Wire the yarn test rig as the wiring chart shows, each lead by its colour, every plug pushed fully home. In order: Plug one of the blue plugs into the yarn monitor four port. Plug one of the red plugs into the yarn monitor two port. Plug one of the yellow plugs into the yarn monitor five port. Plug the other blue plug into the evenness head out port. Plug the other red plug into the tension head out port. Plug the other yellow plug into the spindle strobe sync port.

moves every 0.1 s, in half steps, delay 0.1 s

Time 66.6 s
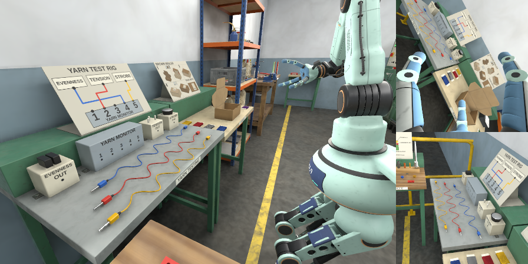C523 R613528494402519503495459591142t500418647i571541647m429541647e642453443

hold
B505501500
B517502500
B532504500
B545506500
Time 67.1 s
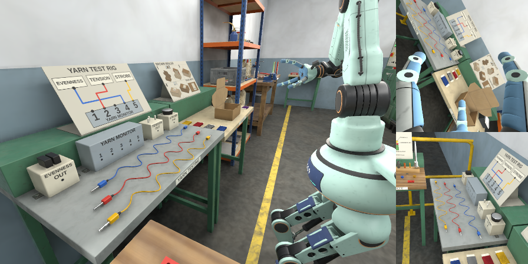C523 R608528494402519503495459591142t500418647i571541647m429541647e636453444

B554508500
B555508500
B549507500
B538505500
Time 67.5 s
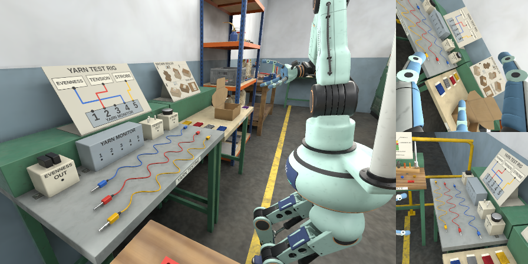C523 R583528496402519503494459591142t500418647i571541647m429541647e613453446

B524503500
hold
hold
hold
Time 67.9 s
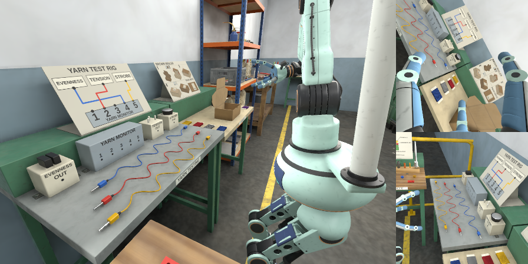C523 R577528497402519503495459591142t500418647i571541647m429541647e606453446

hold
hold
hold
hold
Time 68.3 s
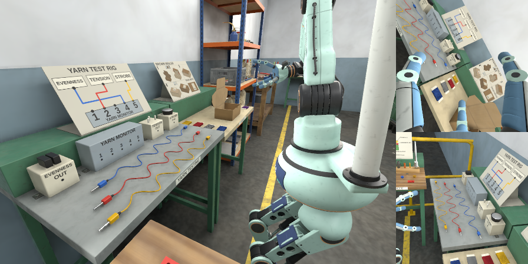C523 R578528497402519503495459591142t500418647i571541647m429541647e607453446

R492504500501492494500t500502500i498499500m502499500
R481510502503482488500t500512500i490494500m510494500
R468514505506472481500i490494500m510494500
R456520506508462475500t500510499i491495499m509495499
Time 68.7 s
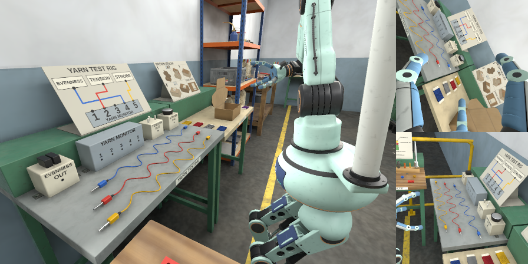C523 R574530497404527491480458588127t500428647i562536647m438536647e604453448

R445524506510456472500t500507499i491495499m509495499
R439526505513452470500t500505500i490495500m510495500
R438526505515450469500t500505500i489494500m511494500
R438528505518452467500t500506500i489494500m511494500
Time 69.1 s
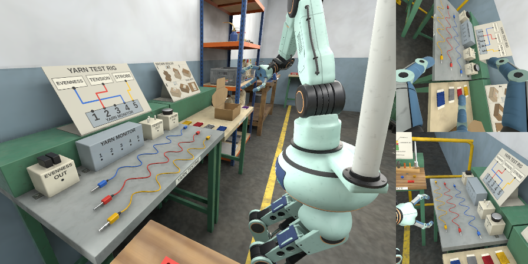C523 R562536498421549463442459571105t500436647i551530647m449530647e596456452

R438528503520452467500t500508500i490494500m510494500
R438528503519452469500t500509500i490494500m510494500
R434528502521452470500t500509500i490494500m510494500
R434530502523454470500t500509500i490494500m510494500
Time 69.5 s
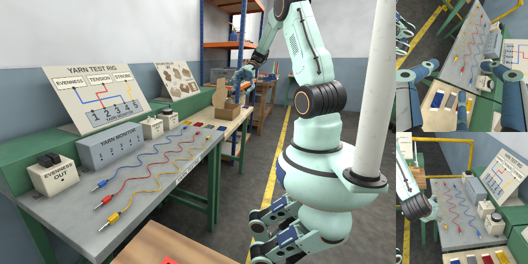C523 R549543498452571449413469538079t500446646i538522647m462522647e585459454

R432530501527454471500t500508500i490494500m510494500
R430532501528454474500t500512500i490494500m510494500
R429534498528454474500t500512500i490494500m510494500
R431534499530454474500t500512500i490494500m510494500
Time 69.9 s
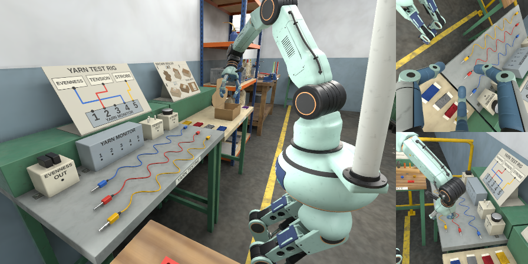C523 R535550499487588454401485500052t500460647i527515647m473515647e573462453

R429536498532454476500t500512500i495497500m505497500
R427538498532454476500t500512500i496498500m504498500
R425540498533454479500t500502500i496498499m504498499
R424542500533454479500t500510496i483490492m517490492
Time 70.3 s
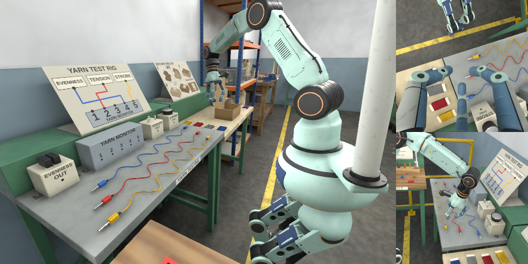C523 R520559499516596477407508465033t500473647i520512647m480512647e560468450

R424542500535454481500t500504499i496497498m504498498
R420546499536454484500t500514495i487492493m513492493
R418550498534454485500t500499502i509505504m491505504
R418554498534452485500t500497502
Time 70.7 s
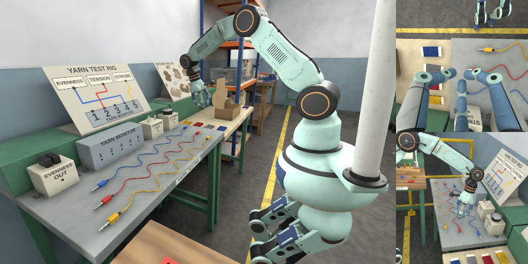C523 R506567500531595506423529443010t500482643i509505641m491505641e549473446

R414558501536450485500t500495503
R414562501536452487500
R419562505531456489500
R433560506526462492500
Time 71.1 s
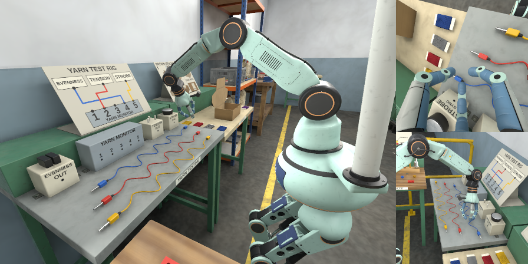C523 R487579502533585540450552431029t500477646i520511646m480511646e536484441

R451554508520470494500
R470542508513480497500
R486530509507490497500
R496518507
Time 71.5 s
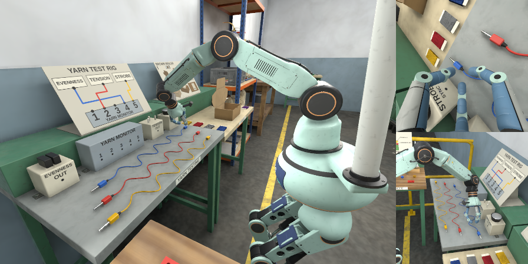C523 R476589504527577557467563430030t500477646i520511646m480511646e527495438

R501508504
R502502500
hold
hold
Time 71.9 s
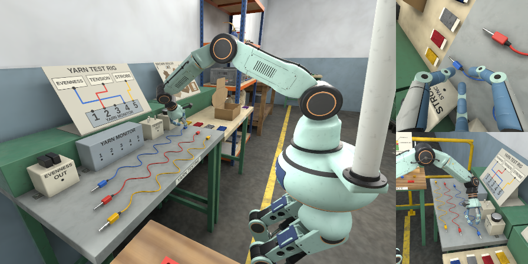C523 R476590504527577557467564430030t500477646i520511646m480511646e527496439

R503508521
R507516543500502500500
R508524547
R510528539
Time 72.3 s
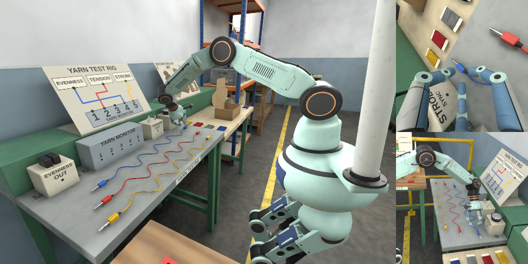C523 R478593511528577557467563430030t500477646i520511646m480511646e526500442

R508526528
R506522520
R502518511
R503514507t500505500i496498500m504498500
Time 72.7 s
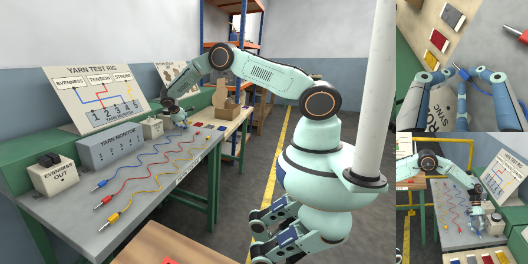C523 R479598516528577557467563430030t500477646i520511646m480511646e526503445

R501508504
R502504502t500505500i496498500m504498500
R500504500t500505500i496498500m504498500
R500504498t500505500i496498500m504498500
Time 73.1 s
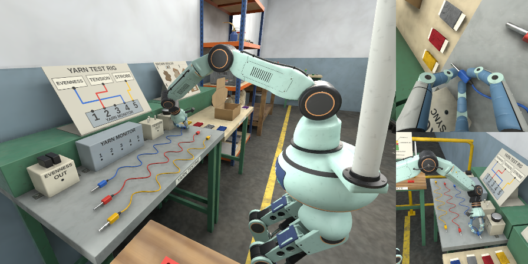C523 R479600516528577557467564430020t500482646i516509647m484509647e526504446

R500506498t500505500i496498500m504497500
R500506500t500505500i499500500m501500500
Rt500505500i500501500m500501500
Rt500503498i494498497m506498497
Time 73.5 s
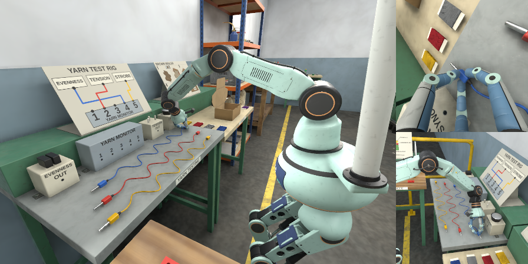C523 R479600516528577557467564430013t500488647i514507647m486507647e525505446

R502506500t500505496i490495495m510496495
R502504500t500504497i491496496m509496496
R500496500
R500488500t500506497i491497496m510496496
R498476500i489496495m511496495
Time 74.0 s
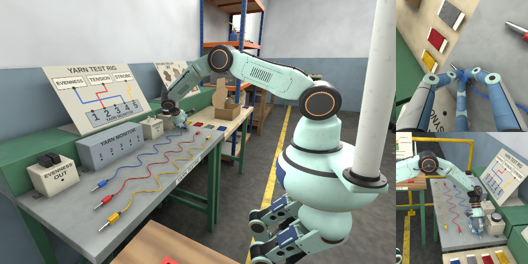C523 R479600516528577557467564430011t500489646i513506646m486506646e525505446

R498466498t500504498i487495494m513495494
R497460493t500504498i486495493m514495493
R497460493t500505498i485495492m515495492
R497474495i484494491m516494491
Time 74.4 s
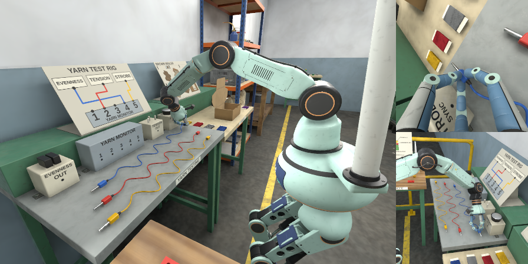C523 R479594515528577557467564430009t500491644i513506646m487505646e527500444

Rt500506497i483494490m517494490
Rt500506497i482494490m518494490
Rt500507496i480493489m519493489
R500498498i479493488m521493488
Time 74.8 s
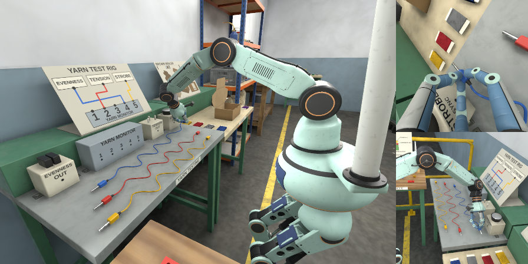C523 R478590515528577557467564430008t500492644i513506646m487505646e527499444

R499492485500492500500t500508495i478493487m522492487
R497486467500480498500t500508496
R489484438503468497500i477493487m523492487
R480486416503458497500t500506497
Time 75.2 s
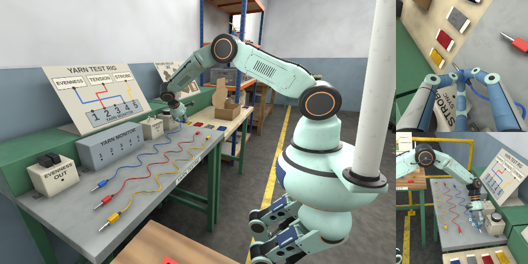C523 R478589512524577559472564428007t500494643i512506646m487505646e528495441

R470490397503448497500i477493486m523493486
R465492390503442497500
R461496389503440495500m524493486
R460498393505440495500
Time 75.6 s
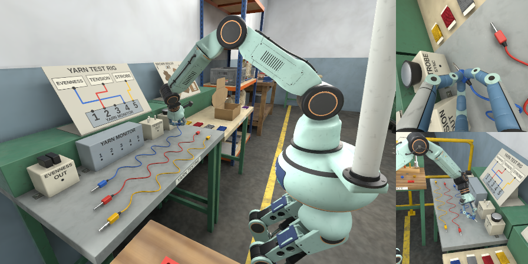C523 R470586488499574567506567426006t500494643i512506646m487505646e532481426

R458502392505438497500i477494486
R458504392504438499500m523494486
R456504396504440499500t500505497
R451506397504440499500t500505498
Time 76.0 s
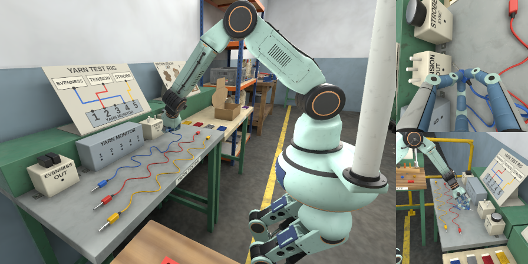C523 R460587465471572563539570440006t500494643i512506646m487506646e535476417

R447508396504440499500t500504498
R444512400504444499500i476495486
R443514414504454501500m524494486
R444514428503462503500
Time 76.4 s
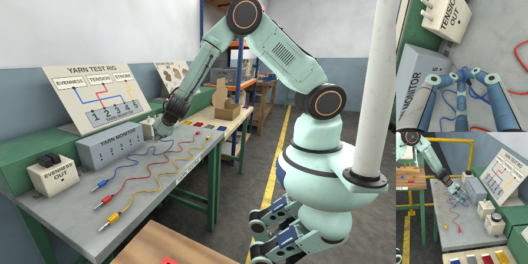C523 R449588445450570551559571461006t500494643i512506646m487506646e534476412

R449514452502474502500t500503498
R459516474500486500500t500503499
R471512492
R482508500t500503499
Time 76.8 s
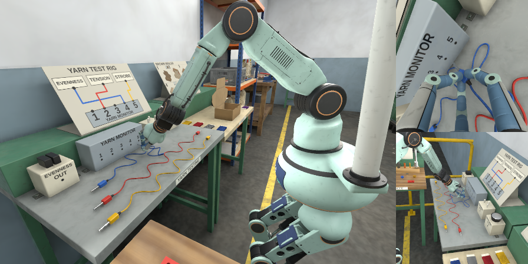C523 R438591433440569541565571475007t500494643i512506646m487506646e530481409

R491504502500500502500
Rt500502499m525495485
hold
hold
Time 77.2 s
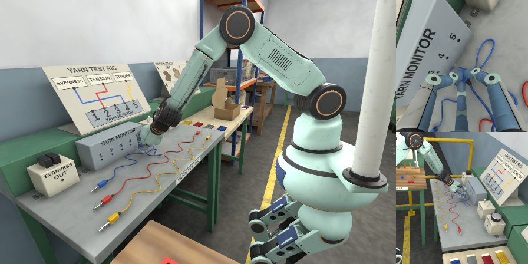C523 R436592433440569541565572476007t500494644i512506646m487506646e529483409

Ri475495486
hold
Rt500501500
Ri475495485
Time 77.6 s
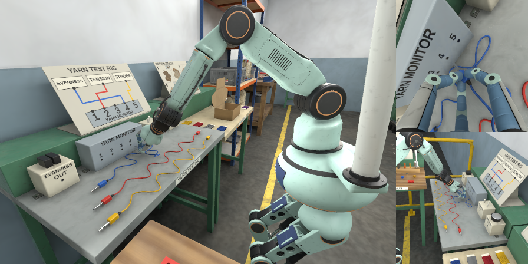C523 R436592433439569541565572476007t500494644i512506646m487506646e529483409

hold
R490498506502500502500
R477496513505498503500
R472498514505498503500
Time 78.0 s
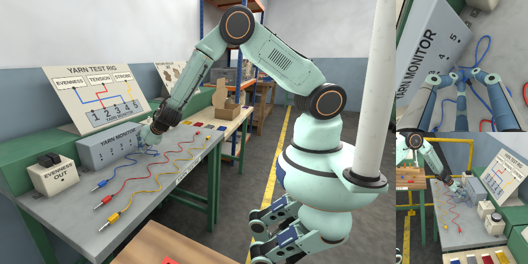C523 R435592433439568541565572476007t500493644i512506646m487506646e528483409

R477502509
R485504503t500501500
R489500502
R491500504
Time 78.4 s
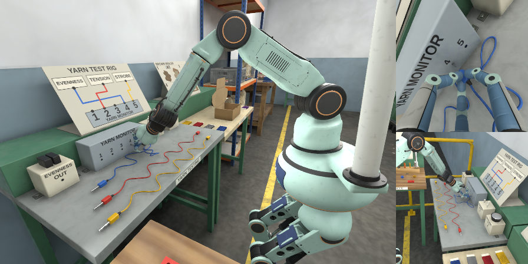C523 R430592435438566542564574478007t500493644i512507646m487506646e526486410

R493500505
R495500503
hold
hold
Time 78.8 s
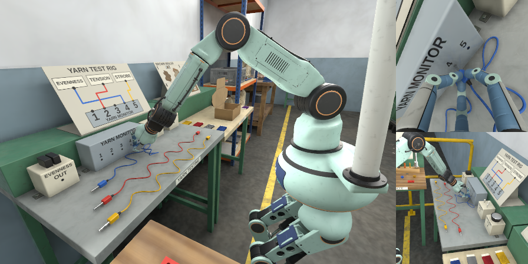C523 R429592436438566542564574478007t500493644i512507646m487506646e526487410

hold
R496502501t500505497i467489476m533489475
R491500504t500506496i466489474m535488473
R488500508
R484500509t500506497i468490477m533490476
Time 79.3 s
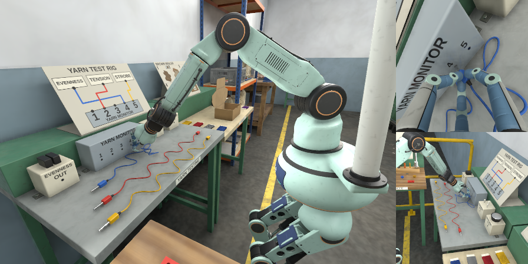C523 R428592437438566542564574478006t500494643i512506646m488506646e526487411

R479500510t500505498
R479500512
R477500511i467490477m533490476
R477500511t500503499
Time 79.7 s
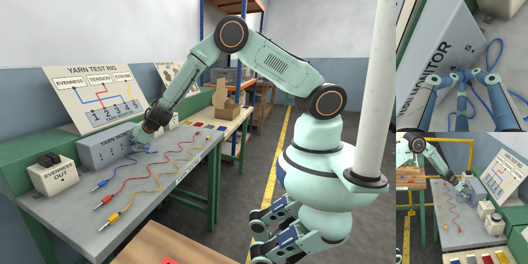C523 R426592438438566542564574478006t500495643i512507646m488507646e525489411

R481500510500500502500
R484500509t500514491i473484480m527484480
hold
Rt500512491
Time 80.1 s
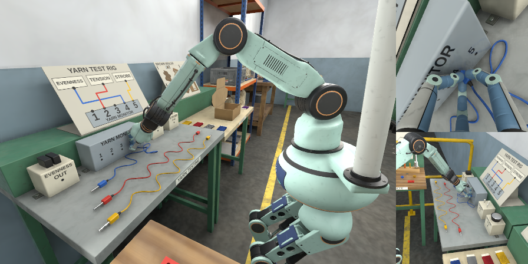C523 R424591439438566542564574478004t500498642i512507646m488506646e524490412

R490504506t500508494i472486479m528487480
hold
Rm528488480
Ri471486480
hold
R498504502
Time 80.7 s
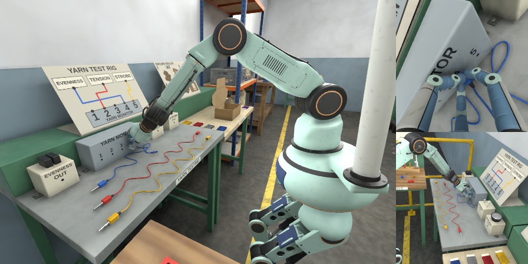C523 R423591439438566542564574478002t500500640i512506645m488505645e524490412

R502504498t500507496i471487480m529489480
R502502498
R502502500t500506496i477490486m522491486
Rt500502498i492497496m508498496
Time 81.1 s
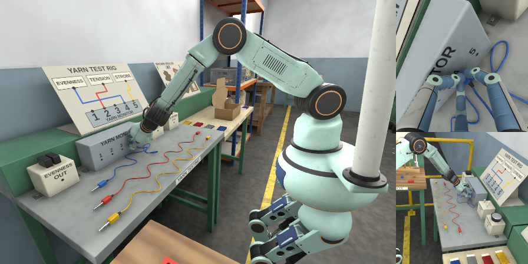C523 R423591439437566542563574478002t500499641i512505646m488504645e524489412

Rt500499500i501501500m499501500
Rt500497500i502502500m498502500
Ri502502500m498502500
hold
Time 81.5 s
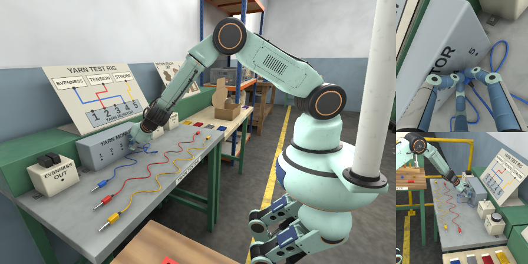C523 R424592439437566542563574478008t500496641i515506646m485505646e524489412

Rt500498500i502502500m498502500
R502498498i501501500
R508494493t500495501i501501500
R516484485500498498500t500491503i501502500m500502500
R522472474498492498500t500487505i503503501m497504501
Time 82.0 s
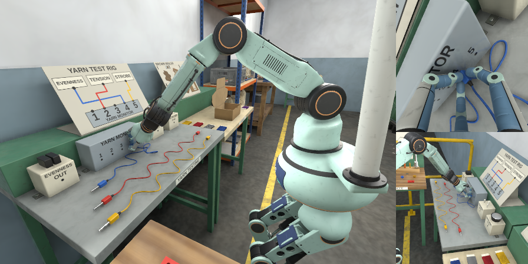C523 R424591438437566542563574478013t500493641i516507646m483506646e525489412

R528466455499476494500t500489504i503503501m497504501
R528466439499460487500t500492503
R525472426499450485500t500496501
R518480420493444486500i501501500m499501500
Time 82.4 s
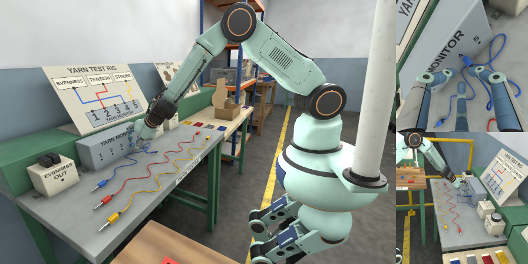C523 R430584427434570528571570492027t500479646i519510647m481510646e533477410

R514484411478448487500t500499500
R511486406466454488500
R505492411469450491500
R502496416481442494500
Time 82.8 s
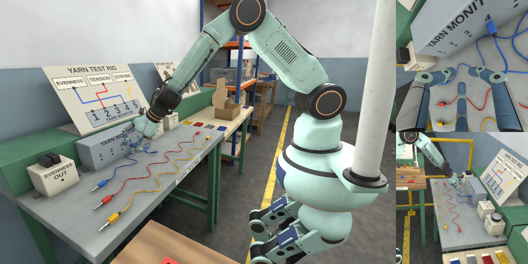C523 R433581406437577492576564510029t500477646i520511647m480511646e536474412

R499498424492438498500
R496500427498438502500
R496506427499436504500
R496512427501438504500
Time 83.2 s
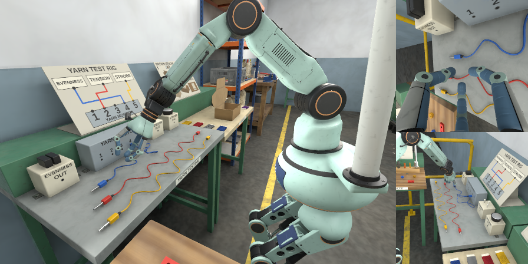C523 R433581389448577463566563540030t500477647i520511647m480511646e532479411

R495516431501444504500
R495520439501450504500
R494522454499462504500
R493522466499472504500
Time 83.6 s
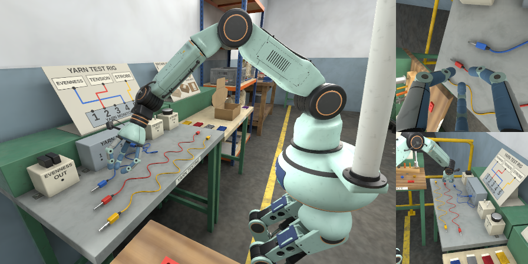C523 R433585375465577447543564564030t500477647i520511647m480511646e525488409

R494518480500484502500
R496514489
hold
hold
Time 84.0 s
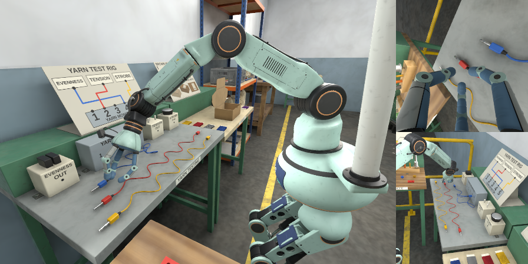C523 R432589371470577443536564568030t500477647i520511647m480511646e523492408

hold
R494514489
R487528475
R484536470
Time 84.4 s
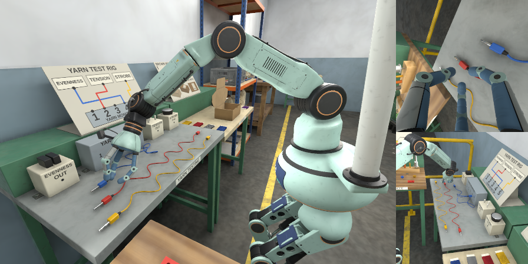C523 R432589370469577443536564568030t500477647i520511647m480511646e522493408

R487534475500502500500
R490528481
R493524486
R496518491
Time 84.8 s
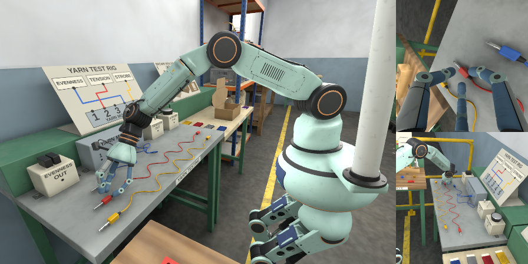C523 R428597364469577444537564567030t500477647i520511647m480511646e518501404

R497512495t500505500i495498500m504498500
R498506498
R500506500t500505500i495497500m504498500
R500506500t500505500i495497500m504498500
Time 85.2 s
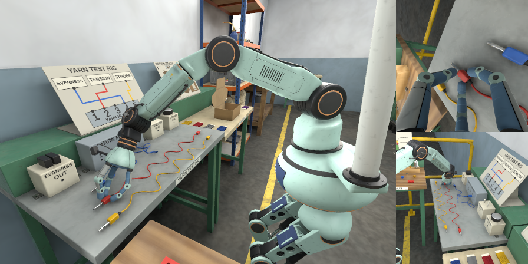C523 R428600363469577443537564567022t500482647i516510647m483510647e518502404

Rt500505500i495497500m504498500
R500504500t500505500i495497500m505498500
R500506500t500505500i499500499m500501500
R500506500t500505500
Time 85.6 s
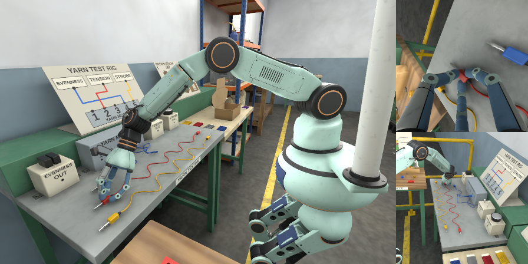C523 R428600363469577444537564567014t500487647i513507648m485508647e518503404

Rt500502499i494498498m505498498
Rt500504497i489495496m510496496
hold
R500498500t500506497i490496495m510496496
R500488500i489496495m511496495
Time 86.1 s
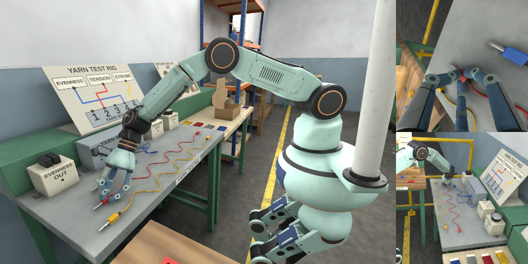C523 R428601363469576443536565567011t500489646i512505647m486506647e518503404

R502476500t500506497i488495494m513496494
R503466503i486495492m514495493
R503460507t500505497i485494491m516495492
R502460509t500505497i485494491m515494492
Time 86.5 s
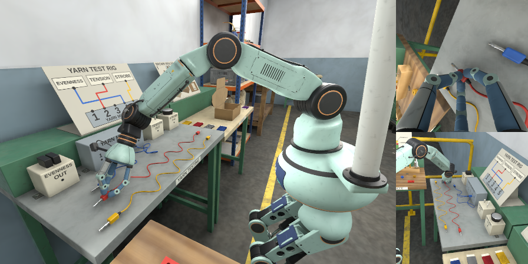C523 R428594364469577444537564567006t500494643i512503646m486505646e520498405

R501474504t500504498i484495491m517494491
Rt500504498i483495491m517494491
Rt500504498i482495491m517494491
Rt500505498i481494490m517494491
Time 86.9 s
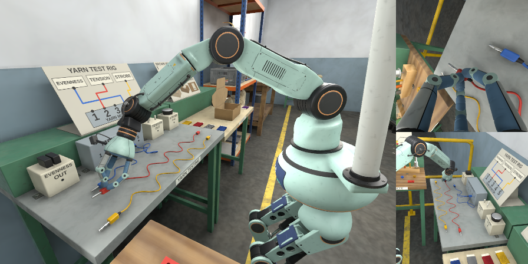C523 R428591364469577444537564567002t500497642i511501646m488503645e521496405

Rt500505497i480494489m517494490
Rt500506496i479493487m518494489
R502498500500502500500m519494489
R505494503498510500500
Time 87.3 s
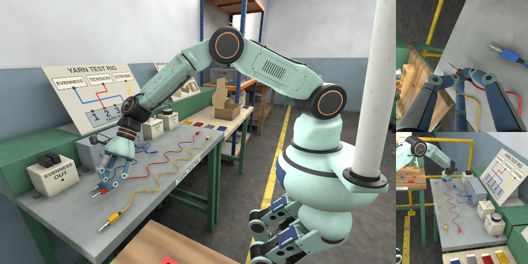C523 R428591364469577444537564567001t500498642i511501646m488502645e521496405

R508488508494518499500
R509484516491530496500
R508486528491542496500
R510490537491550494500
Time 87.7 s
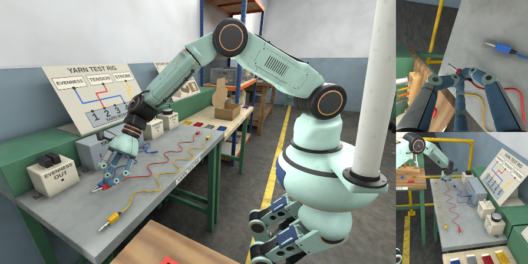C523 R430588367461574446549567556001t500498642i511501646m488502645e523491406

R509492543491556494500
R506494544493558494500
R502496546497556493500
R500498545503554495500
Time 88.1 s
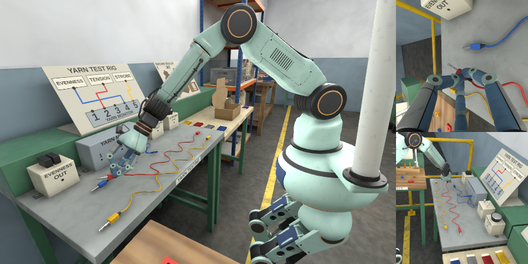C523 R431586378443573464571567523001t500498642i511501646m488502645e530481406

R500500547511554496500
R498502553527548498500
R496504554537540498500
R492502554528546496500
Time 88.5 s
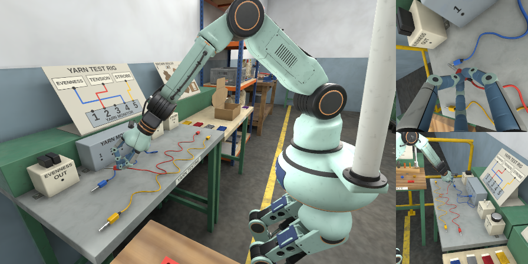C523 R431586388437577492577564508001t500498641i511501646m488502645e532479403

R489504549511554494500
R485508548501556494500
R483510548495556495500
R480510545493552496500
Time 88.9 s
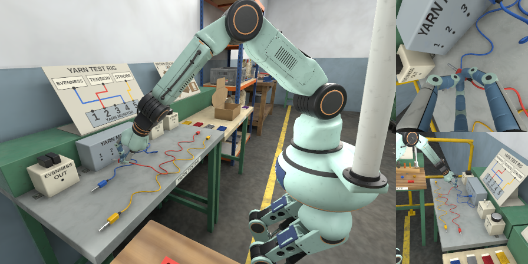C523 R428588402445580524576560476001t500498641i511501646m489502645e529483399

R477512540493544496500
R476514534494532499500
R477514528498522502500
R482510518500510502500
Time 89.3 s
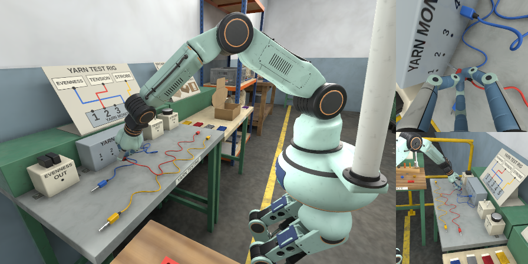C523 R424591410453582533568557455001t500498641i511500646m489502645e524491400

R488506510500504500500
R493504505
hold
hold
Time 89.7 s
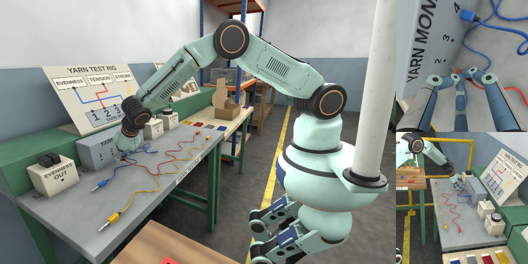C523 R422592411454582534567557453001t500498641i511500646m489502645e523493400

hold
R508504493
R515510487
R518518485
R517526489
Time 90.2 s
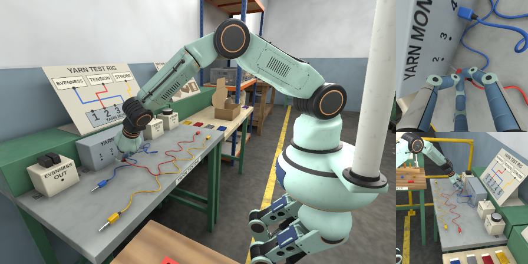C523 R424593410454582534567557454001t500498641i511500646m489502645e523492400

R511530494
R505526495
R503518497
R502514500500500500500i480493488m518493489
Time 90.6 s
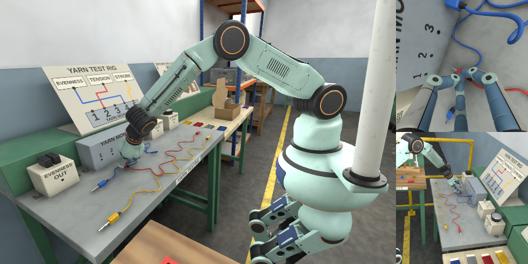C523 R426598408453582534567558454001t500498641i511499645m488502645e522494399

Rt500499500i486497492m512497493
Rt500489504i498505499m501503499
Rt500483505i507511502m493508502
Rt500484505i509513503m492509503
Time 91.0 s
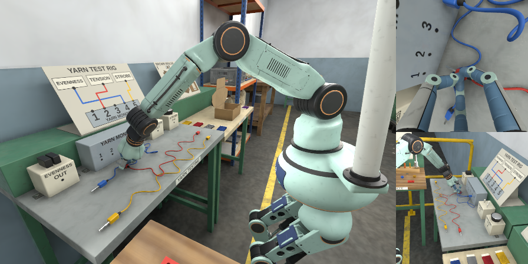C523 R426599408453581534567558454003t500495642i512496644m488502644e522494398

Rt500489503i509513503m493509503
Rt500494501i504508501m497505501
Ri500503500m498503500
R500500498t500497500i500502500m497504500
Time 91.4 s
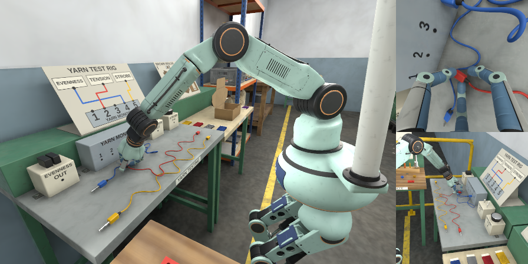C523 R426600408453582534567558454027t500478647i520510647m482510646e522494399

R503490497t500499500
R508476493i501502500m497504501
R517460489t500501500m499501501
R522452484m500499500
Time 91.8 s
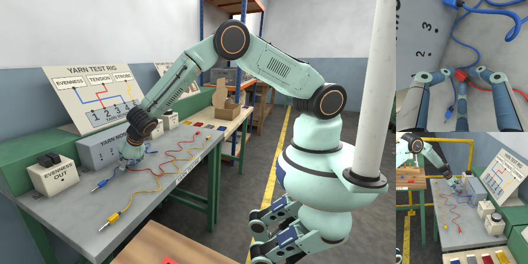C523 R427597407453582534567558454032t500476647i520512647m479513647e524490398

R522458484i500499500m501498500
R519466488
R512478490
R508486493
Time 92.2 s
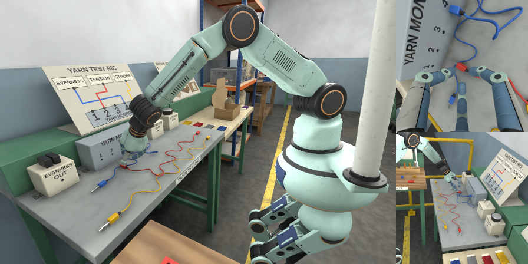C523 R432588404453582534567558454030t500477647i520511647m480512647e529484397

hold
R500498500
R500500500
hold
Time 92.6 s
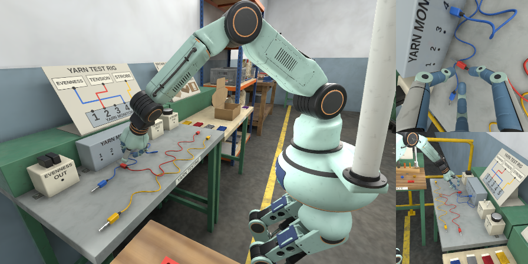C523 R433587403453582534567558454030t500477647i520511647m480512647e529483397

hold
R500498500502498502500
R498498502501494504500
R498500502503492507500
R500502502505490507500
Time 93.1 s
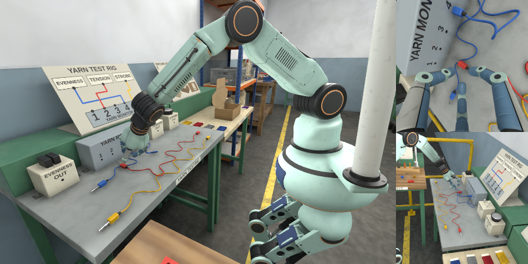C523 R432587404450580533567560457030t500477647i520511647m480512647e530483398

R500504502503488507500
R500508502501488504500
R500510500501492504500
R500508500502494502500
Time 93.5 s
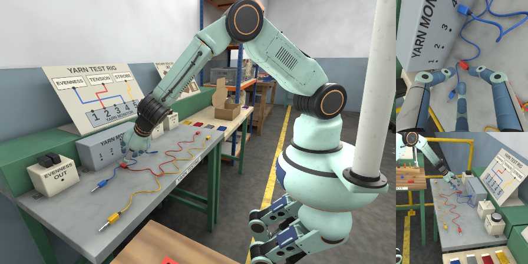C523 R432588404445577530568563463030t500477647i520511647m480512647e530482398

R500506500
R500504502500498500500
hold
hold
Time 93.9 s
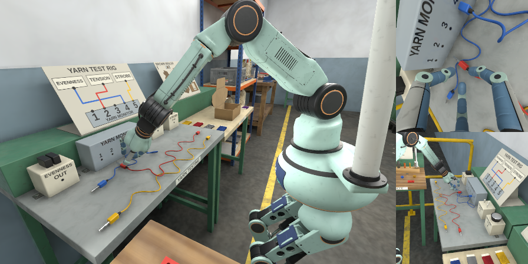C523 R432589404443577530568564465030t500477647i520511647m480512647e530482399

hold
R490510506500498500500
R479522512
R476528515
R479528514500498502500
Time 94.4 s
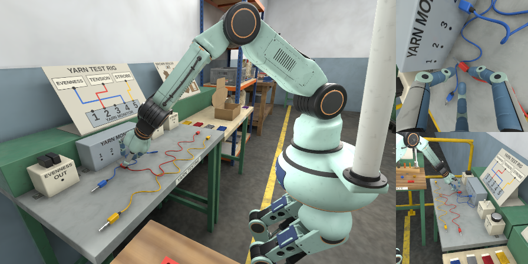C523 R429592405443577529569564465030t500477647i520511647m480512647e527486399

R484524509
R489520506
R491514504
R495510503t500505500i496498500m505497500
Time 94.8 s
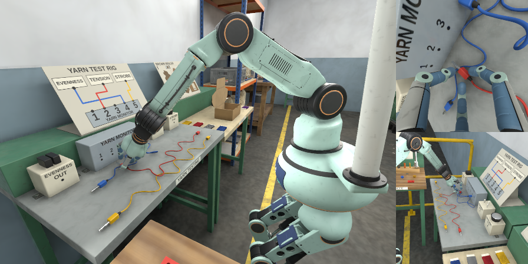C523 R426597407442577528568564466030t500477647i520511647m480512647e524490400

R498506502
R500504502t500506500i495498500m505497500
R500504500t500505500i495498500m505497500
R500504500t500505500i496498500m505497500
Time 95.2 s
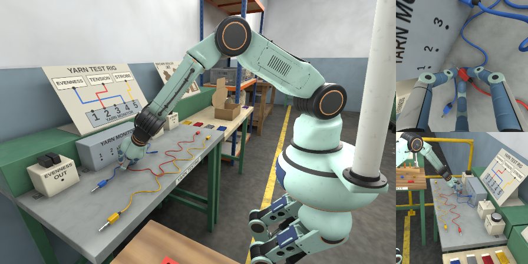C523 R425598408442576528568564466019t500483647i516509647m485509647e524491400

R500504500t500505500i496497500m506497500
R500506500t500505500i500500499m501500499
R500506500t500506500
Rt500506500
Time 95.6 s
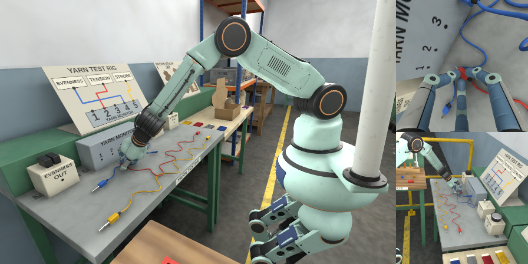C523 R425599408442576528568564466012t500489647i515507647m487506648e523491400

Rt500501499i498501499m503500499
Rt500505497i491496497m510496496
R500496500
R500488500t500505497i491496497m509496496
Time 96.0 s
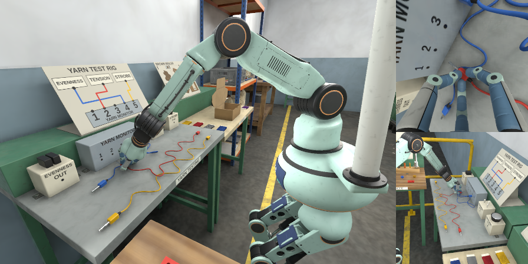C523 R425599407442576528568564466009t500492646i515507646m488506646e523491400

R502474500i490497496m510496495
R504464499t500503498i488497494m512496494
R505458497i487496494m513496494
R507462495t500503499i486496493m515495493
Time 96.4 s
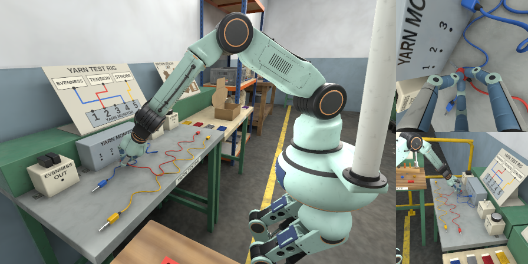C523 R426594407442576528568564466006t500496644i514506646m488505646e525488400

R505476497i485496493m516495492
Rt500504498i484495492m517495491
Rt500505497i483495491m518495490
Ri482495490m519494489
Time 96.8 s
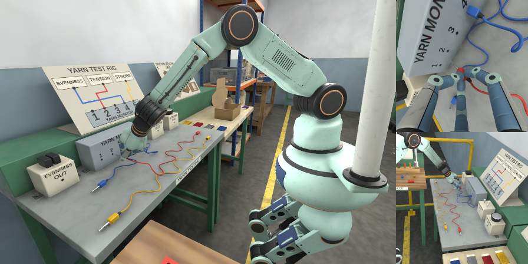C523 R427589407442576528568564466005t500496644i514505646m488505646e528485400

Rt500505497i480494489m521494488
R500502502t500505497i479494488m522493487
R499506506496500501500t500506497i478493487m523493486
R496506509491500504500i477493486m524493485
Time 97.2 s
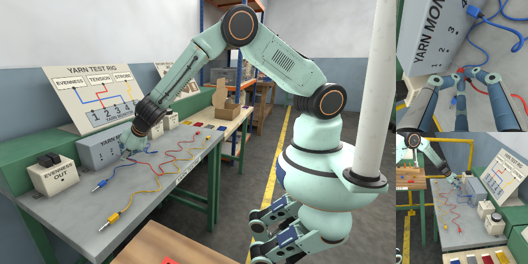C523 R426589407442577528568564465004t500497643i514505646m488504646e528485401

R493506513491500504500t500506497
R491506512491500504500
R489506512489502504500t500505497i476494486m524494486
R489504512491502502500
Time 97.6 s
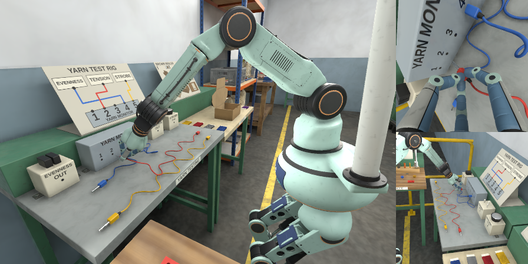C523 R425590409440577523567564462003t500498643i513505646m488505646e527485403

R490502510495500503500
R493502505t500504498i477495487
R495502503m524494485
R498500502
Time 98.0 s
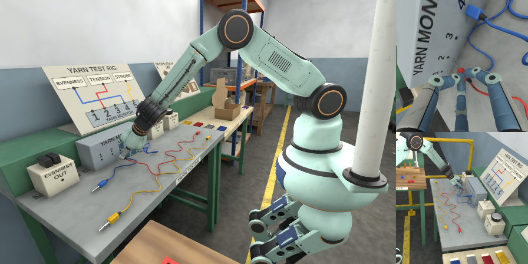C523 R423591411439576521565563458003t500498643i513506646m488505646e526486405

Rt500503498
Rm525495485
hold
Rt500502499i476495486
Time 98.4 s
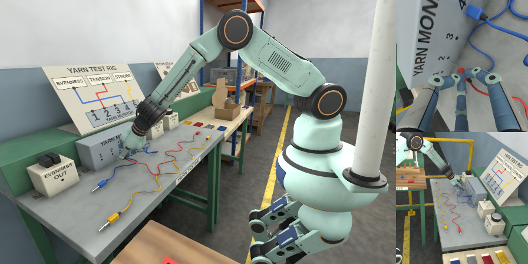C523 R423591411439576521565564458003t500498643i513506646m488505646e526486405

R499498506502500502500
R496496509503500507500
R494498509
R493500505t500501500m526495484
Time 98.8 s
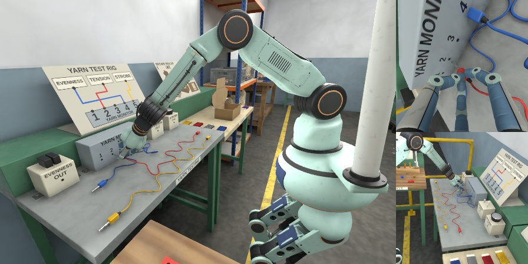C523 R422591413437574521563566459003t500498643i513506646m488505646e526487405

R489504502
R485506501
R487504503i475496486
R490498506t499500500
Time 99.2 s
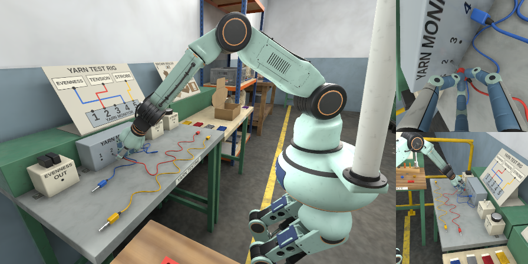C523 R420592413437574521563566459004t500498643i513507646m488506646e525488405

R492498507
R493500505i475495485
hold
hold
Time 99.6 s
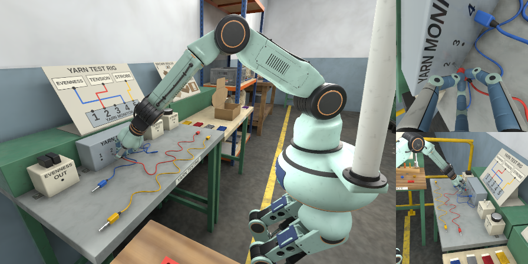C523 R418591414437574521563566459004t500498644i513507646m488505646e524489406

hold
R496500501t500504498i467490476m534489474
R493500505t500505497i466489474m535489472
R490500506i466489475m535489473
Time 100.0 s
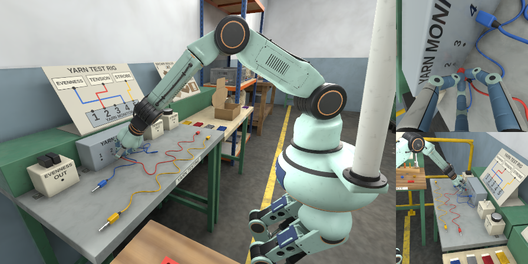C523 R418591414437574521563566459003t500498643i513506645m489505646e524490406

R489500506i468490477m534490475
R486502507t500504498
R489502506m534491475
R493500505t500503499
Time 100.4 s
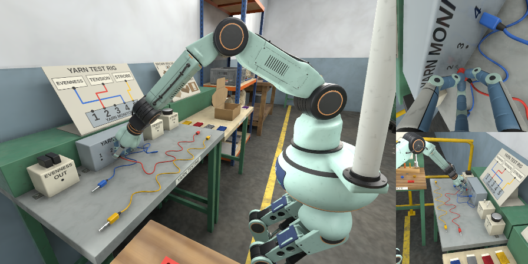C523 R416591415437574521563566459003t500498643i513507645m489505646e524491406

hold
Rt500502499m534491474
Ri467490476
R498502500
Rt500501500
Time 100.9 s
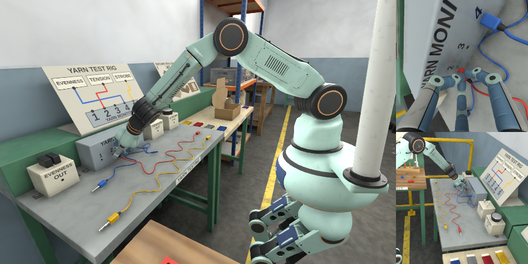C523 R416591415437574521563566459003t500498643i513506645m489505646e524491406

R498500502m535491474
hold
R500500500i467491476
hold
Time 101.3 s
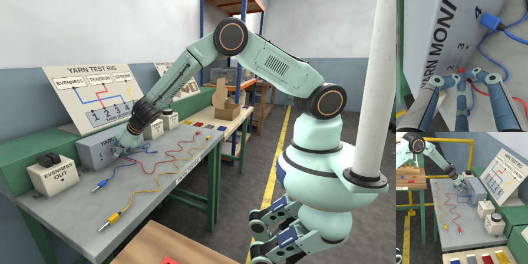C523 R416591415437574522563566459003t500498644i513506645m489505646e524490406

Rt500502499
hold
Ri468490476m534490474
Rt500501500i484494491m517494490
Rt500499500i500500501m500500501
Rt500498500i502502500m498502500
Rt500495500i503503500m497503500
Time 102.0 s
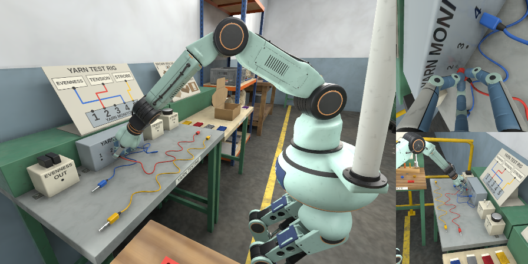C523 R416591415437574522563566459006t500497644i515507646m487506647e524490406

hold
hold
Rt500494501m500500499
Rt500493502i498499500m501500500
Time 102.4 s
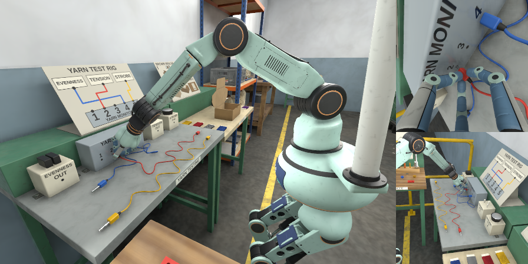C523 R416591415437574521563566459013t500492644i517509646m485508646e524490406

R504500499502498498500t500491502i499500500m499502500
R511500498506494499500t500495502i500501501m500501501
R517494496515482495500t500501500i498500499m503499499
R520488494529466490500t500511496i488493494m514492493
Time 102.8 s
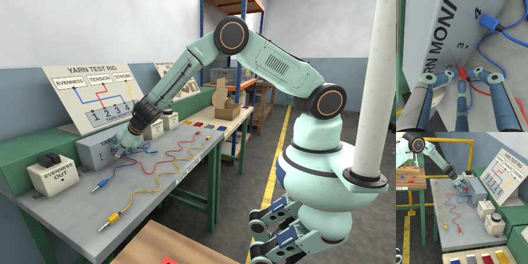C523 R418591415436574522565567464019t500484646i516509646m485509647e524490406

R520486492540452486500t500518491i479488487m522487486
R523492489551440485500t500523485i472484478m528484477
R521500488553436481500t500497504i504502505m497502505
R516506491553438481500t500496504m496503505
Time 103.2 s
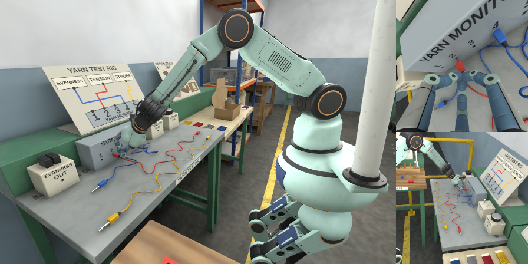C523 R423588413436574522577560520000t500493643i506504642m494503643e527485405

R510512494544448485500i504502505
R505514497531462489500t500503498i496498498m504498498
R498514500518478494500t500514492i483490488m517490488
R494512501507492497500t500504498i494497497m506496497
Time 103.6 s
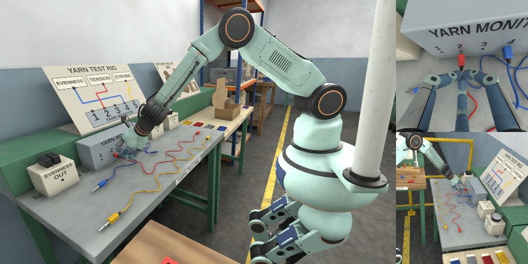C523 R424591412437574522571544556000t500493644i507504644m495504644e527486405

R489510504502498500500i496498498
R486506507t500503499i495498498m505497498
R484502509t500510495i487493492m513492491
R481500510t500513493i483491489m516490488
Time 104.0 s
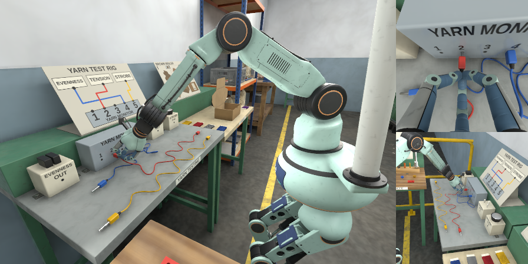C523 R421593413436574522570543557000t500493645i506504644m494504645e525488405

R477498511t500497502i502501502m497502502
R476498515t500495502
R474498515i503501502m498502502
R474502515t500495502
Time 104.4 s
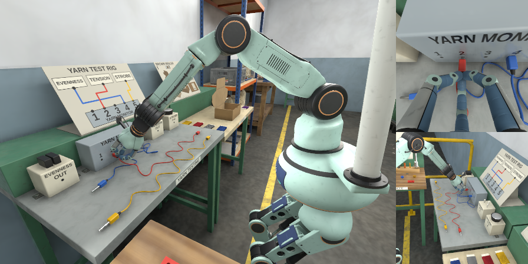C523 R419592414437574522570543557004t500491646i505506645m488506647e524490406

R477504511t500497502i505499502
R479504510t500500501i507499503m505499499
R481506510t500505497i502495500m509496496
Rt500502499i506499503m506498499
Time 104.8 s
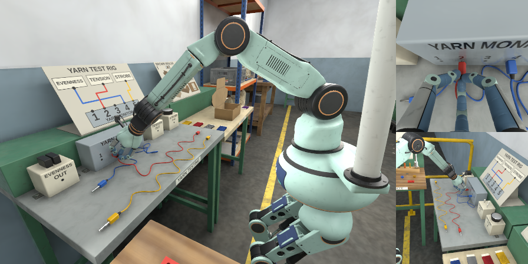C523 R417591415437574522570543557005t500490647i502506644m486507647e524491406

Ri508500504m506498499
Rt500499501i510500504m507497499
Ri511500505m508497499
Ri512500505m509497498
Ri513499505m509496498
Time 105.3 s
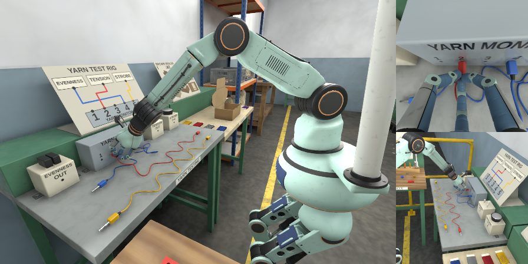C523 R418591415437574522570543557005t500490647i503506644m487507647e524491406

Ri513499505m510496498
R490504506i514499505m510496497
R498504502t500499500i516499505
R505502497t500495500i520502505m504499497
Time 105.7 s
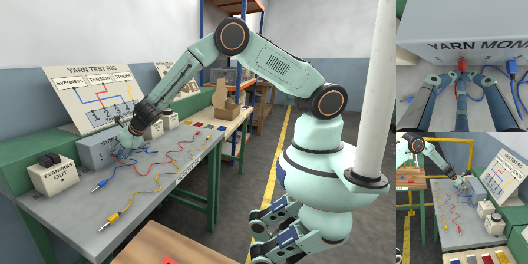C523 R418592415437574522570543557004t500490647i505505645m489506648e524490406

R511500496t500497500i517501504m505499497
R516490491500500500500t500492500i522506502m495503498
R525478481500498500500t500496500i500503499m494503500
R535468463496490499500t500492500i497505498m487506502
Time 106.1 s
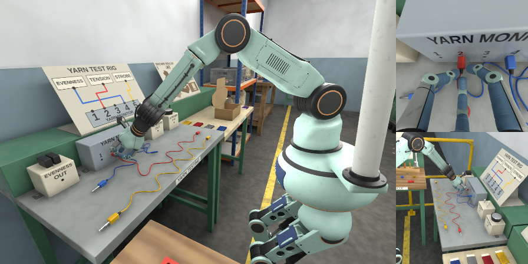C523 R421590413436574522570543557020t500483647i526508649m492506645e526486405

R543464444488480499500i494503498
R548466425480472500500
R551472409472470496500i499501499
R552480397467468493500
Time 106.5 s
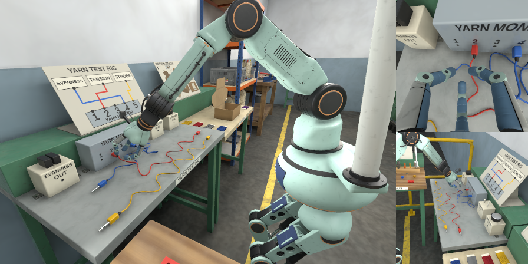C523 R430583399435575504560549563029t500477647i520511647m481511647e535476404

R546488393465466492500
R540496392465462490500
R539504390467456484500
R534512395472454479500
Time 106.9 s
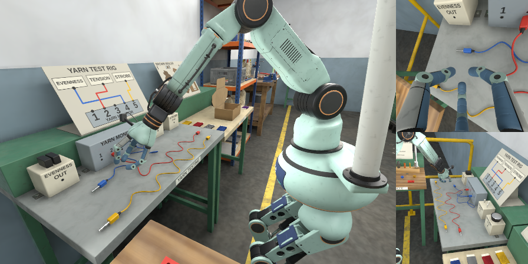C523 R439581375443576469547561563029t500477647i520511647m481511647e536474403

R524520409480460479500
R516526428488468481500
R507526448493476486500
R503524468498484491500
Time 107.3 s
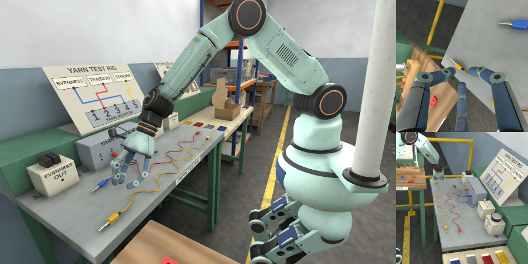C523 R445585357463577448539563567029t500477647i520511647m480511647e532479401

R500518484499492496500
R500510492
hold
hold
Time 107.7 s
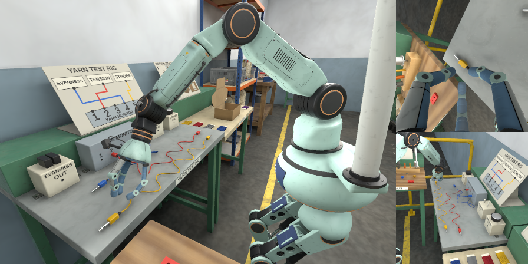C523 R445589353471578445537562569029t500477647i520511647m480511647e528484399

R498502500
R490514488
R485526476500502500500
R483534474
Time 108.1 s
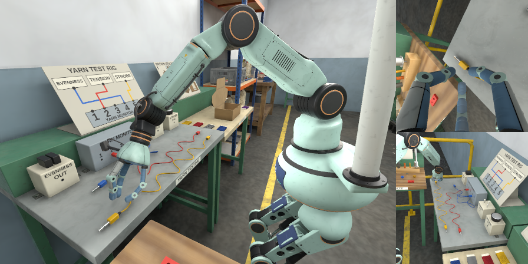C523 R443591350470578445537562569029t500477647i520511647m480511647e527487398

R485534476500502500500
R488530481
R493524486500502502500
R495518493
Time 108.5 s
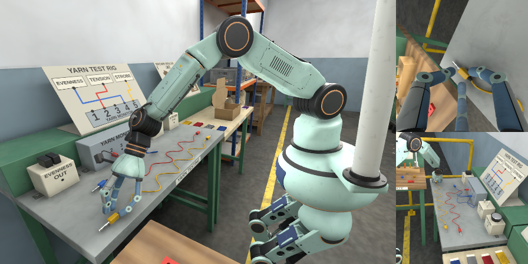C523 R441597346470578445538562568029t500477647i520511647m480511647e524492396

R497512495t500506500i496497500m505497500
R498506498
R500504500t500506500i495497500m505497500
R500504500t500506500i495498500m505497500
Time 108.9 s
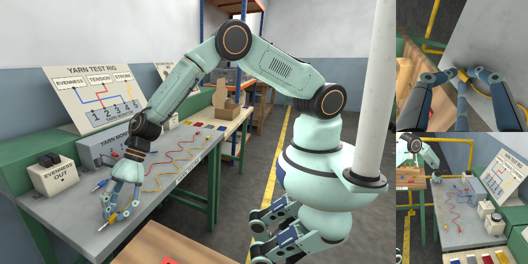C523 R440600345469578445538563568019t500483647i516509647m485509647e523494395

R500506500t500506500i495498500m505497500
R500506500t500506500i499500500m501500500
R500506500t500506499m501500499
Rt500504498i494497497m508497497
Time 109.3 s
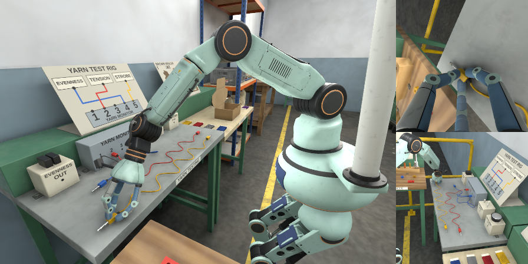C523 R440600345469578445538563568013t500488647i515507647m486507648e523494395

R500506500t500505497i490495496m511495495
Ri490496496
Rt500506496
R500498500t500508496i490496495m511496495
R500490500i488496494m513495494
R500476500i487495493m514495493
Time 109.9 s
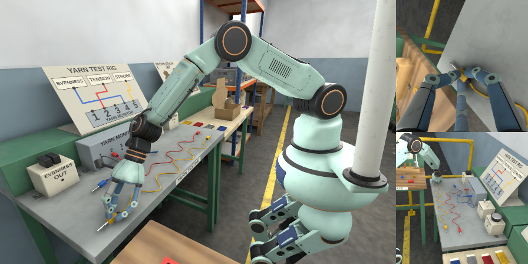C523 R440600345469578445538563568010t500490645i514506647m487506647e523494395

R502466502i485494492m516494492
R505460507t500505498i484494492m517494491
R505460507t500506497i483494491m518493490
R501474504t500507496i481494490m519493489
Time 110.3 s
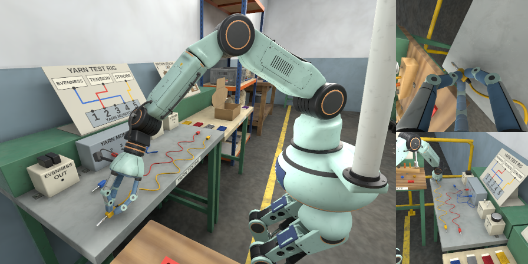C523 R441594346469578445538563568008t500493645i513506646m488505647e525490396

Ri480493489m520493488
Rt500507496i479493488m521492487
Rt500507496i478492487m522492486
R502496500t500508496i477492486m523492486
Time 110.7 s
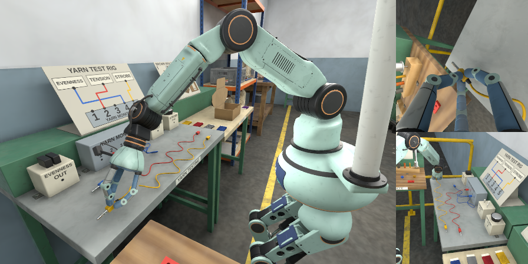C523 R441591346469578445538563568006t500494644i513506646m488505647e526488396

R512482503498506498500i476492485m524492485
R523464507499512496500
R532454530502526492500m525492485
R538452560503540488500i476493486m524492485
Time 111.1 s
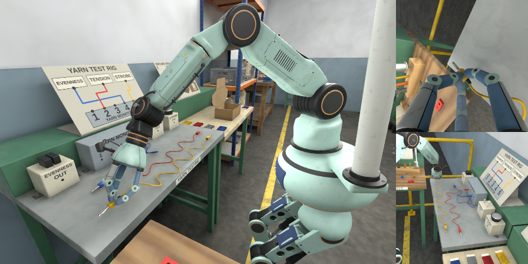C523 R444586348467578447544562565006t500494644i513506646m488505647e531480397

R538460586501552486500m524493485
R535472602501558486500
R527484608501562488500
R522494612500562492500
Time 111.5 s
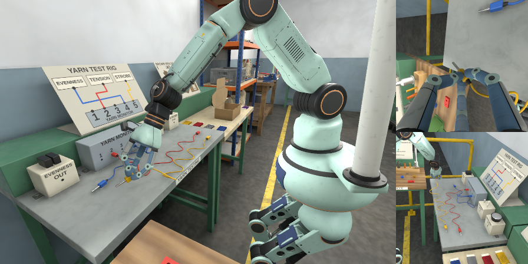C523 R451578364458581460568558546006t500495644i513506646m488506647e541470402

R516500614505560497500t500506497i476494486
R513506618511556505500
R508512621520546511500m525493485
R503516624526538512500t500505497i475494486
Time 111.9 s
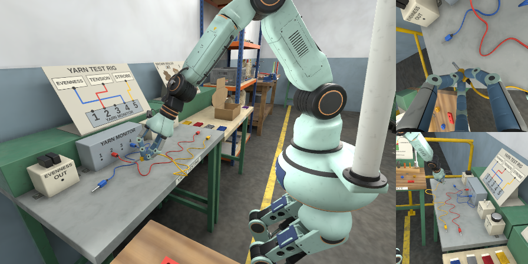C523 R454577393444582487581557511006t500495644i513507646m488506647e548463408

R496522626522540513500
R491528625513548513500m525494485
R481532621503552515500t500504498
R473534613498550516500i475494485m526494485
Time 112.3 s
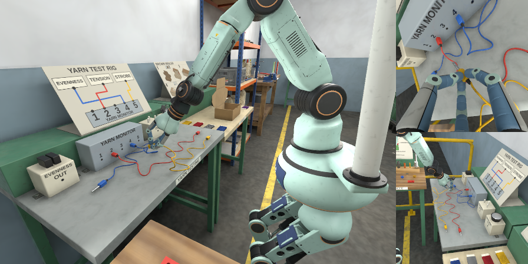C523 R453581420437576515576564492006t500495644i513507646m488506647e544466412

R463538600497544516500
R457538581497534514500
R458534558500520510500m526494484
R465526537501510504500t500503499
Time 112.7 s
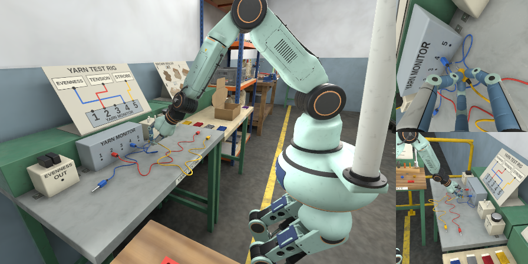C523 R446588438436571530565570471006t500494644i513507646m488506647e537473416

R475518521502504502500
R485510511502502502500i474494485
R493504505
Rt500502499m527494484
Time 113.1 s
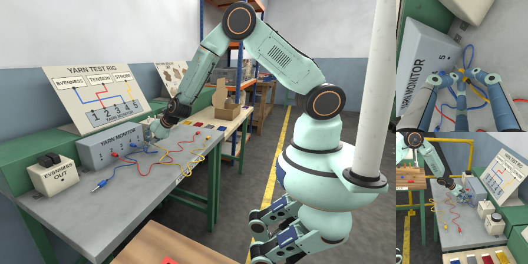C523 R441592444436569533561572468006t500494644i513507646m488506647e532479418

hold
Rm527495484
R498502500
R491500504502498502500
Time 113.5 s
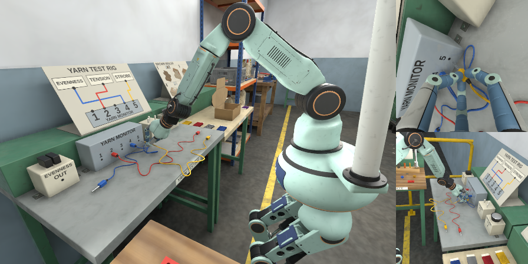C523 R440592444436569533561573468006t500494644i513507646m488506647e532479418

R484500509i474494484
R482502508
R483506504
R487504503t500501499
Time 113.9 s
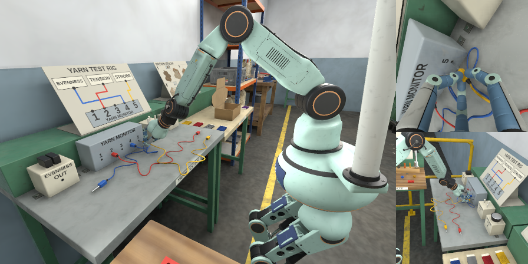C523 R437592446435568533561573469006t500494644i513507646m488506647e531481418

R490498506t500501500
R490500508
R493502505t500501500m527494483
hold
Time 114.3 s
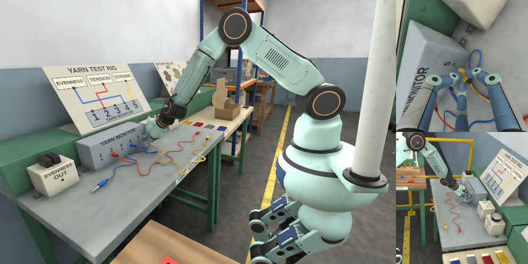C523 R435592447435568533561573469007t500494644i513508646m488507647e530482419

R498502500
hold
hold
R493500503t500506497i466488475m535488474
R491500504t500507496i465487472m536487471
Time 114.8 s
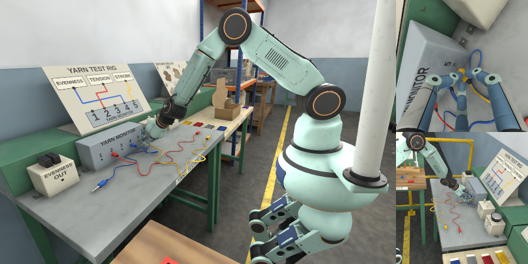C523 R435592447434568533561574469007t500494644i513508646m488507647e530482419

R486502507i466488475m535488473
R481502510i467489476m534489474
R477502511t500506497
R477502511m535489474
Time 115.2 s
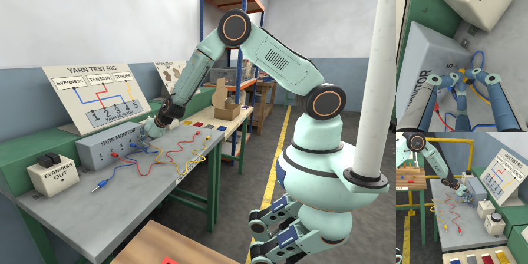C523 R433592448435568533561573469006t500495644i512507646m488506647e529483419

R473502512t500505498
R470502514t500514490i472482479m529483478
R475504513
R484504509t500514490i471483479
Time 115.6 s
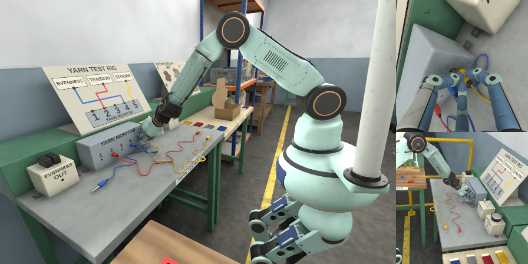C523 R430591450435568533561573469005t500496643i513508646m489507646e528485420

R489504506t500511492
Rt500511493i470486479
Rm529486478
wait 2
R496504501
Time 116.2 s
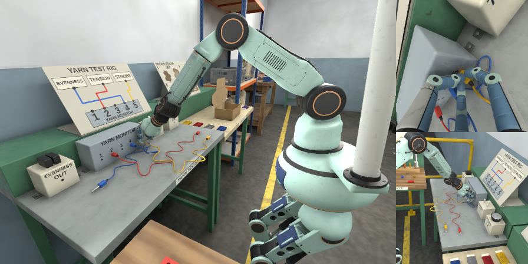C523 R430591450435568533561573469002t500499641i513506646m489505646e528485420

R500504498
R500504498500500502500i470487479m530488479
R500504498t500508495i476490485m523490485
Rt500503498i491497496m509497496
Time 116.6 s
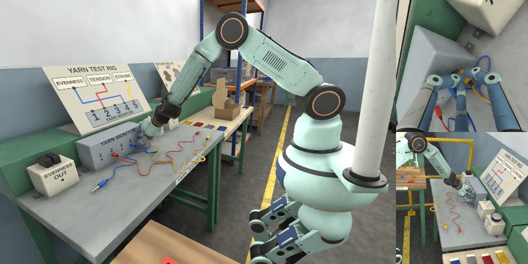C523 R430591450434567533560574470003t500498641i513505646m489504646e528485420

Rt500499500i501501500m499501500
Rt500497500i502502500m498502500
Rt500497500i502502500m497502500
hold
Rt500498500m499501500
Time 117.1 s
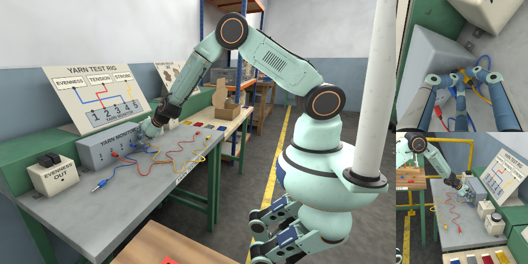C523 R430592449434567533560574469009t500495641i517506646m486506646e528485420

hold
Rt500494502i501502500m498502500
R504498499t500491503i502504500
R509494496t500490504i502504500m498503500
R513484487500498498500t500492503i500501500
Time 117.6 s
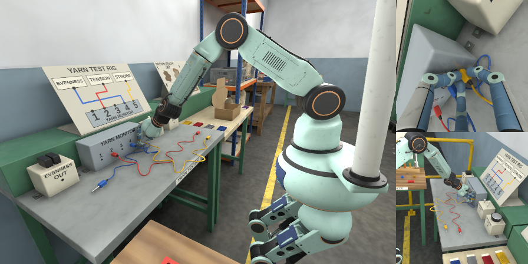C523 R430592449434568533560574469016t500489643i518509646m484507646e528485420

R516472475500492498500t500492502i502501500m497503500
R515464452501478494500t500494501m497503500
R510462428501464488500i501501500
R498468407489456485500
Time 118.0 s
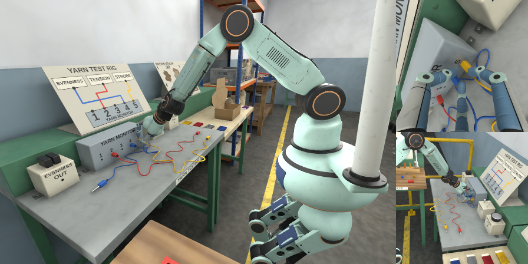C523 R433586441433570526566572477028t500478646i520511646m481511646e534477417

R488476399477456485500
R481484402477452485500
R476488406482446488500
R474494414491442494500
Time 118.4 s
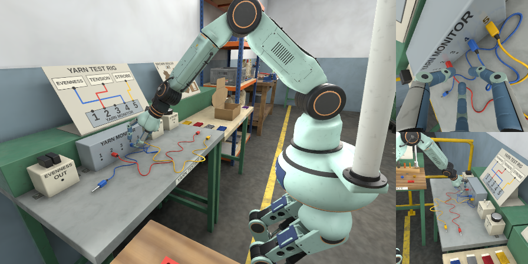C523 R431581419438578495578562494029t500477646i520511646m480512646e535476416

R475500421500440498500
R474506425505438503500
R473512428505440507500
R474516433504446509500
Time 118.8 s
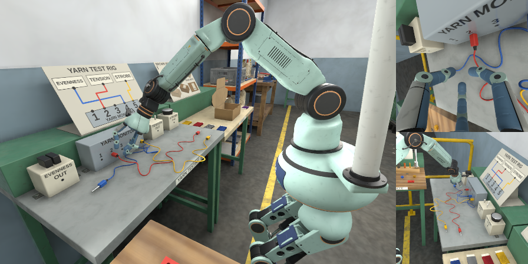C523 R426582402447580471574560530029t500477646i520511646m480512646e529483415

R477520439505452507500
R480524452503462507500
R483524467501474506500
R488520481499486504500
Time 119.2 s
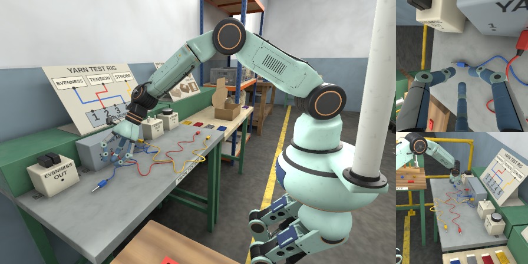C523 R422586391454579458559562552029t500477646i520511646m480512646e524491413

R494514490
R497506495498498500500
hold
R500502500500500500500
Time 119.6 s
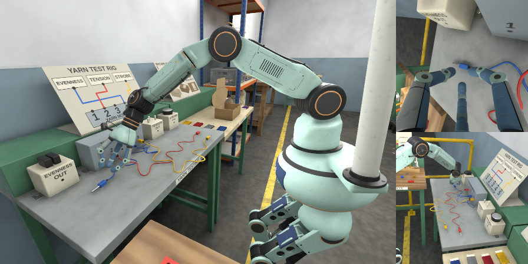C523 R420589388456578455554563556029t500477646i520511646m480512646e521495413

hold
R498502500
R490512492
R482524482500502500500
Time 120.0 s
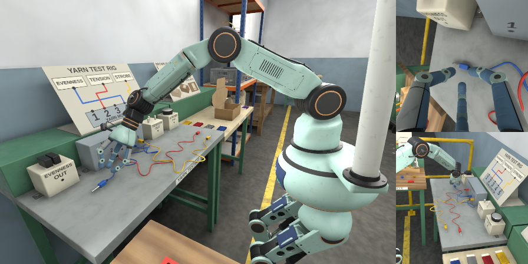C523 R419590387456578455554563556029t500477646i520511646m480512646e520497412

R480530479
R482532482502502500500
R487528487
R490524490
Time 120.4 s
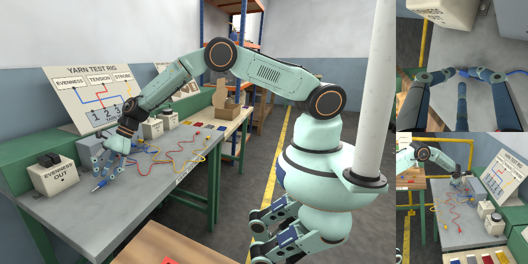C523 R415596383456578456555562556029t500477646i520511646m480512646e517503410

R493518492
R497512495500498500500t500505500i496498500m504498500
R503506497500482500500
R511504496500466502500t500505500i496498500m504497500
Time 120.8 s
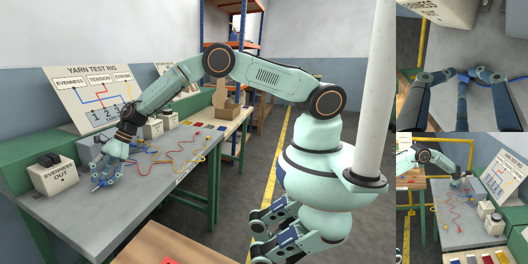C523 R415599382457578455554562557025t500480646i518510647m482511647e516506410

R513504497498460502500t500505500i496498500m504497500
R513504497498462500500t500505500i496498500m504497500
R511504498500470500500t500505500i496498500m504498500
R507506497500480500500t500505500i500501500m500501500
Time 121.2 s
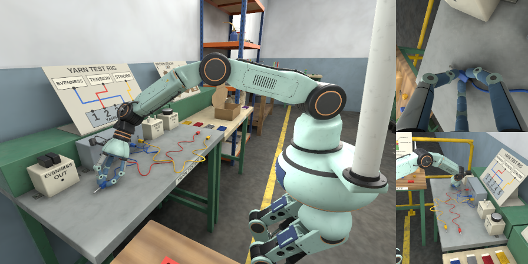C523 R418600381471578445536562569015t500486646i515508647m486507647e514513412

Rt500505500
Rt500501500i497500499m503499499
Rt500504497i490495496m509495496
Rt500504497
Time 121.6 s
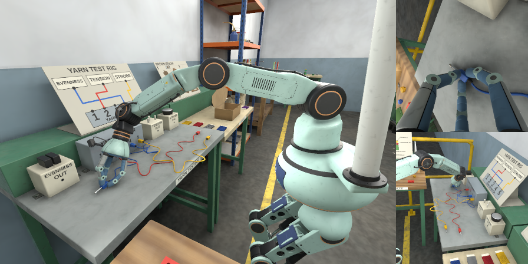C523 R418600380474578443531562572012t500489647i514507647m487507647e513516413

R500496498t500506497m509496496
R500488498i490496496m510497496
R502474500500500500500t500506497i489496495m511496495
R501464504i487495494m513495494
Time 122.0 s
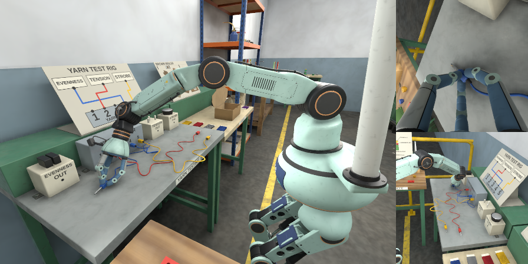C523 R418598380474578443532562571009t500492645i513506647m487506647e514514413

R503460507t500505498i486494493m514495493
R503462507t500505497i485494492m515495492
R501476506t500506497i484494491m516494491
Rm517494491
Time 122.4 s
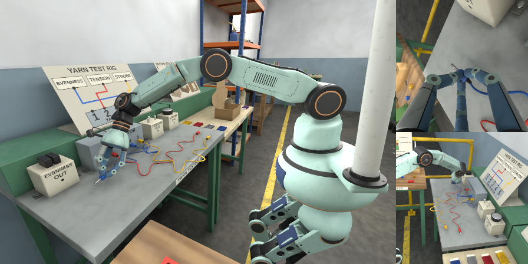C523 R419591382474578443532562571007t500493644i513506646m487506646e515510413

R500500500i483494491
hold
R500498498498500500500t500505498m518495491
R502494498496508499500
R505490495492520498500
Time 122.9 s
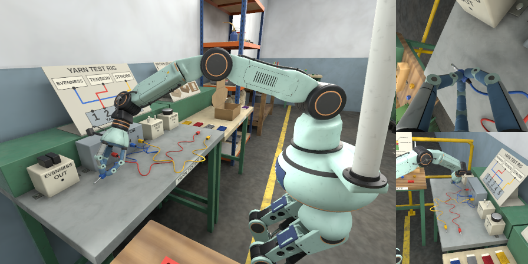C523 R419590381474578443532563571007t500493644i513506646m487506646e516508413

R505488489486532497500
R502486484483540494500
R498488479483548494500
R495492476483554494500i481495490m520495489
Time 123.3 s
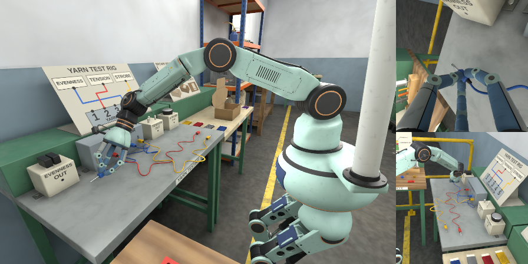C523 R419588379464573442547568556007t500494644i513506646m487506647e518501413

R493496476485558495500t500506496i479494488m522494487
R489498477487558495500t500508496i477493487m523493486
R487498477487558493500t500508496i476492486m524492485
R486500479491558494500t500505498i479494488m522494488
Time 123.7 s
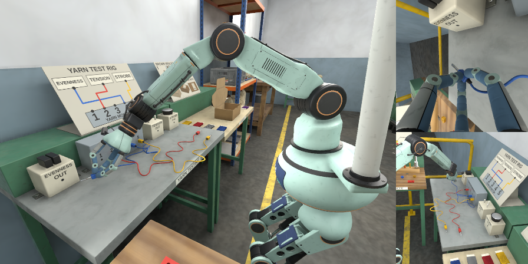C523 R417586375444568453567571523006t500494644i513506646m488506646e522493407

R483502476504554499500t500506497i477493487m524493486
R479506475516550503500t500506496i476492485m525492485
R475506474521550505500
R472508477520550504500m524493485
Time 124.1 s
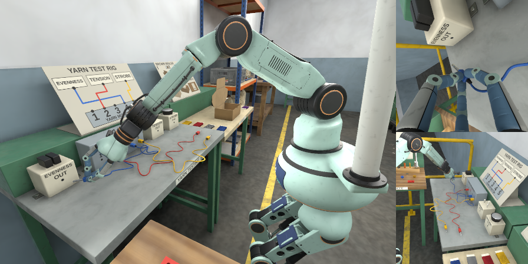C523 R412587370429569483570571493006t500495644i513506646m488507646e524492394

R471508481505552503500i476493486
R469510485493556503500t500505497
R469512491487552503500
R470514495487544503500t500505498m525493485
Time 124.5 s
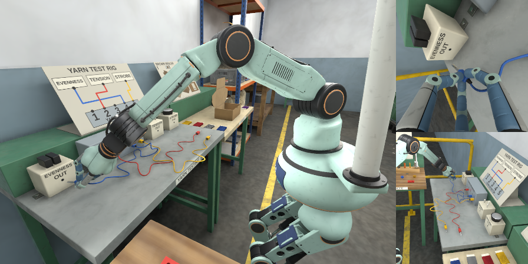C523 R407588368427568510563572471006t500495643i513506646m488507646e522500386

R473512500489534504500t500502499i479495488m522495487
R477512503491522504500t500499501i482497491m519496490
R483508504495512503500i481496490
R487506505i479495488m521495488
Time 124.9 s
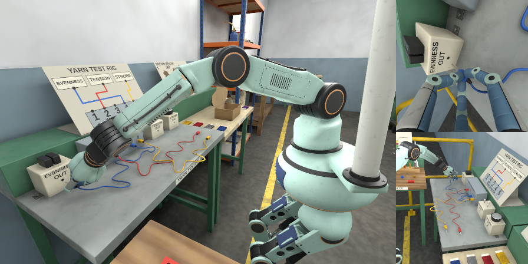C523 R402591368430568522551569449007t500494644i513506646m488507646e519511381

R491504502500500502500
hold
hold
Ri479496488
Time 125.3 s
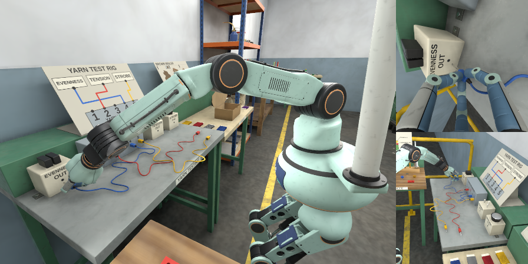C523 R400592369430568523549569447007t500494644i513506646m488506646e518514381

Rt500499500
R499496506501504504500i479496489
R497492512503506507500
R498494510503504505500m521495488
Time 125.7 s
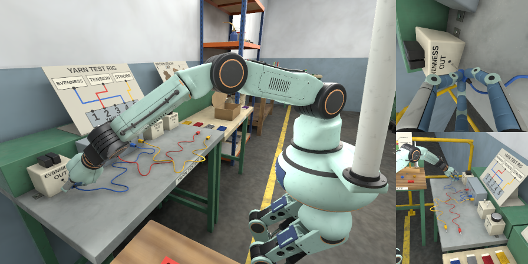C523 R400592369429566525547570447007t500493644i513506646m488506646e518514381

R495498505
R491502502
R487504501
R489504504
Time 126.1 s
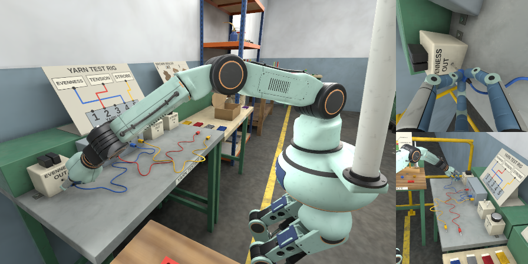C523 R398591371429565526546572447007t500493644i513506646m488506646e517516381

R491500504
R493498505
R495500505
hold
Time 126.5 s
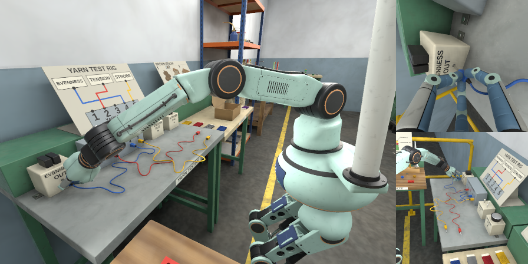C523 R396591371429565526546572447007t500493644i513506646m488506646e517518381

R498500502
hold
R500500500
Rt500502500i476495486m523494486
R498498502t500505499i473493484m526492484
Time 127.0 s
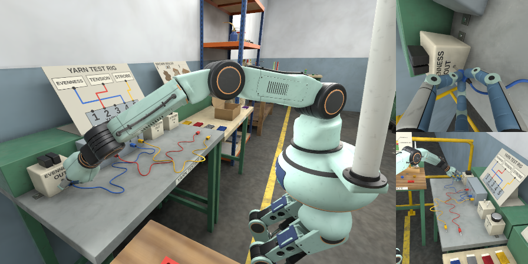C523 R396592372429565526546572447007t500493644i513506646m488506646e517518381

R493498505t500505498i473493483m527492483
R488500508i472493483
R484500509i471492481m528491481
R479498510t500506497i469490478m531489478
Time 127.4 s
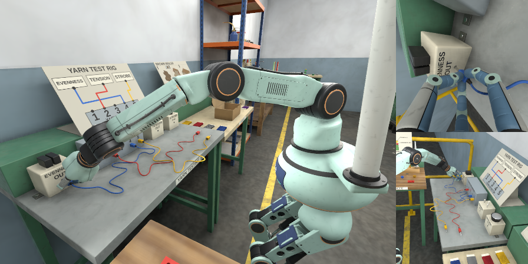C523 R395591372429565526546571447006t500495644i513506646m488507646e516521382

R479498512t500508495i467489475m533488475
R479498512
R479498512i467489477
R481498512t500506497m532487476
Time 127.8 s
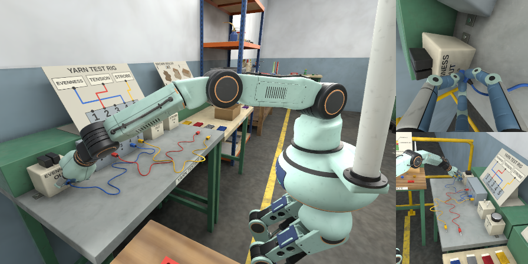C523 R392591374429565526546571447005t500497643i513507646m489508646e515526382

R483498511t500505498
hold
Rm532487475
Rt501503498
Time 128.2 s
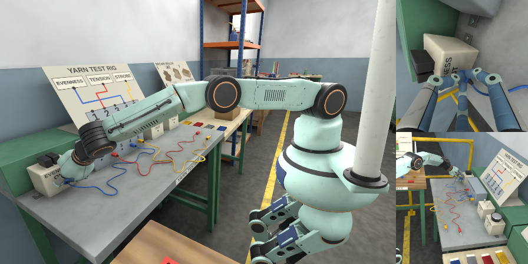C523 R391591374429566526546571447005t500498643i513508646m489509646e515527382

Rt501503498i466488476
hold
Rt501502499
R490500506t501502499
R497500503t501502499m533487475
R504500501
R504500499t501502499
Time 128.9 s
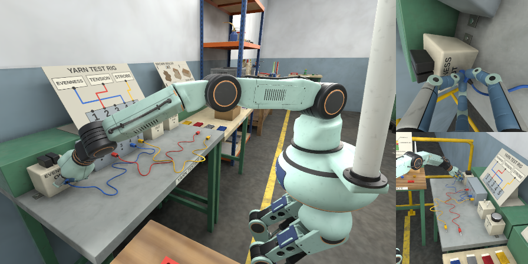C523 R391591374429565526546571447005t500496643i513507646m489508646e515525382

Ri475489483m527490482
R502498500t500501499i490498495m510497495
Rt500500499i501502500m500501500
Rt500498500i502503500m498503500
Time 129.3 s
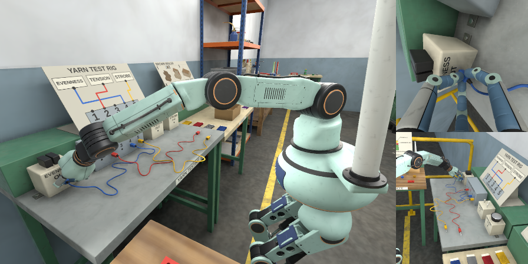C523 R391591374429565526546572447008t500495643i514507646m487507646e515525382

Rt500497500i503503500m498503500
hold
Rt500498500
Ri498499500
Rt500493501i499500500m499500500
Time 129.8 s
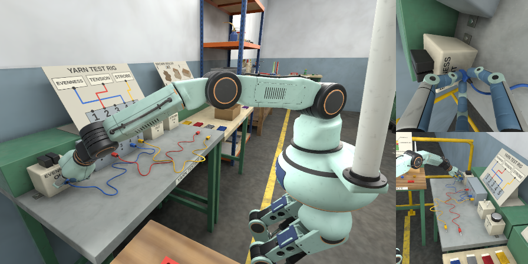C523 R391591374429565526546572447014t500492643i517510646m485510646e515525382

R504498499t500492502
R509494498t500491502i501501500m498500500
R515488497t500494502
R524482503t500493501i504502500m496501500
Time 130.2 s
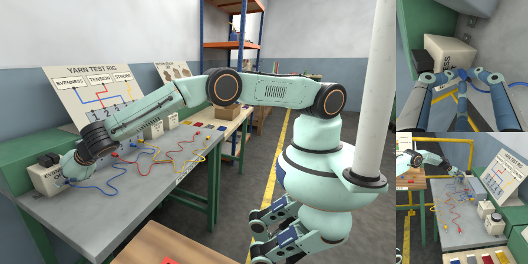C523 R393590374429565526546572447021t500483645i516510646m484510646e515523382

R541478519500502498500t500495501
R557474537500508498500
R575474560503518497500
R587478579503528495500
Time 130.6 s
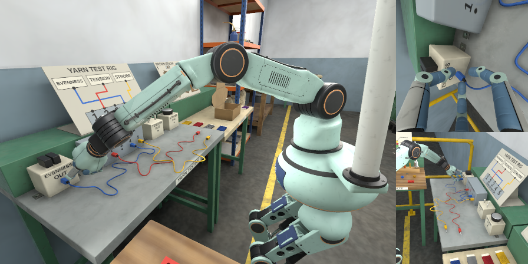C523 R405585381431565531543572445029t500477646i520512647m480511646e520503386

R591482590504534493500
R588484593502536490500
R585488595503538488500
R583490594503540488500
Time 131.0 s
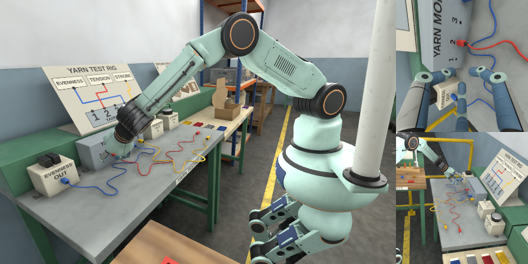C523 R424581401444568548532570437029t500477646i520512647m480511647e526488391

R583494596502542490500
R583494598502544490500
R582496600500544490500
R580498600498544489500
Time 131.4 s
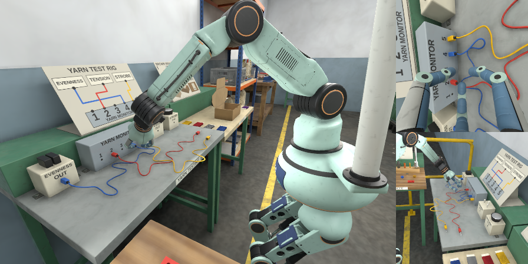C523 R440580419462570560518569430029t500477646i520512647m480511647e529483396

R580500602498544489500
R580500602498544489500
R578502599496544491500
R578504601496544491500
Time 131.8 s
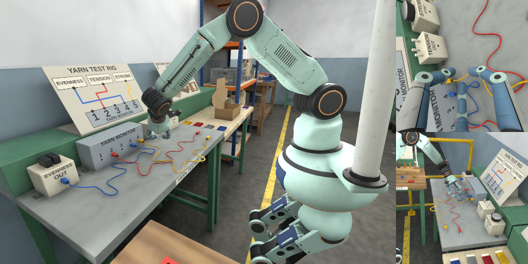C523 R461581444490574567497567426029t500477646i520512647m480511647e532478407

R575504603496542491500
R577508603495540493500
R576510601495538495500
R574512599495536495500
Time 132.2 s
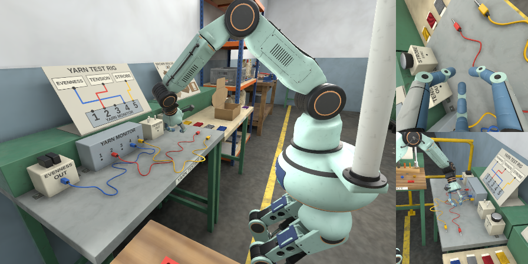C523 R478582466513576563478564427029t500477646i520512647m480511647e534477418

R568514591495532495500
R558516579495528497500
R542518559497520497500
R530518541498514498500
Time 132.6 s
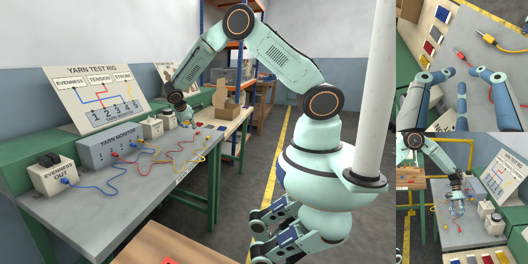C523 R490585481526578556466562430029t500477646i520512647m480511647e535478426

R517516526
R509512514
hold
hold
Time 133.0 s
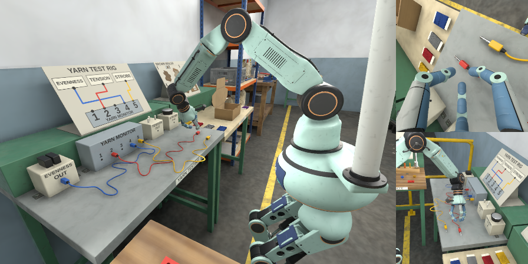C523 R494588486529578555463562431029t500477646i520512647m480511647e535480430

hold
R506514511
R513530523500502500500
R514536528
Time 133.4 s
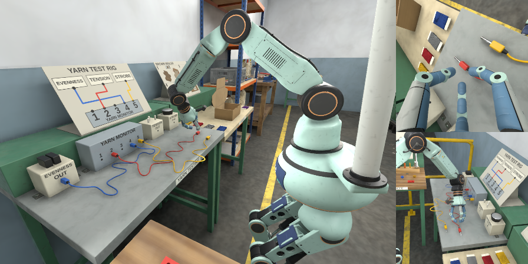C523 R495590488530578555463562431029t500477646i520512647m480511647e534480431

R511534525
R510530519
R508524512500500502500
R505518507
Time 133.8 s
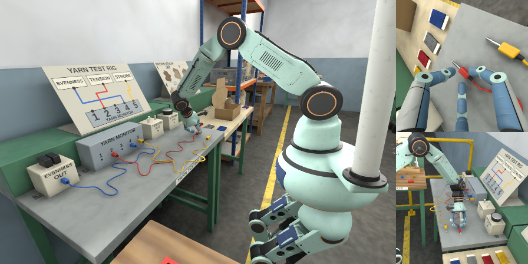C523 R497597493530578555462562431029t500477646i520512647m480511647e532484435

R503514505t500505500i496497500m504498500
R502508502
Rt500505500i496498500m504498500
R500504500t500505500i495498500m504498500
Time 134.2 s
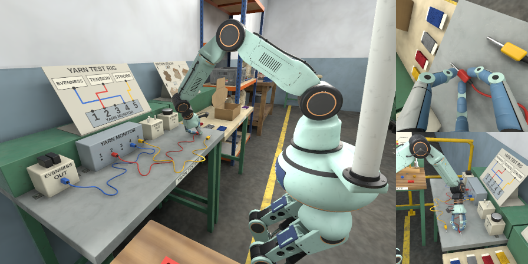C523 R498600494529579554462562431022t500482647i517509647m483510647e532486436

R500506500t500505500i496498500m504498500
R500506500t500505500i496498500m504498500
R500506500t500505500i500501500m500501500
Rt500503498i495499498m505499498
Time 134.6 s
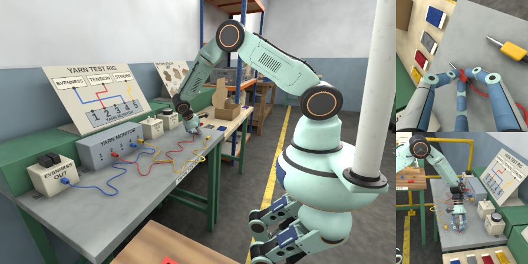C523 R498601493529578555462562431014t500487647i514507647m486507646e531486436

R500506502t500509494i487494493m512495493
Rt500505497i492497497m508497497
R500504500i492498497
R500498500t500506497i491497496m508497496
R500490500i490497495m510497495
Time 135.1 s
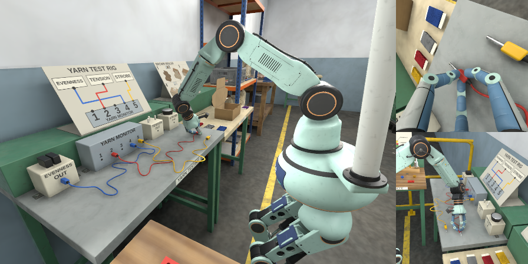C523 R498601494529578555462562431012t500487646i513506646m487506646e531487436

R500476500t500508496i489496494m511496494
R498464498t500505498i487495493m513496494
R497460493i486495493m514495493
R495462493t500504498i484494492m515495492
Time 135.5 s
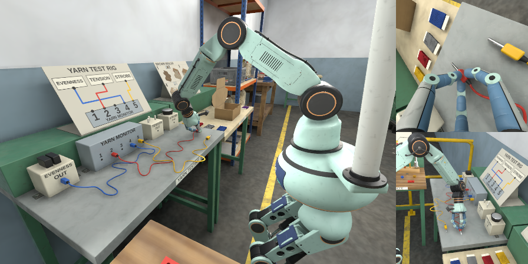C523 R498595493529579554462562431009t500491644i513506646m487506646e534482434

R497476495t500505497i483494491m516494491
Rt500506497i482494490m517494490
Rt500506497i481493489m519494489
Rt500507497i480493489m520493489
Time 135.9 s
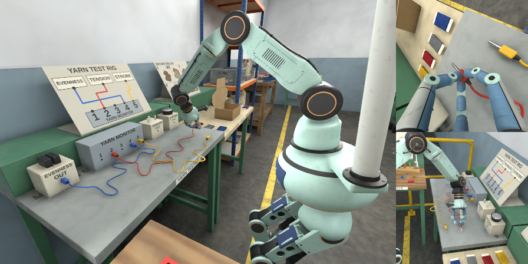C523 R497591492529579554462562431008t500492644i513506646m487505646e535481434

R500498500500498498500i479492488m521493488
R499492494500490498500t500507496i478492487m522493487
R498486489500480498500
R490484481501468494500
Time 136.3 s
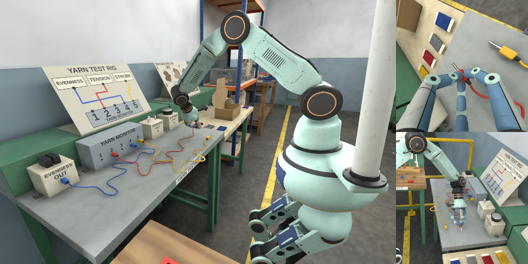C523 R497590492528578555465562430007t500493644i512506646m487505646e535480433

R479486475502458492500t500506497i477493486
R468490470502448492500
R463492471504442493500m523493486
R463496471504442493500t500505497m523494486
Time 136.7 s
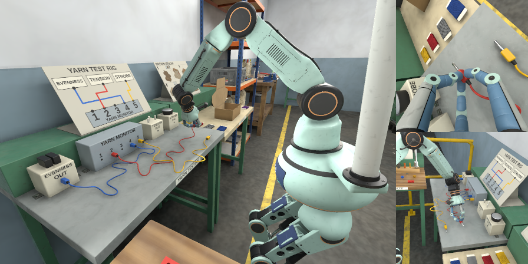C523 R491587486511576564495565424007t500493643i512506646m487506646e539474427

R461498473506440493500i477493486
R459502474506440493500t500505498i477494486
R458502476506440493500m523494487
R458504478508442493500t500504498
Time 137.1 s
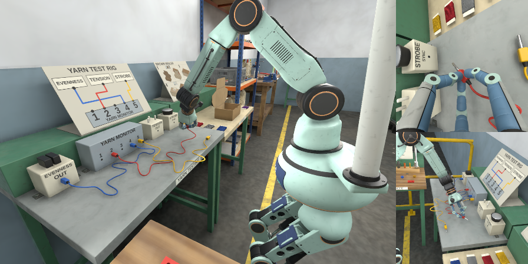C523 R482587481486573567532567433007t500493643i512506646m487506646e540472424

R455506480509442496500
R453510481509440496500
R450510485507442495500
R449512491507448497500t500503498i476494486m524494486
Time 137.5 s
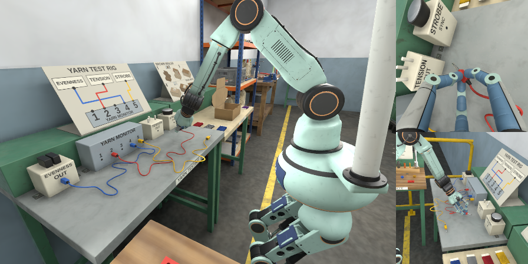C523 R472588477464570562557569455007t500493643i512506646m487506646e540472425

R449514497508454500500t500503499
R454514502506468501500i476495486m524495486
R460516505502480500500t500503499
R472512508502490500500t500502499
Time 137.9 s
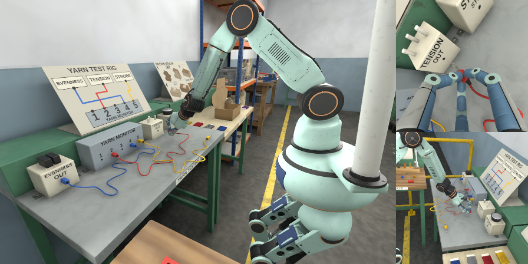C523 R460591475446568550569569480007t500493644i512506646m487506646e537476429

R485508505
R493502503
hold
hold
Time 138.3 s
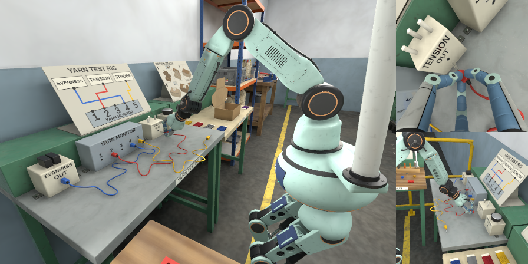C523 R457593476445567549570569483007t500493644i512506646m487506646e536478429

Rt500501500
hold
R495496503501500504500i475495485m524496486
R490492506501500506500t500501500
R490494506501498504500m525496486
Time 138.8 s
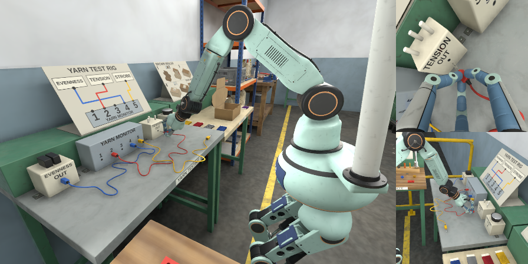C523 R456592477443566549568571483007t500493644i512506646m487506646e536478430

R490498506
R489502506
R487506505
R487504503
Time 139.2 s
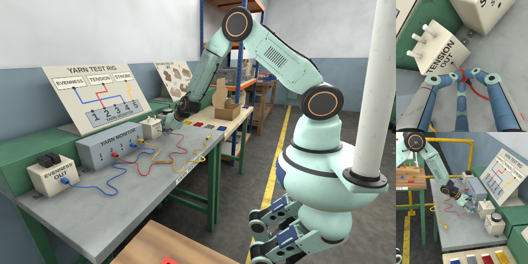C523 R454592478442565549568572484007t500493644i512506646m487506646e535479430

R491498504t499500500
R493498505m525495485
R493500503
hold
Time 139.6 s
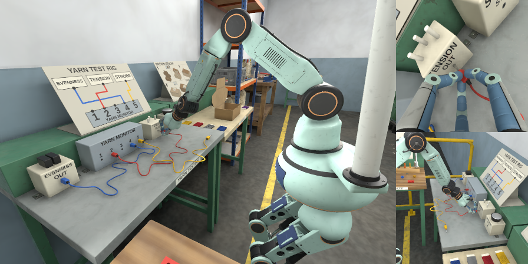C523 R452592479442565549568572484007t500493644i512506646m487506646e535480430

hold
hold
R497500503t500505498i468489476m533490476
R493500505t500506497i466489474m534489474
R489500506
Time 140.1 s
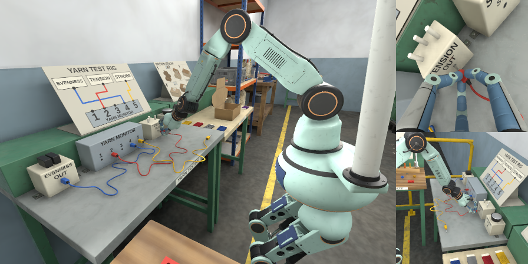C523 R452592479442565549568572484007t500493644i512506646m488506646e534480431

R482500508i468490477m532491477
R477500511
R479500512t500504498
R477498513
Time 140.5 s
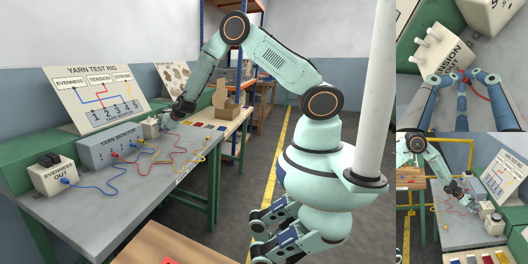C523 R449592480443566549568572484006t500494643i512507646m488507645e533481431

R474500515t500502499i468489476
R479500512
R484500509m533490476
Rt500501500
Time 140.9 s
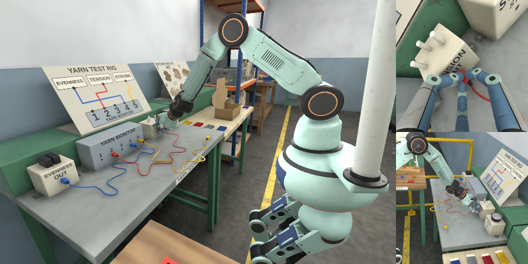C523 R447592482443566549568571484007t500495643i512508646m488508646e533483432

hold
Rt500513491i473483480m526483480
hold
hold
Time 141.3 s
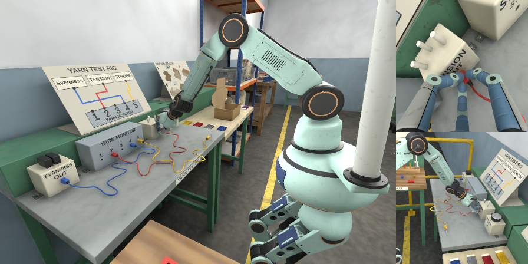C523 R446592482443566549568571484005t500497641i512507645m488507645e532483432

R500500500t500508495i472486480m527487481
R509500496i472487480m527488481
R509500496m528489481
Rt500506496i478491486m521491487
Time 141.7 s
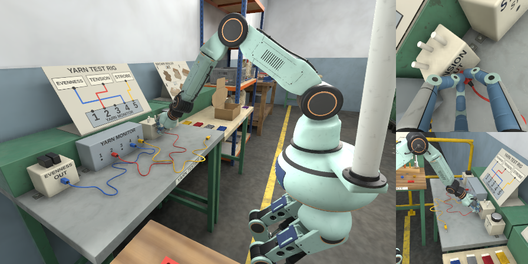C523 R446591482442565549568572484003t500498641i512504645m487503645e533483432

R507500497t500503498i492497496m508498496
Rt500500499i501501500m499501500
Rt500498500i502502500m498502500
Rt500498500
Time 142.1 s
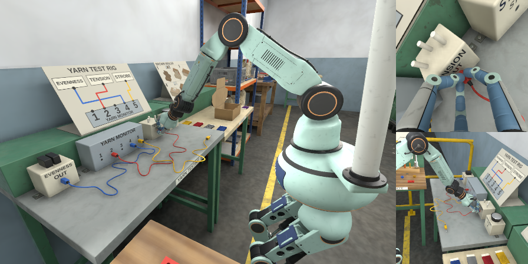C523 R447592481442565549568572484005t500497641i514504646m486503646e533482432

hold
Rt500498500i501502500m499502500
R502498498
R509494496t500498500i502502500m498502500
R520484492500502500500t500495502i501501500m499501500
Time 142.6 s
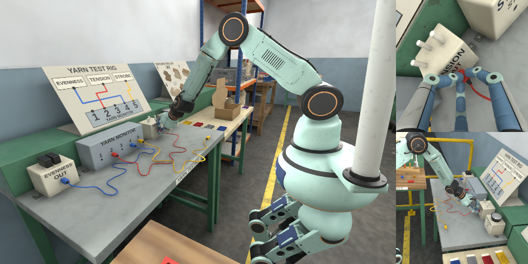C523 R448591481442565549568572484010t500494641i515506646m484506646e533482431

R532474487500506500500t500488504i504503501m497504501
R548468480496520501500t500487505i503504501
R563466475491536502500t500490503m498504501
R569470474491550502500t500494502
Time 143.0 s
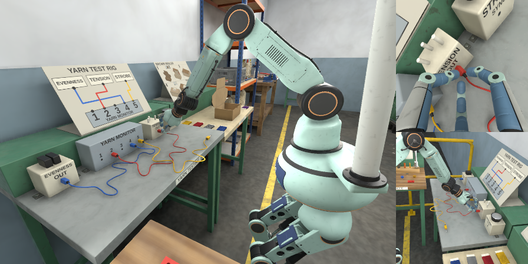C523 R455587478445566552566572478022t500484645i518509646m482509646e537476428

R573478477490560500500i501501500
R572486479489562502500m499501500
R570490479489564502500t500499500
R568492480491564504500
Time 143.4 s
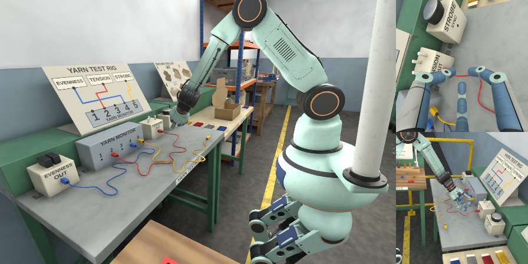C523 R470582474467569564549571449028t500478646i519511646m481511647e542469422

R565496484491562504500
R565498486490564506500
R565500486492564507500
R566506488492564507500
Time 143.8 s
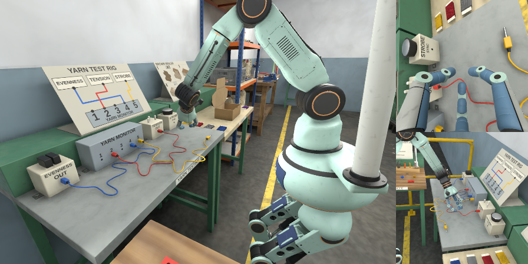C523 R487581470498574567513567427029t500477646i520511646m480511647e543468418

R566510490494562507500
R561516493494556507500
R552520497497550505500
R539522500497538505500
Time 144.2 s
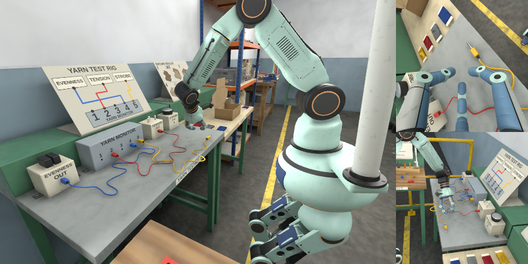C523 R500583468519577561480564426029t500477646i520511646m480512647e543468419

R528524504497528503500
R518520504500516502500
R509514504
R503508503
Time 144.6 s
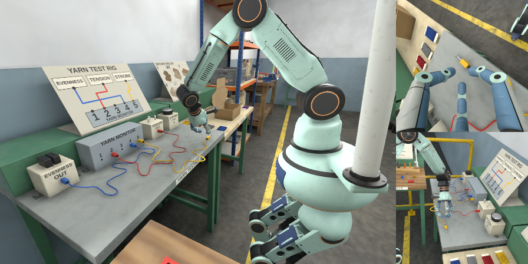C523 R507588468529579555463562431029t500477646i520511646m480511647e541470422

hold
hold
hold
R506514511500502500500
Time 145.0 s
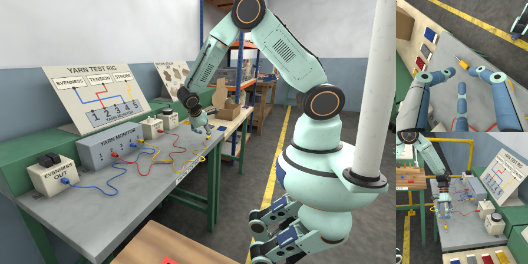C523 R508589468529579555462562431029t500477646i520511646m480512647e541471422

R513528523
R515536526
R514534521498500500500
R511530517
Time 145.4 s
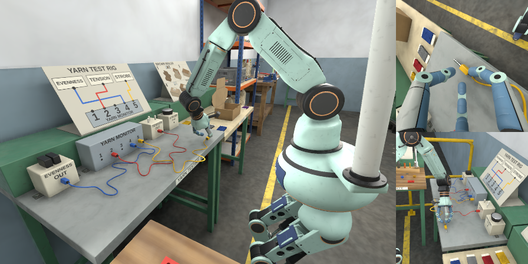C523 R510595473530579554462562431029t500477646i520511646m480512647e538474425

R508524512
R504518509500502500500
R503512505t500504500i496498500m504498500
R502508502
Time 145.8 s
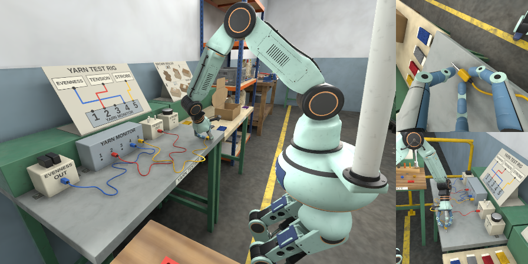C523 R512600475530579553461561431028t500478646i519511646m481511647e536477427

Rt500504500i496498500m504497500
R500504500t500504500i496498500m504497500
R500504500t500504500i496498500m504497500
R500506500t500504500i496498500m505498500
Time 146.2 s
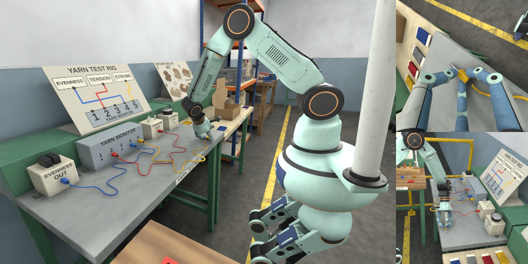C523 R512601475530579553461561431018t500483646i515509647m485508647e536477428

R500506500t500504500i500500499m500501500
Rt500504500i500501500
Rt500502499i496499498m505499498
R500504500t500506496i489495495m511495495
Rt500504498i491496497m509497497
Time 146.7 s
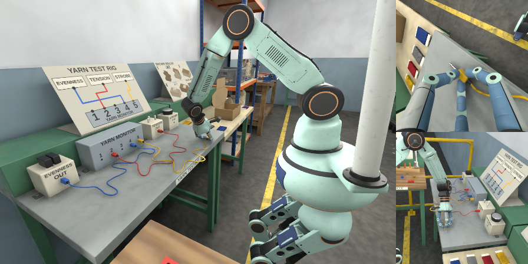C523 R512601475530579554461562431013t500487646i514507646m486506646e535478428

R500496500t500505498i491497497m509497497
R500488500t500506497i490497496m510497496
R500476498i489496494m512496494
R498466498t500504498i487495493m513495493
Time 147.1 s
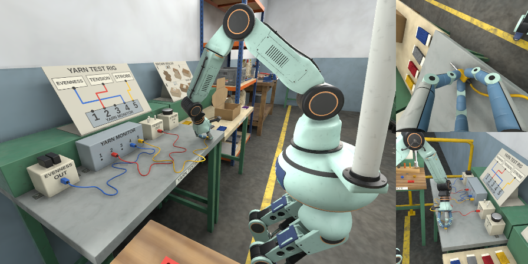C523 R512599475530579553461562431010t500490644i514506646m487505647e537476427

R497460495i486495493m515495493
R495462493t500504498i485495492m516495491
R497474495t500505498i483495492m517495491
Ri482495490m518494490
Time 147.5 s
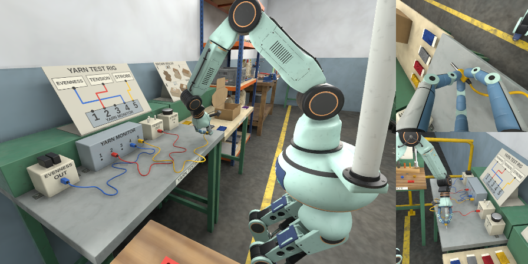C523 R511592474530579554461561431009t500491644i513505646m487505646e540472426

Rt500506497i481494489m519494489
Ri480494489m520494489
R500500500500498500500t500507496i479493488m521493487
R502492502498490502500i478493487m522493486
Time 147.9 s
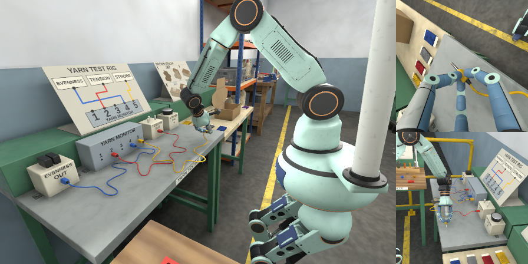C523 R511591474530579553461561431008t500492644i513505646m488505646e541472425

R501486506493480503500i477493487m523493486
R494482517488466508500
R483484529483456511500i477493486
R475488539483446511500i476494486
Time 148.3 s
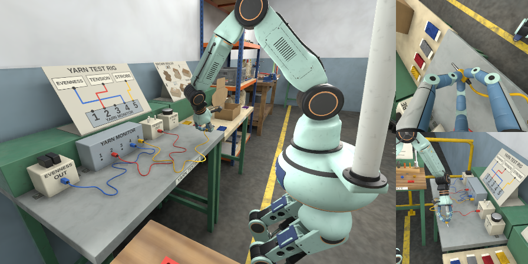C523 R510589476520582553471557423007t500492643i513505646m488504646e546467425

R469492546485440511500m524493486
R467494546490438510500t500506497m524494486
R466498544493438513500i477495487m523494486
R463502545491444523500
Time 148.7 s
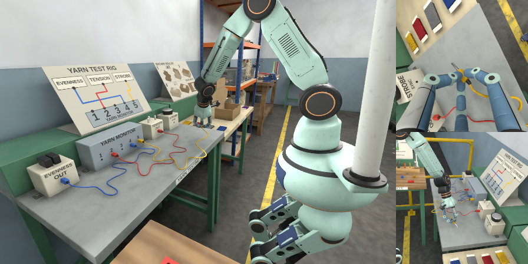C523 R502587486489588546508547412007t500493643i513505646m488505646e554462431

R463504547489454532500t500505498m523494486
R460504552487462538500t500504498
R457504556491462541500m524495486
R454504557502456537500
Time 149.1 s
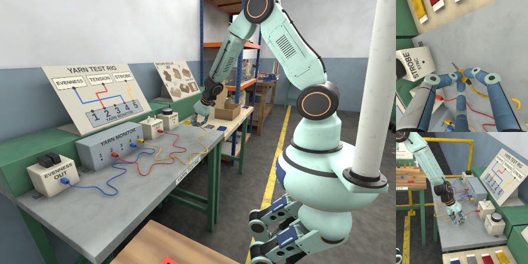C523 R495588495460586532526544414007t500493643i513506646m488505646e556464439

R453508555514448530500
R457512548520450523500t500503499i476495487
R458514542518458520500
R462516534515468516500i476495486
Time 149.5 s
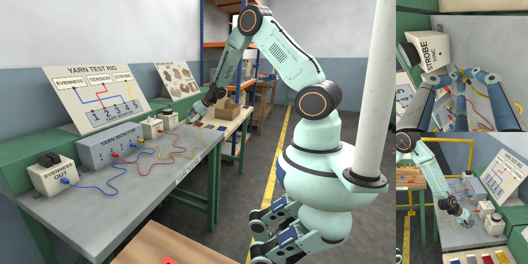C523 R483589506432572517546559433007t500493644i513506646m488505646e554475456

R467516528512480511500
R476512517507490508500t500502499
R486510509m525495485
R493506505i475495486
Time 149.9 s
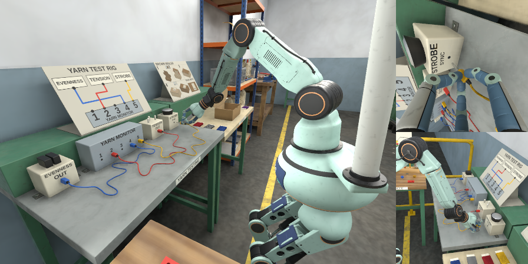C523 R477592511426566512550566444007t500493644i513506646m488505646e552481460

hold
Rt500501499
hold
Rt500501500i475495485
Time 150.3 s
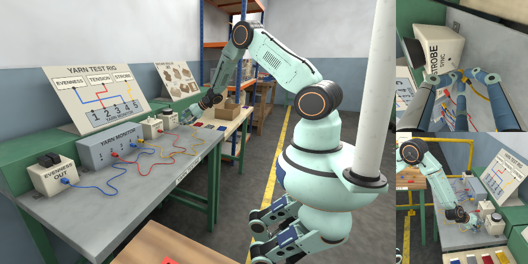C523 R476593512425566512550566444007t500492644i513506646m488505646e551482461

R499498506502500502500
R497498512t500501500
R496500509502500502500m526496485
R495502505
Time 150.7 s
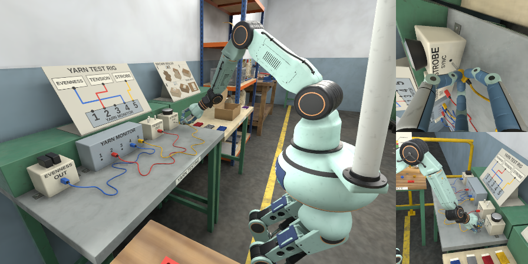C523 R476592513425565512549567444007t500492644i513506646m488505646e551483461

R489502502
R485504501
R487502503
R493500505
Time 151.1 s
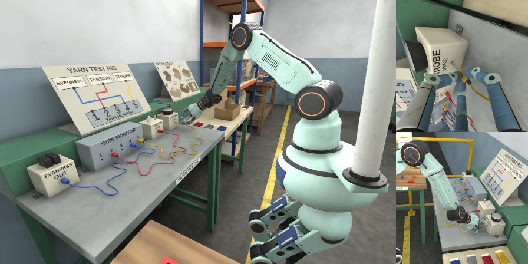C523 R474593514424564513548568445007t500492644i513506646m488505646e550484462

R495498505t500500501
R495498505
hold
hold
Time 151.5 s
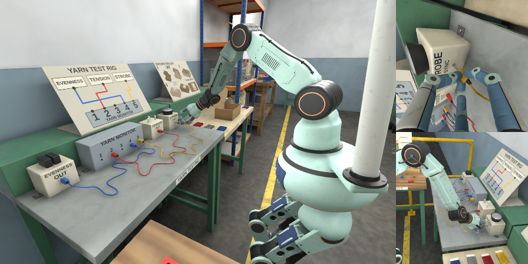C523 R472593515424564513548568445007t500492644i513506646m488505646e550485462

hold
R496500501t500505496i466490475m533490475
R491500502t500507496i465489474m535489473
R489500506
R486500509t500505498i467491477m533491476
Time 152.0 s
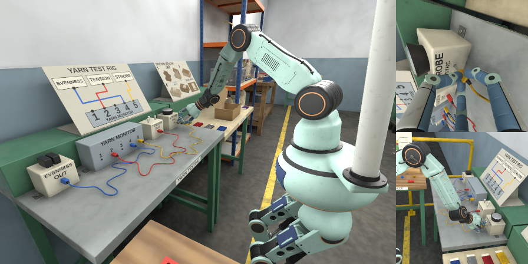C523 R471593515424564513548568445006t500493643i512506646m488505646e550485462

R481500510
R479500512
R479498512t500504498
R477498511t500503498i467490476
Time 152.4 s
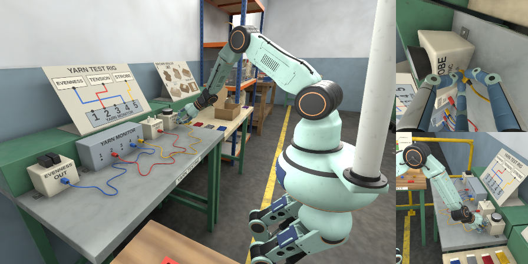C523 R469592516424564512549568445006t500494643i512507646m488506646e549487463

R479500512t500502499
R484500509m534490475
hold
Rt500501500
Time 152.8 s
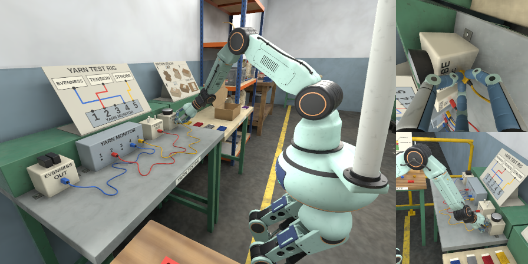C523 R467592517425565512549567445006t500495643i512508646m488507646e548488463

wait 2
R497500503
R502500498t501500500
R502498498
R502498500i475489483m526489482
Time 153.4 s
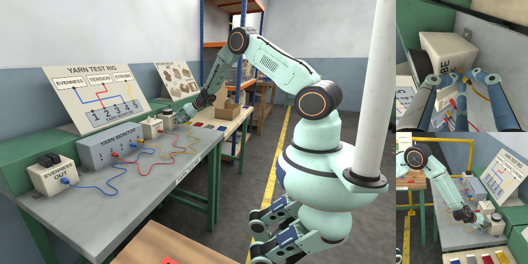C523 R467593517424564513548568445007t500493644i512507646m488506646e548487463

R502498500t500501500i490498496m510498496
Rt500499500i501501500m499501500
Rt500498500i502503500m498503500
Rt500497500m498502500
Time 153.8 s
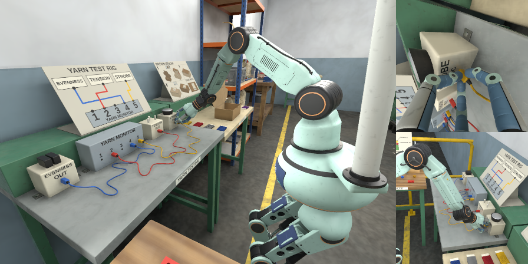C523 R467592517424564513548568445011t500492644i515508646m486507647e548487463

hold
Rt500497500i502502500m498502500
R505498497t500498500
R507496495t500494501i503502500m498502500
R511488494t500493502i501500500
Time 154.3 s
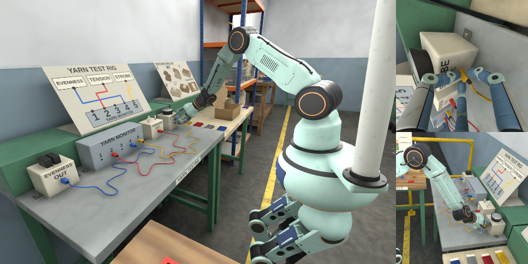C523 R468592517424564513548568445016t500489644i516510646m484509647e548487463

R518478492498500498500t500490502i504502500m496503500
R526462485499500494500t500480502i514507501m486508500
R535448481498500489500t500471501i524513501m476514500
R542430477498500483500t500476500
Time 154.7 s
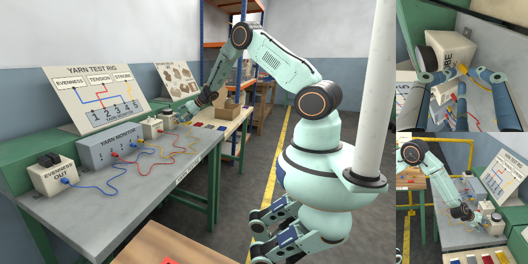C523 R472586514426566513550566444042t500471647i525514647m475514647e553478458

R544420475497500479500
R540422476495500478500i505503499
R535432479496498483500
R528446486496498489500
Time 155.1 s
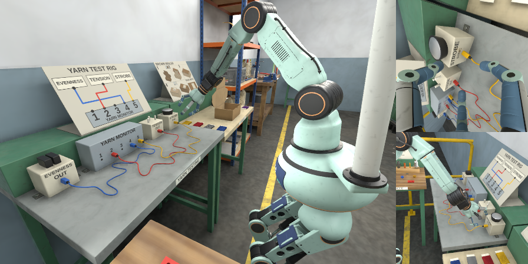C523 R482570509436576511558558443079t500452646i541523647m459524647e561465448

R519462490497500493500
R511474494499500496500
R507484497
R502494498
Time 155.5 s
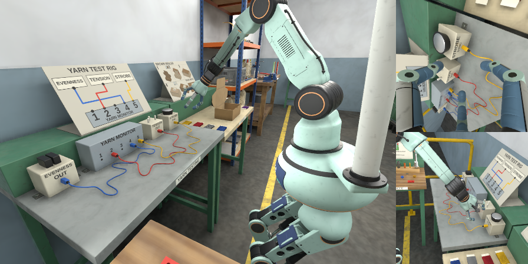C523 R485563507439579510561555442080t500452646i542524646m458524647e564462444

hold
hold
hold
hold
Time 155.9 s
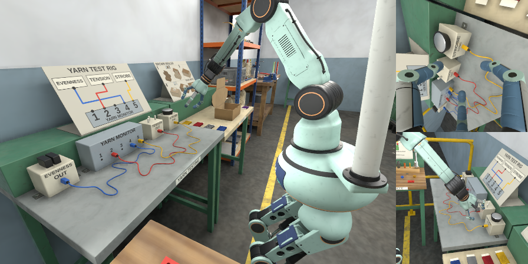C523 R486562507439579510561554442080t500452646i542524646m458524647e564461444

hold
hold
hold
hold
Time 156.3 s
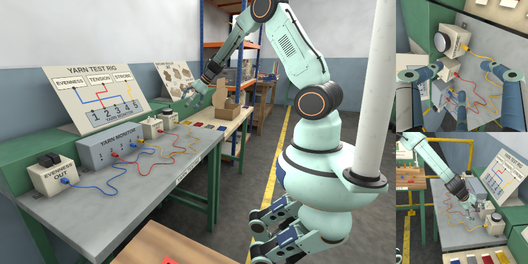C523 R486562507439579510561554442080t500452646i542524646m458524647e564462444

done
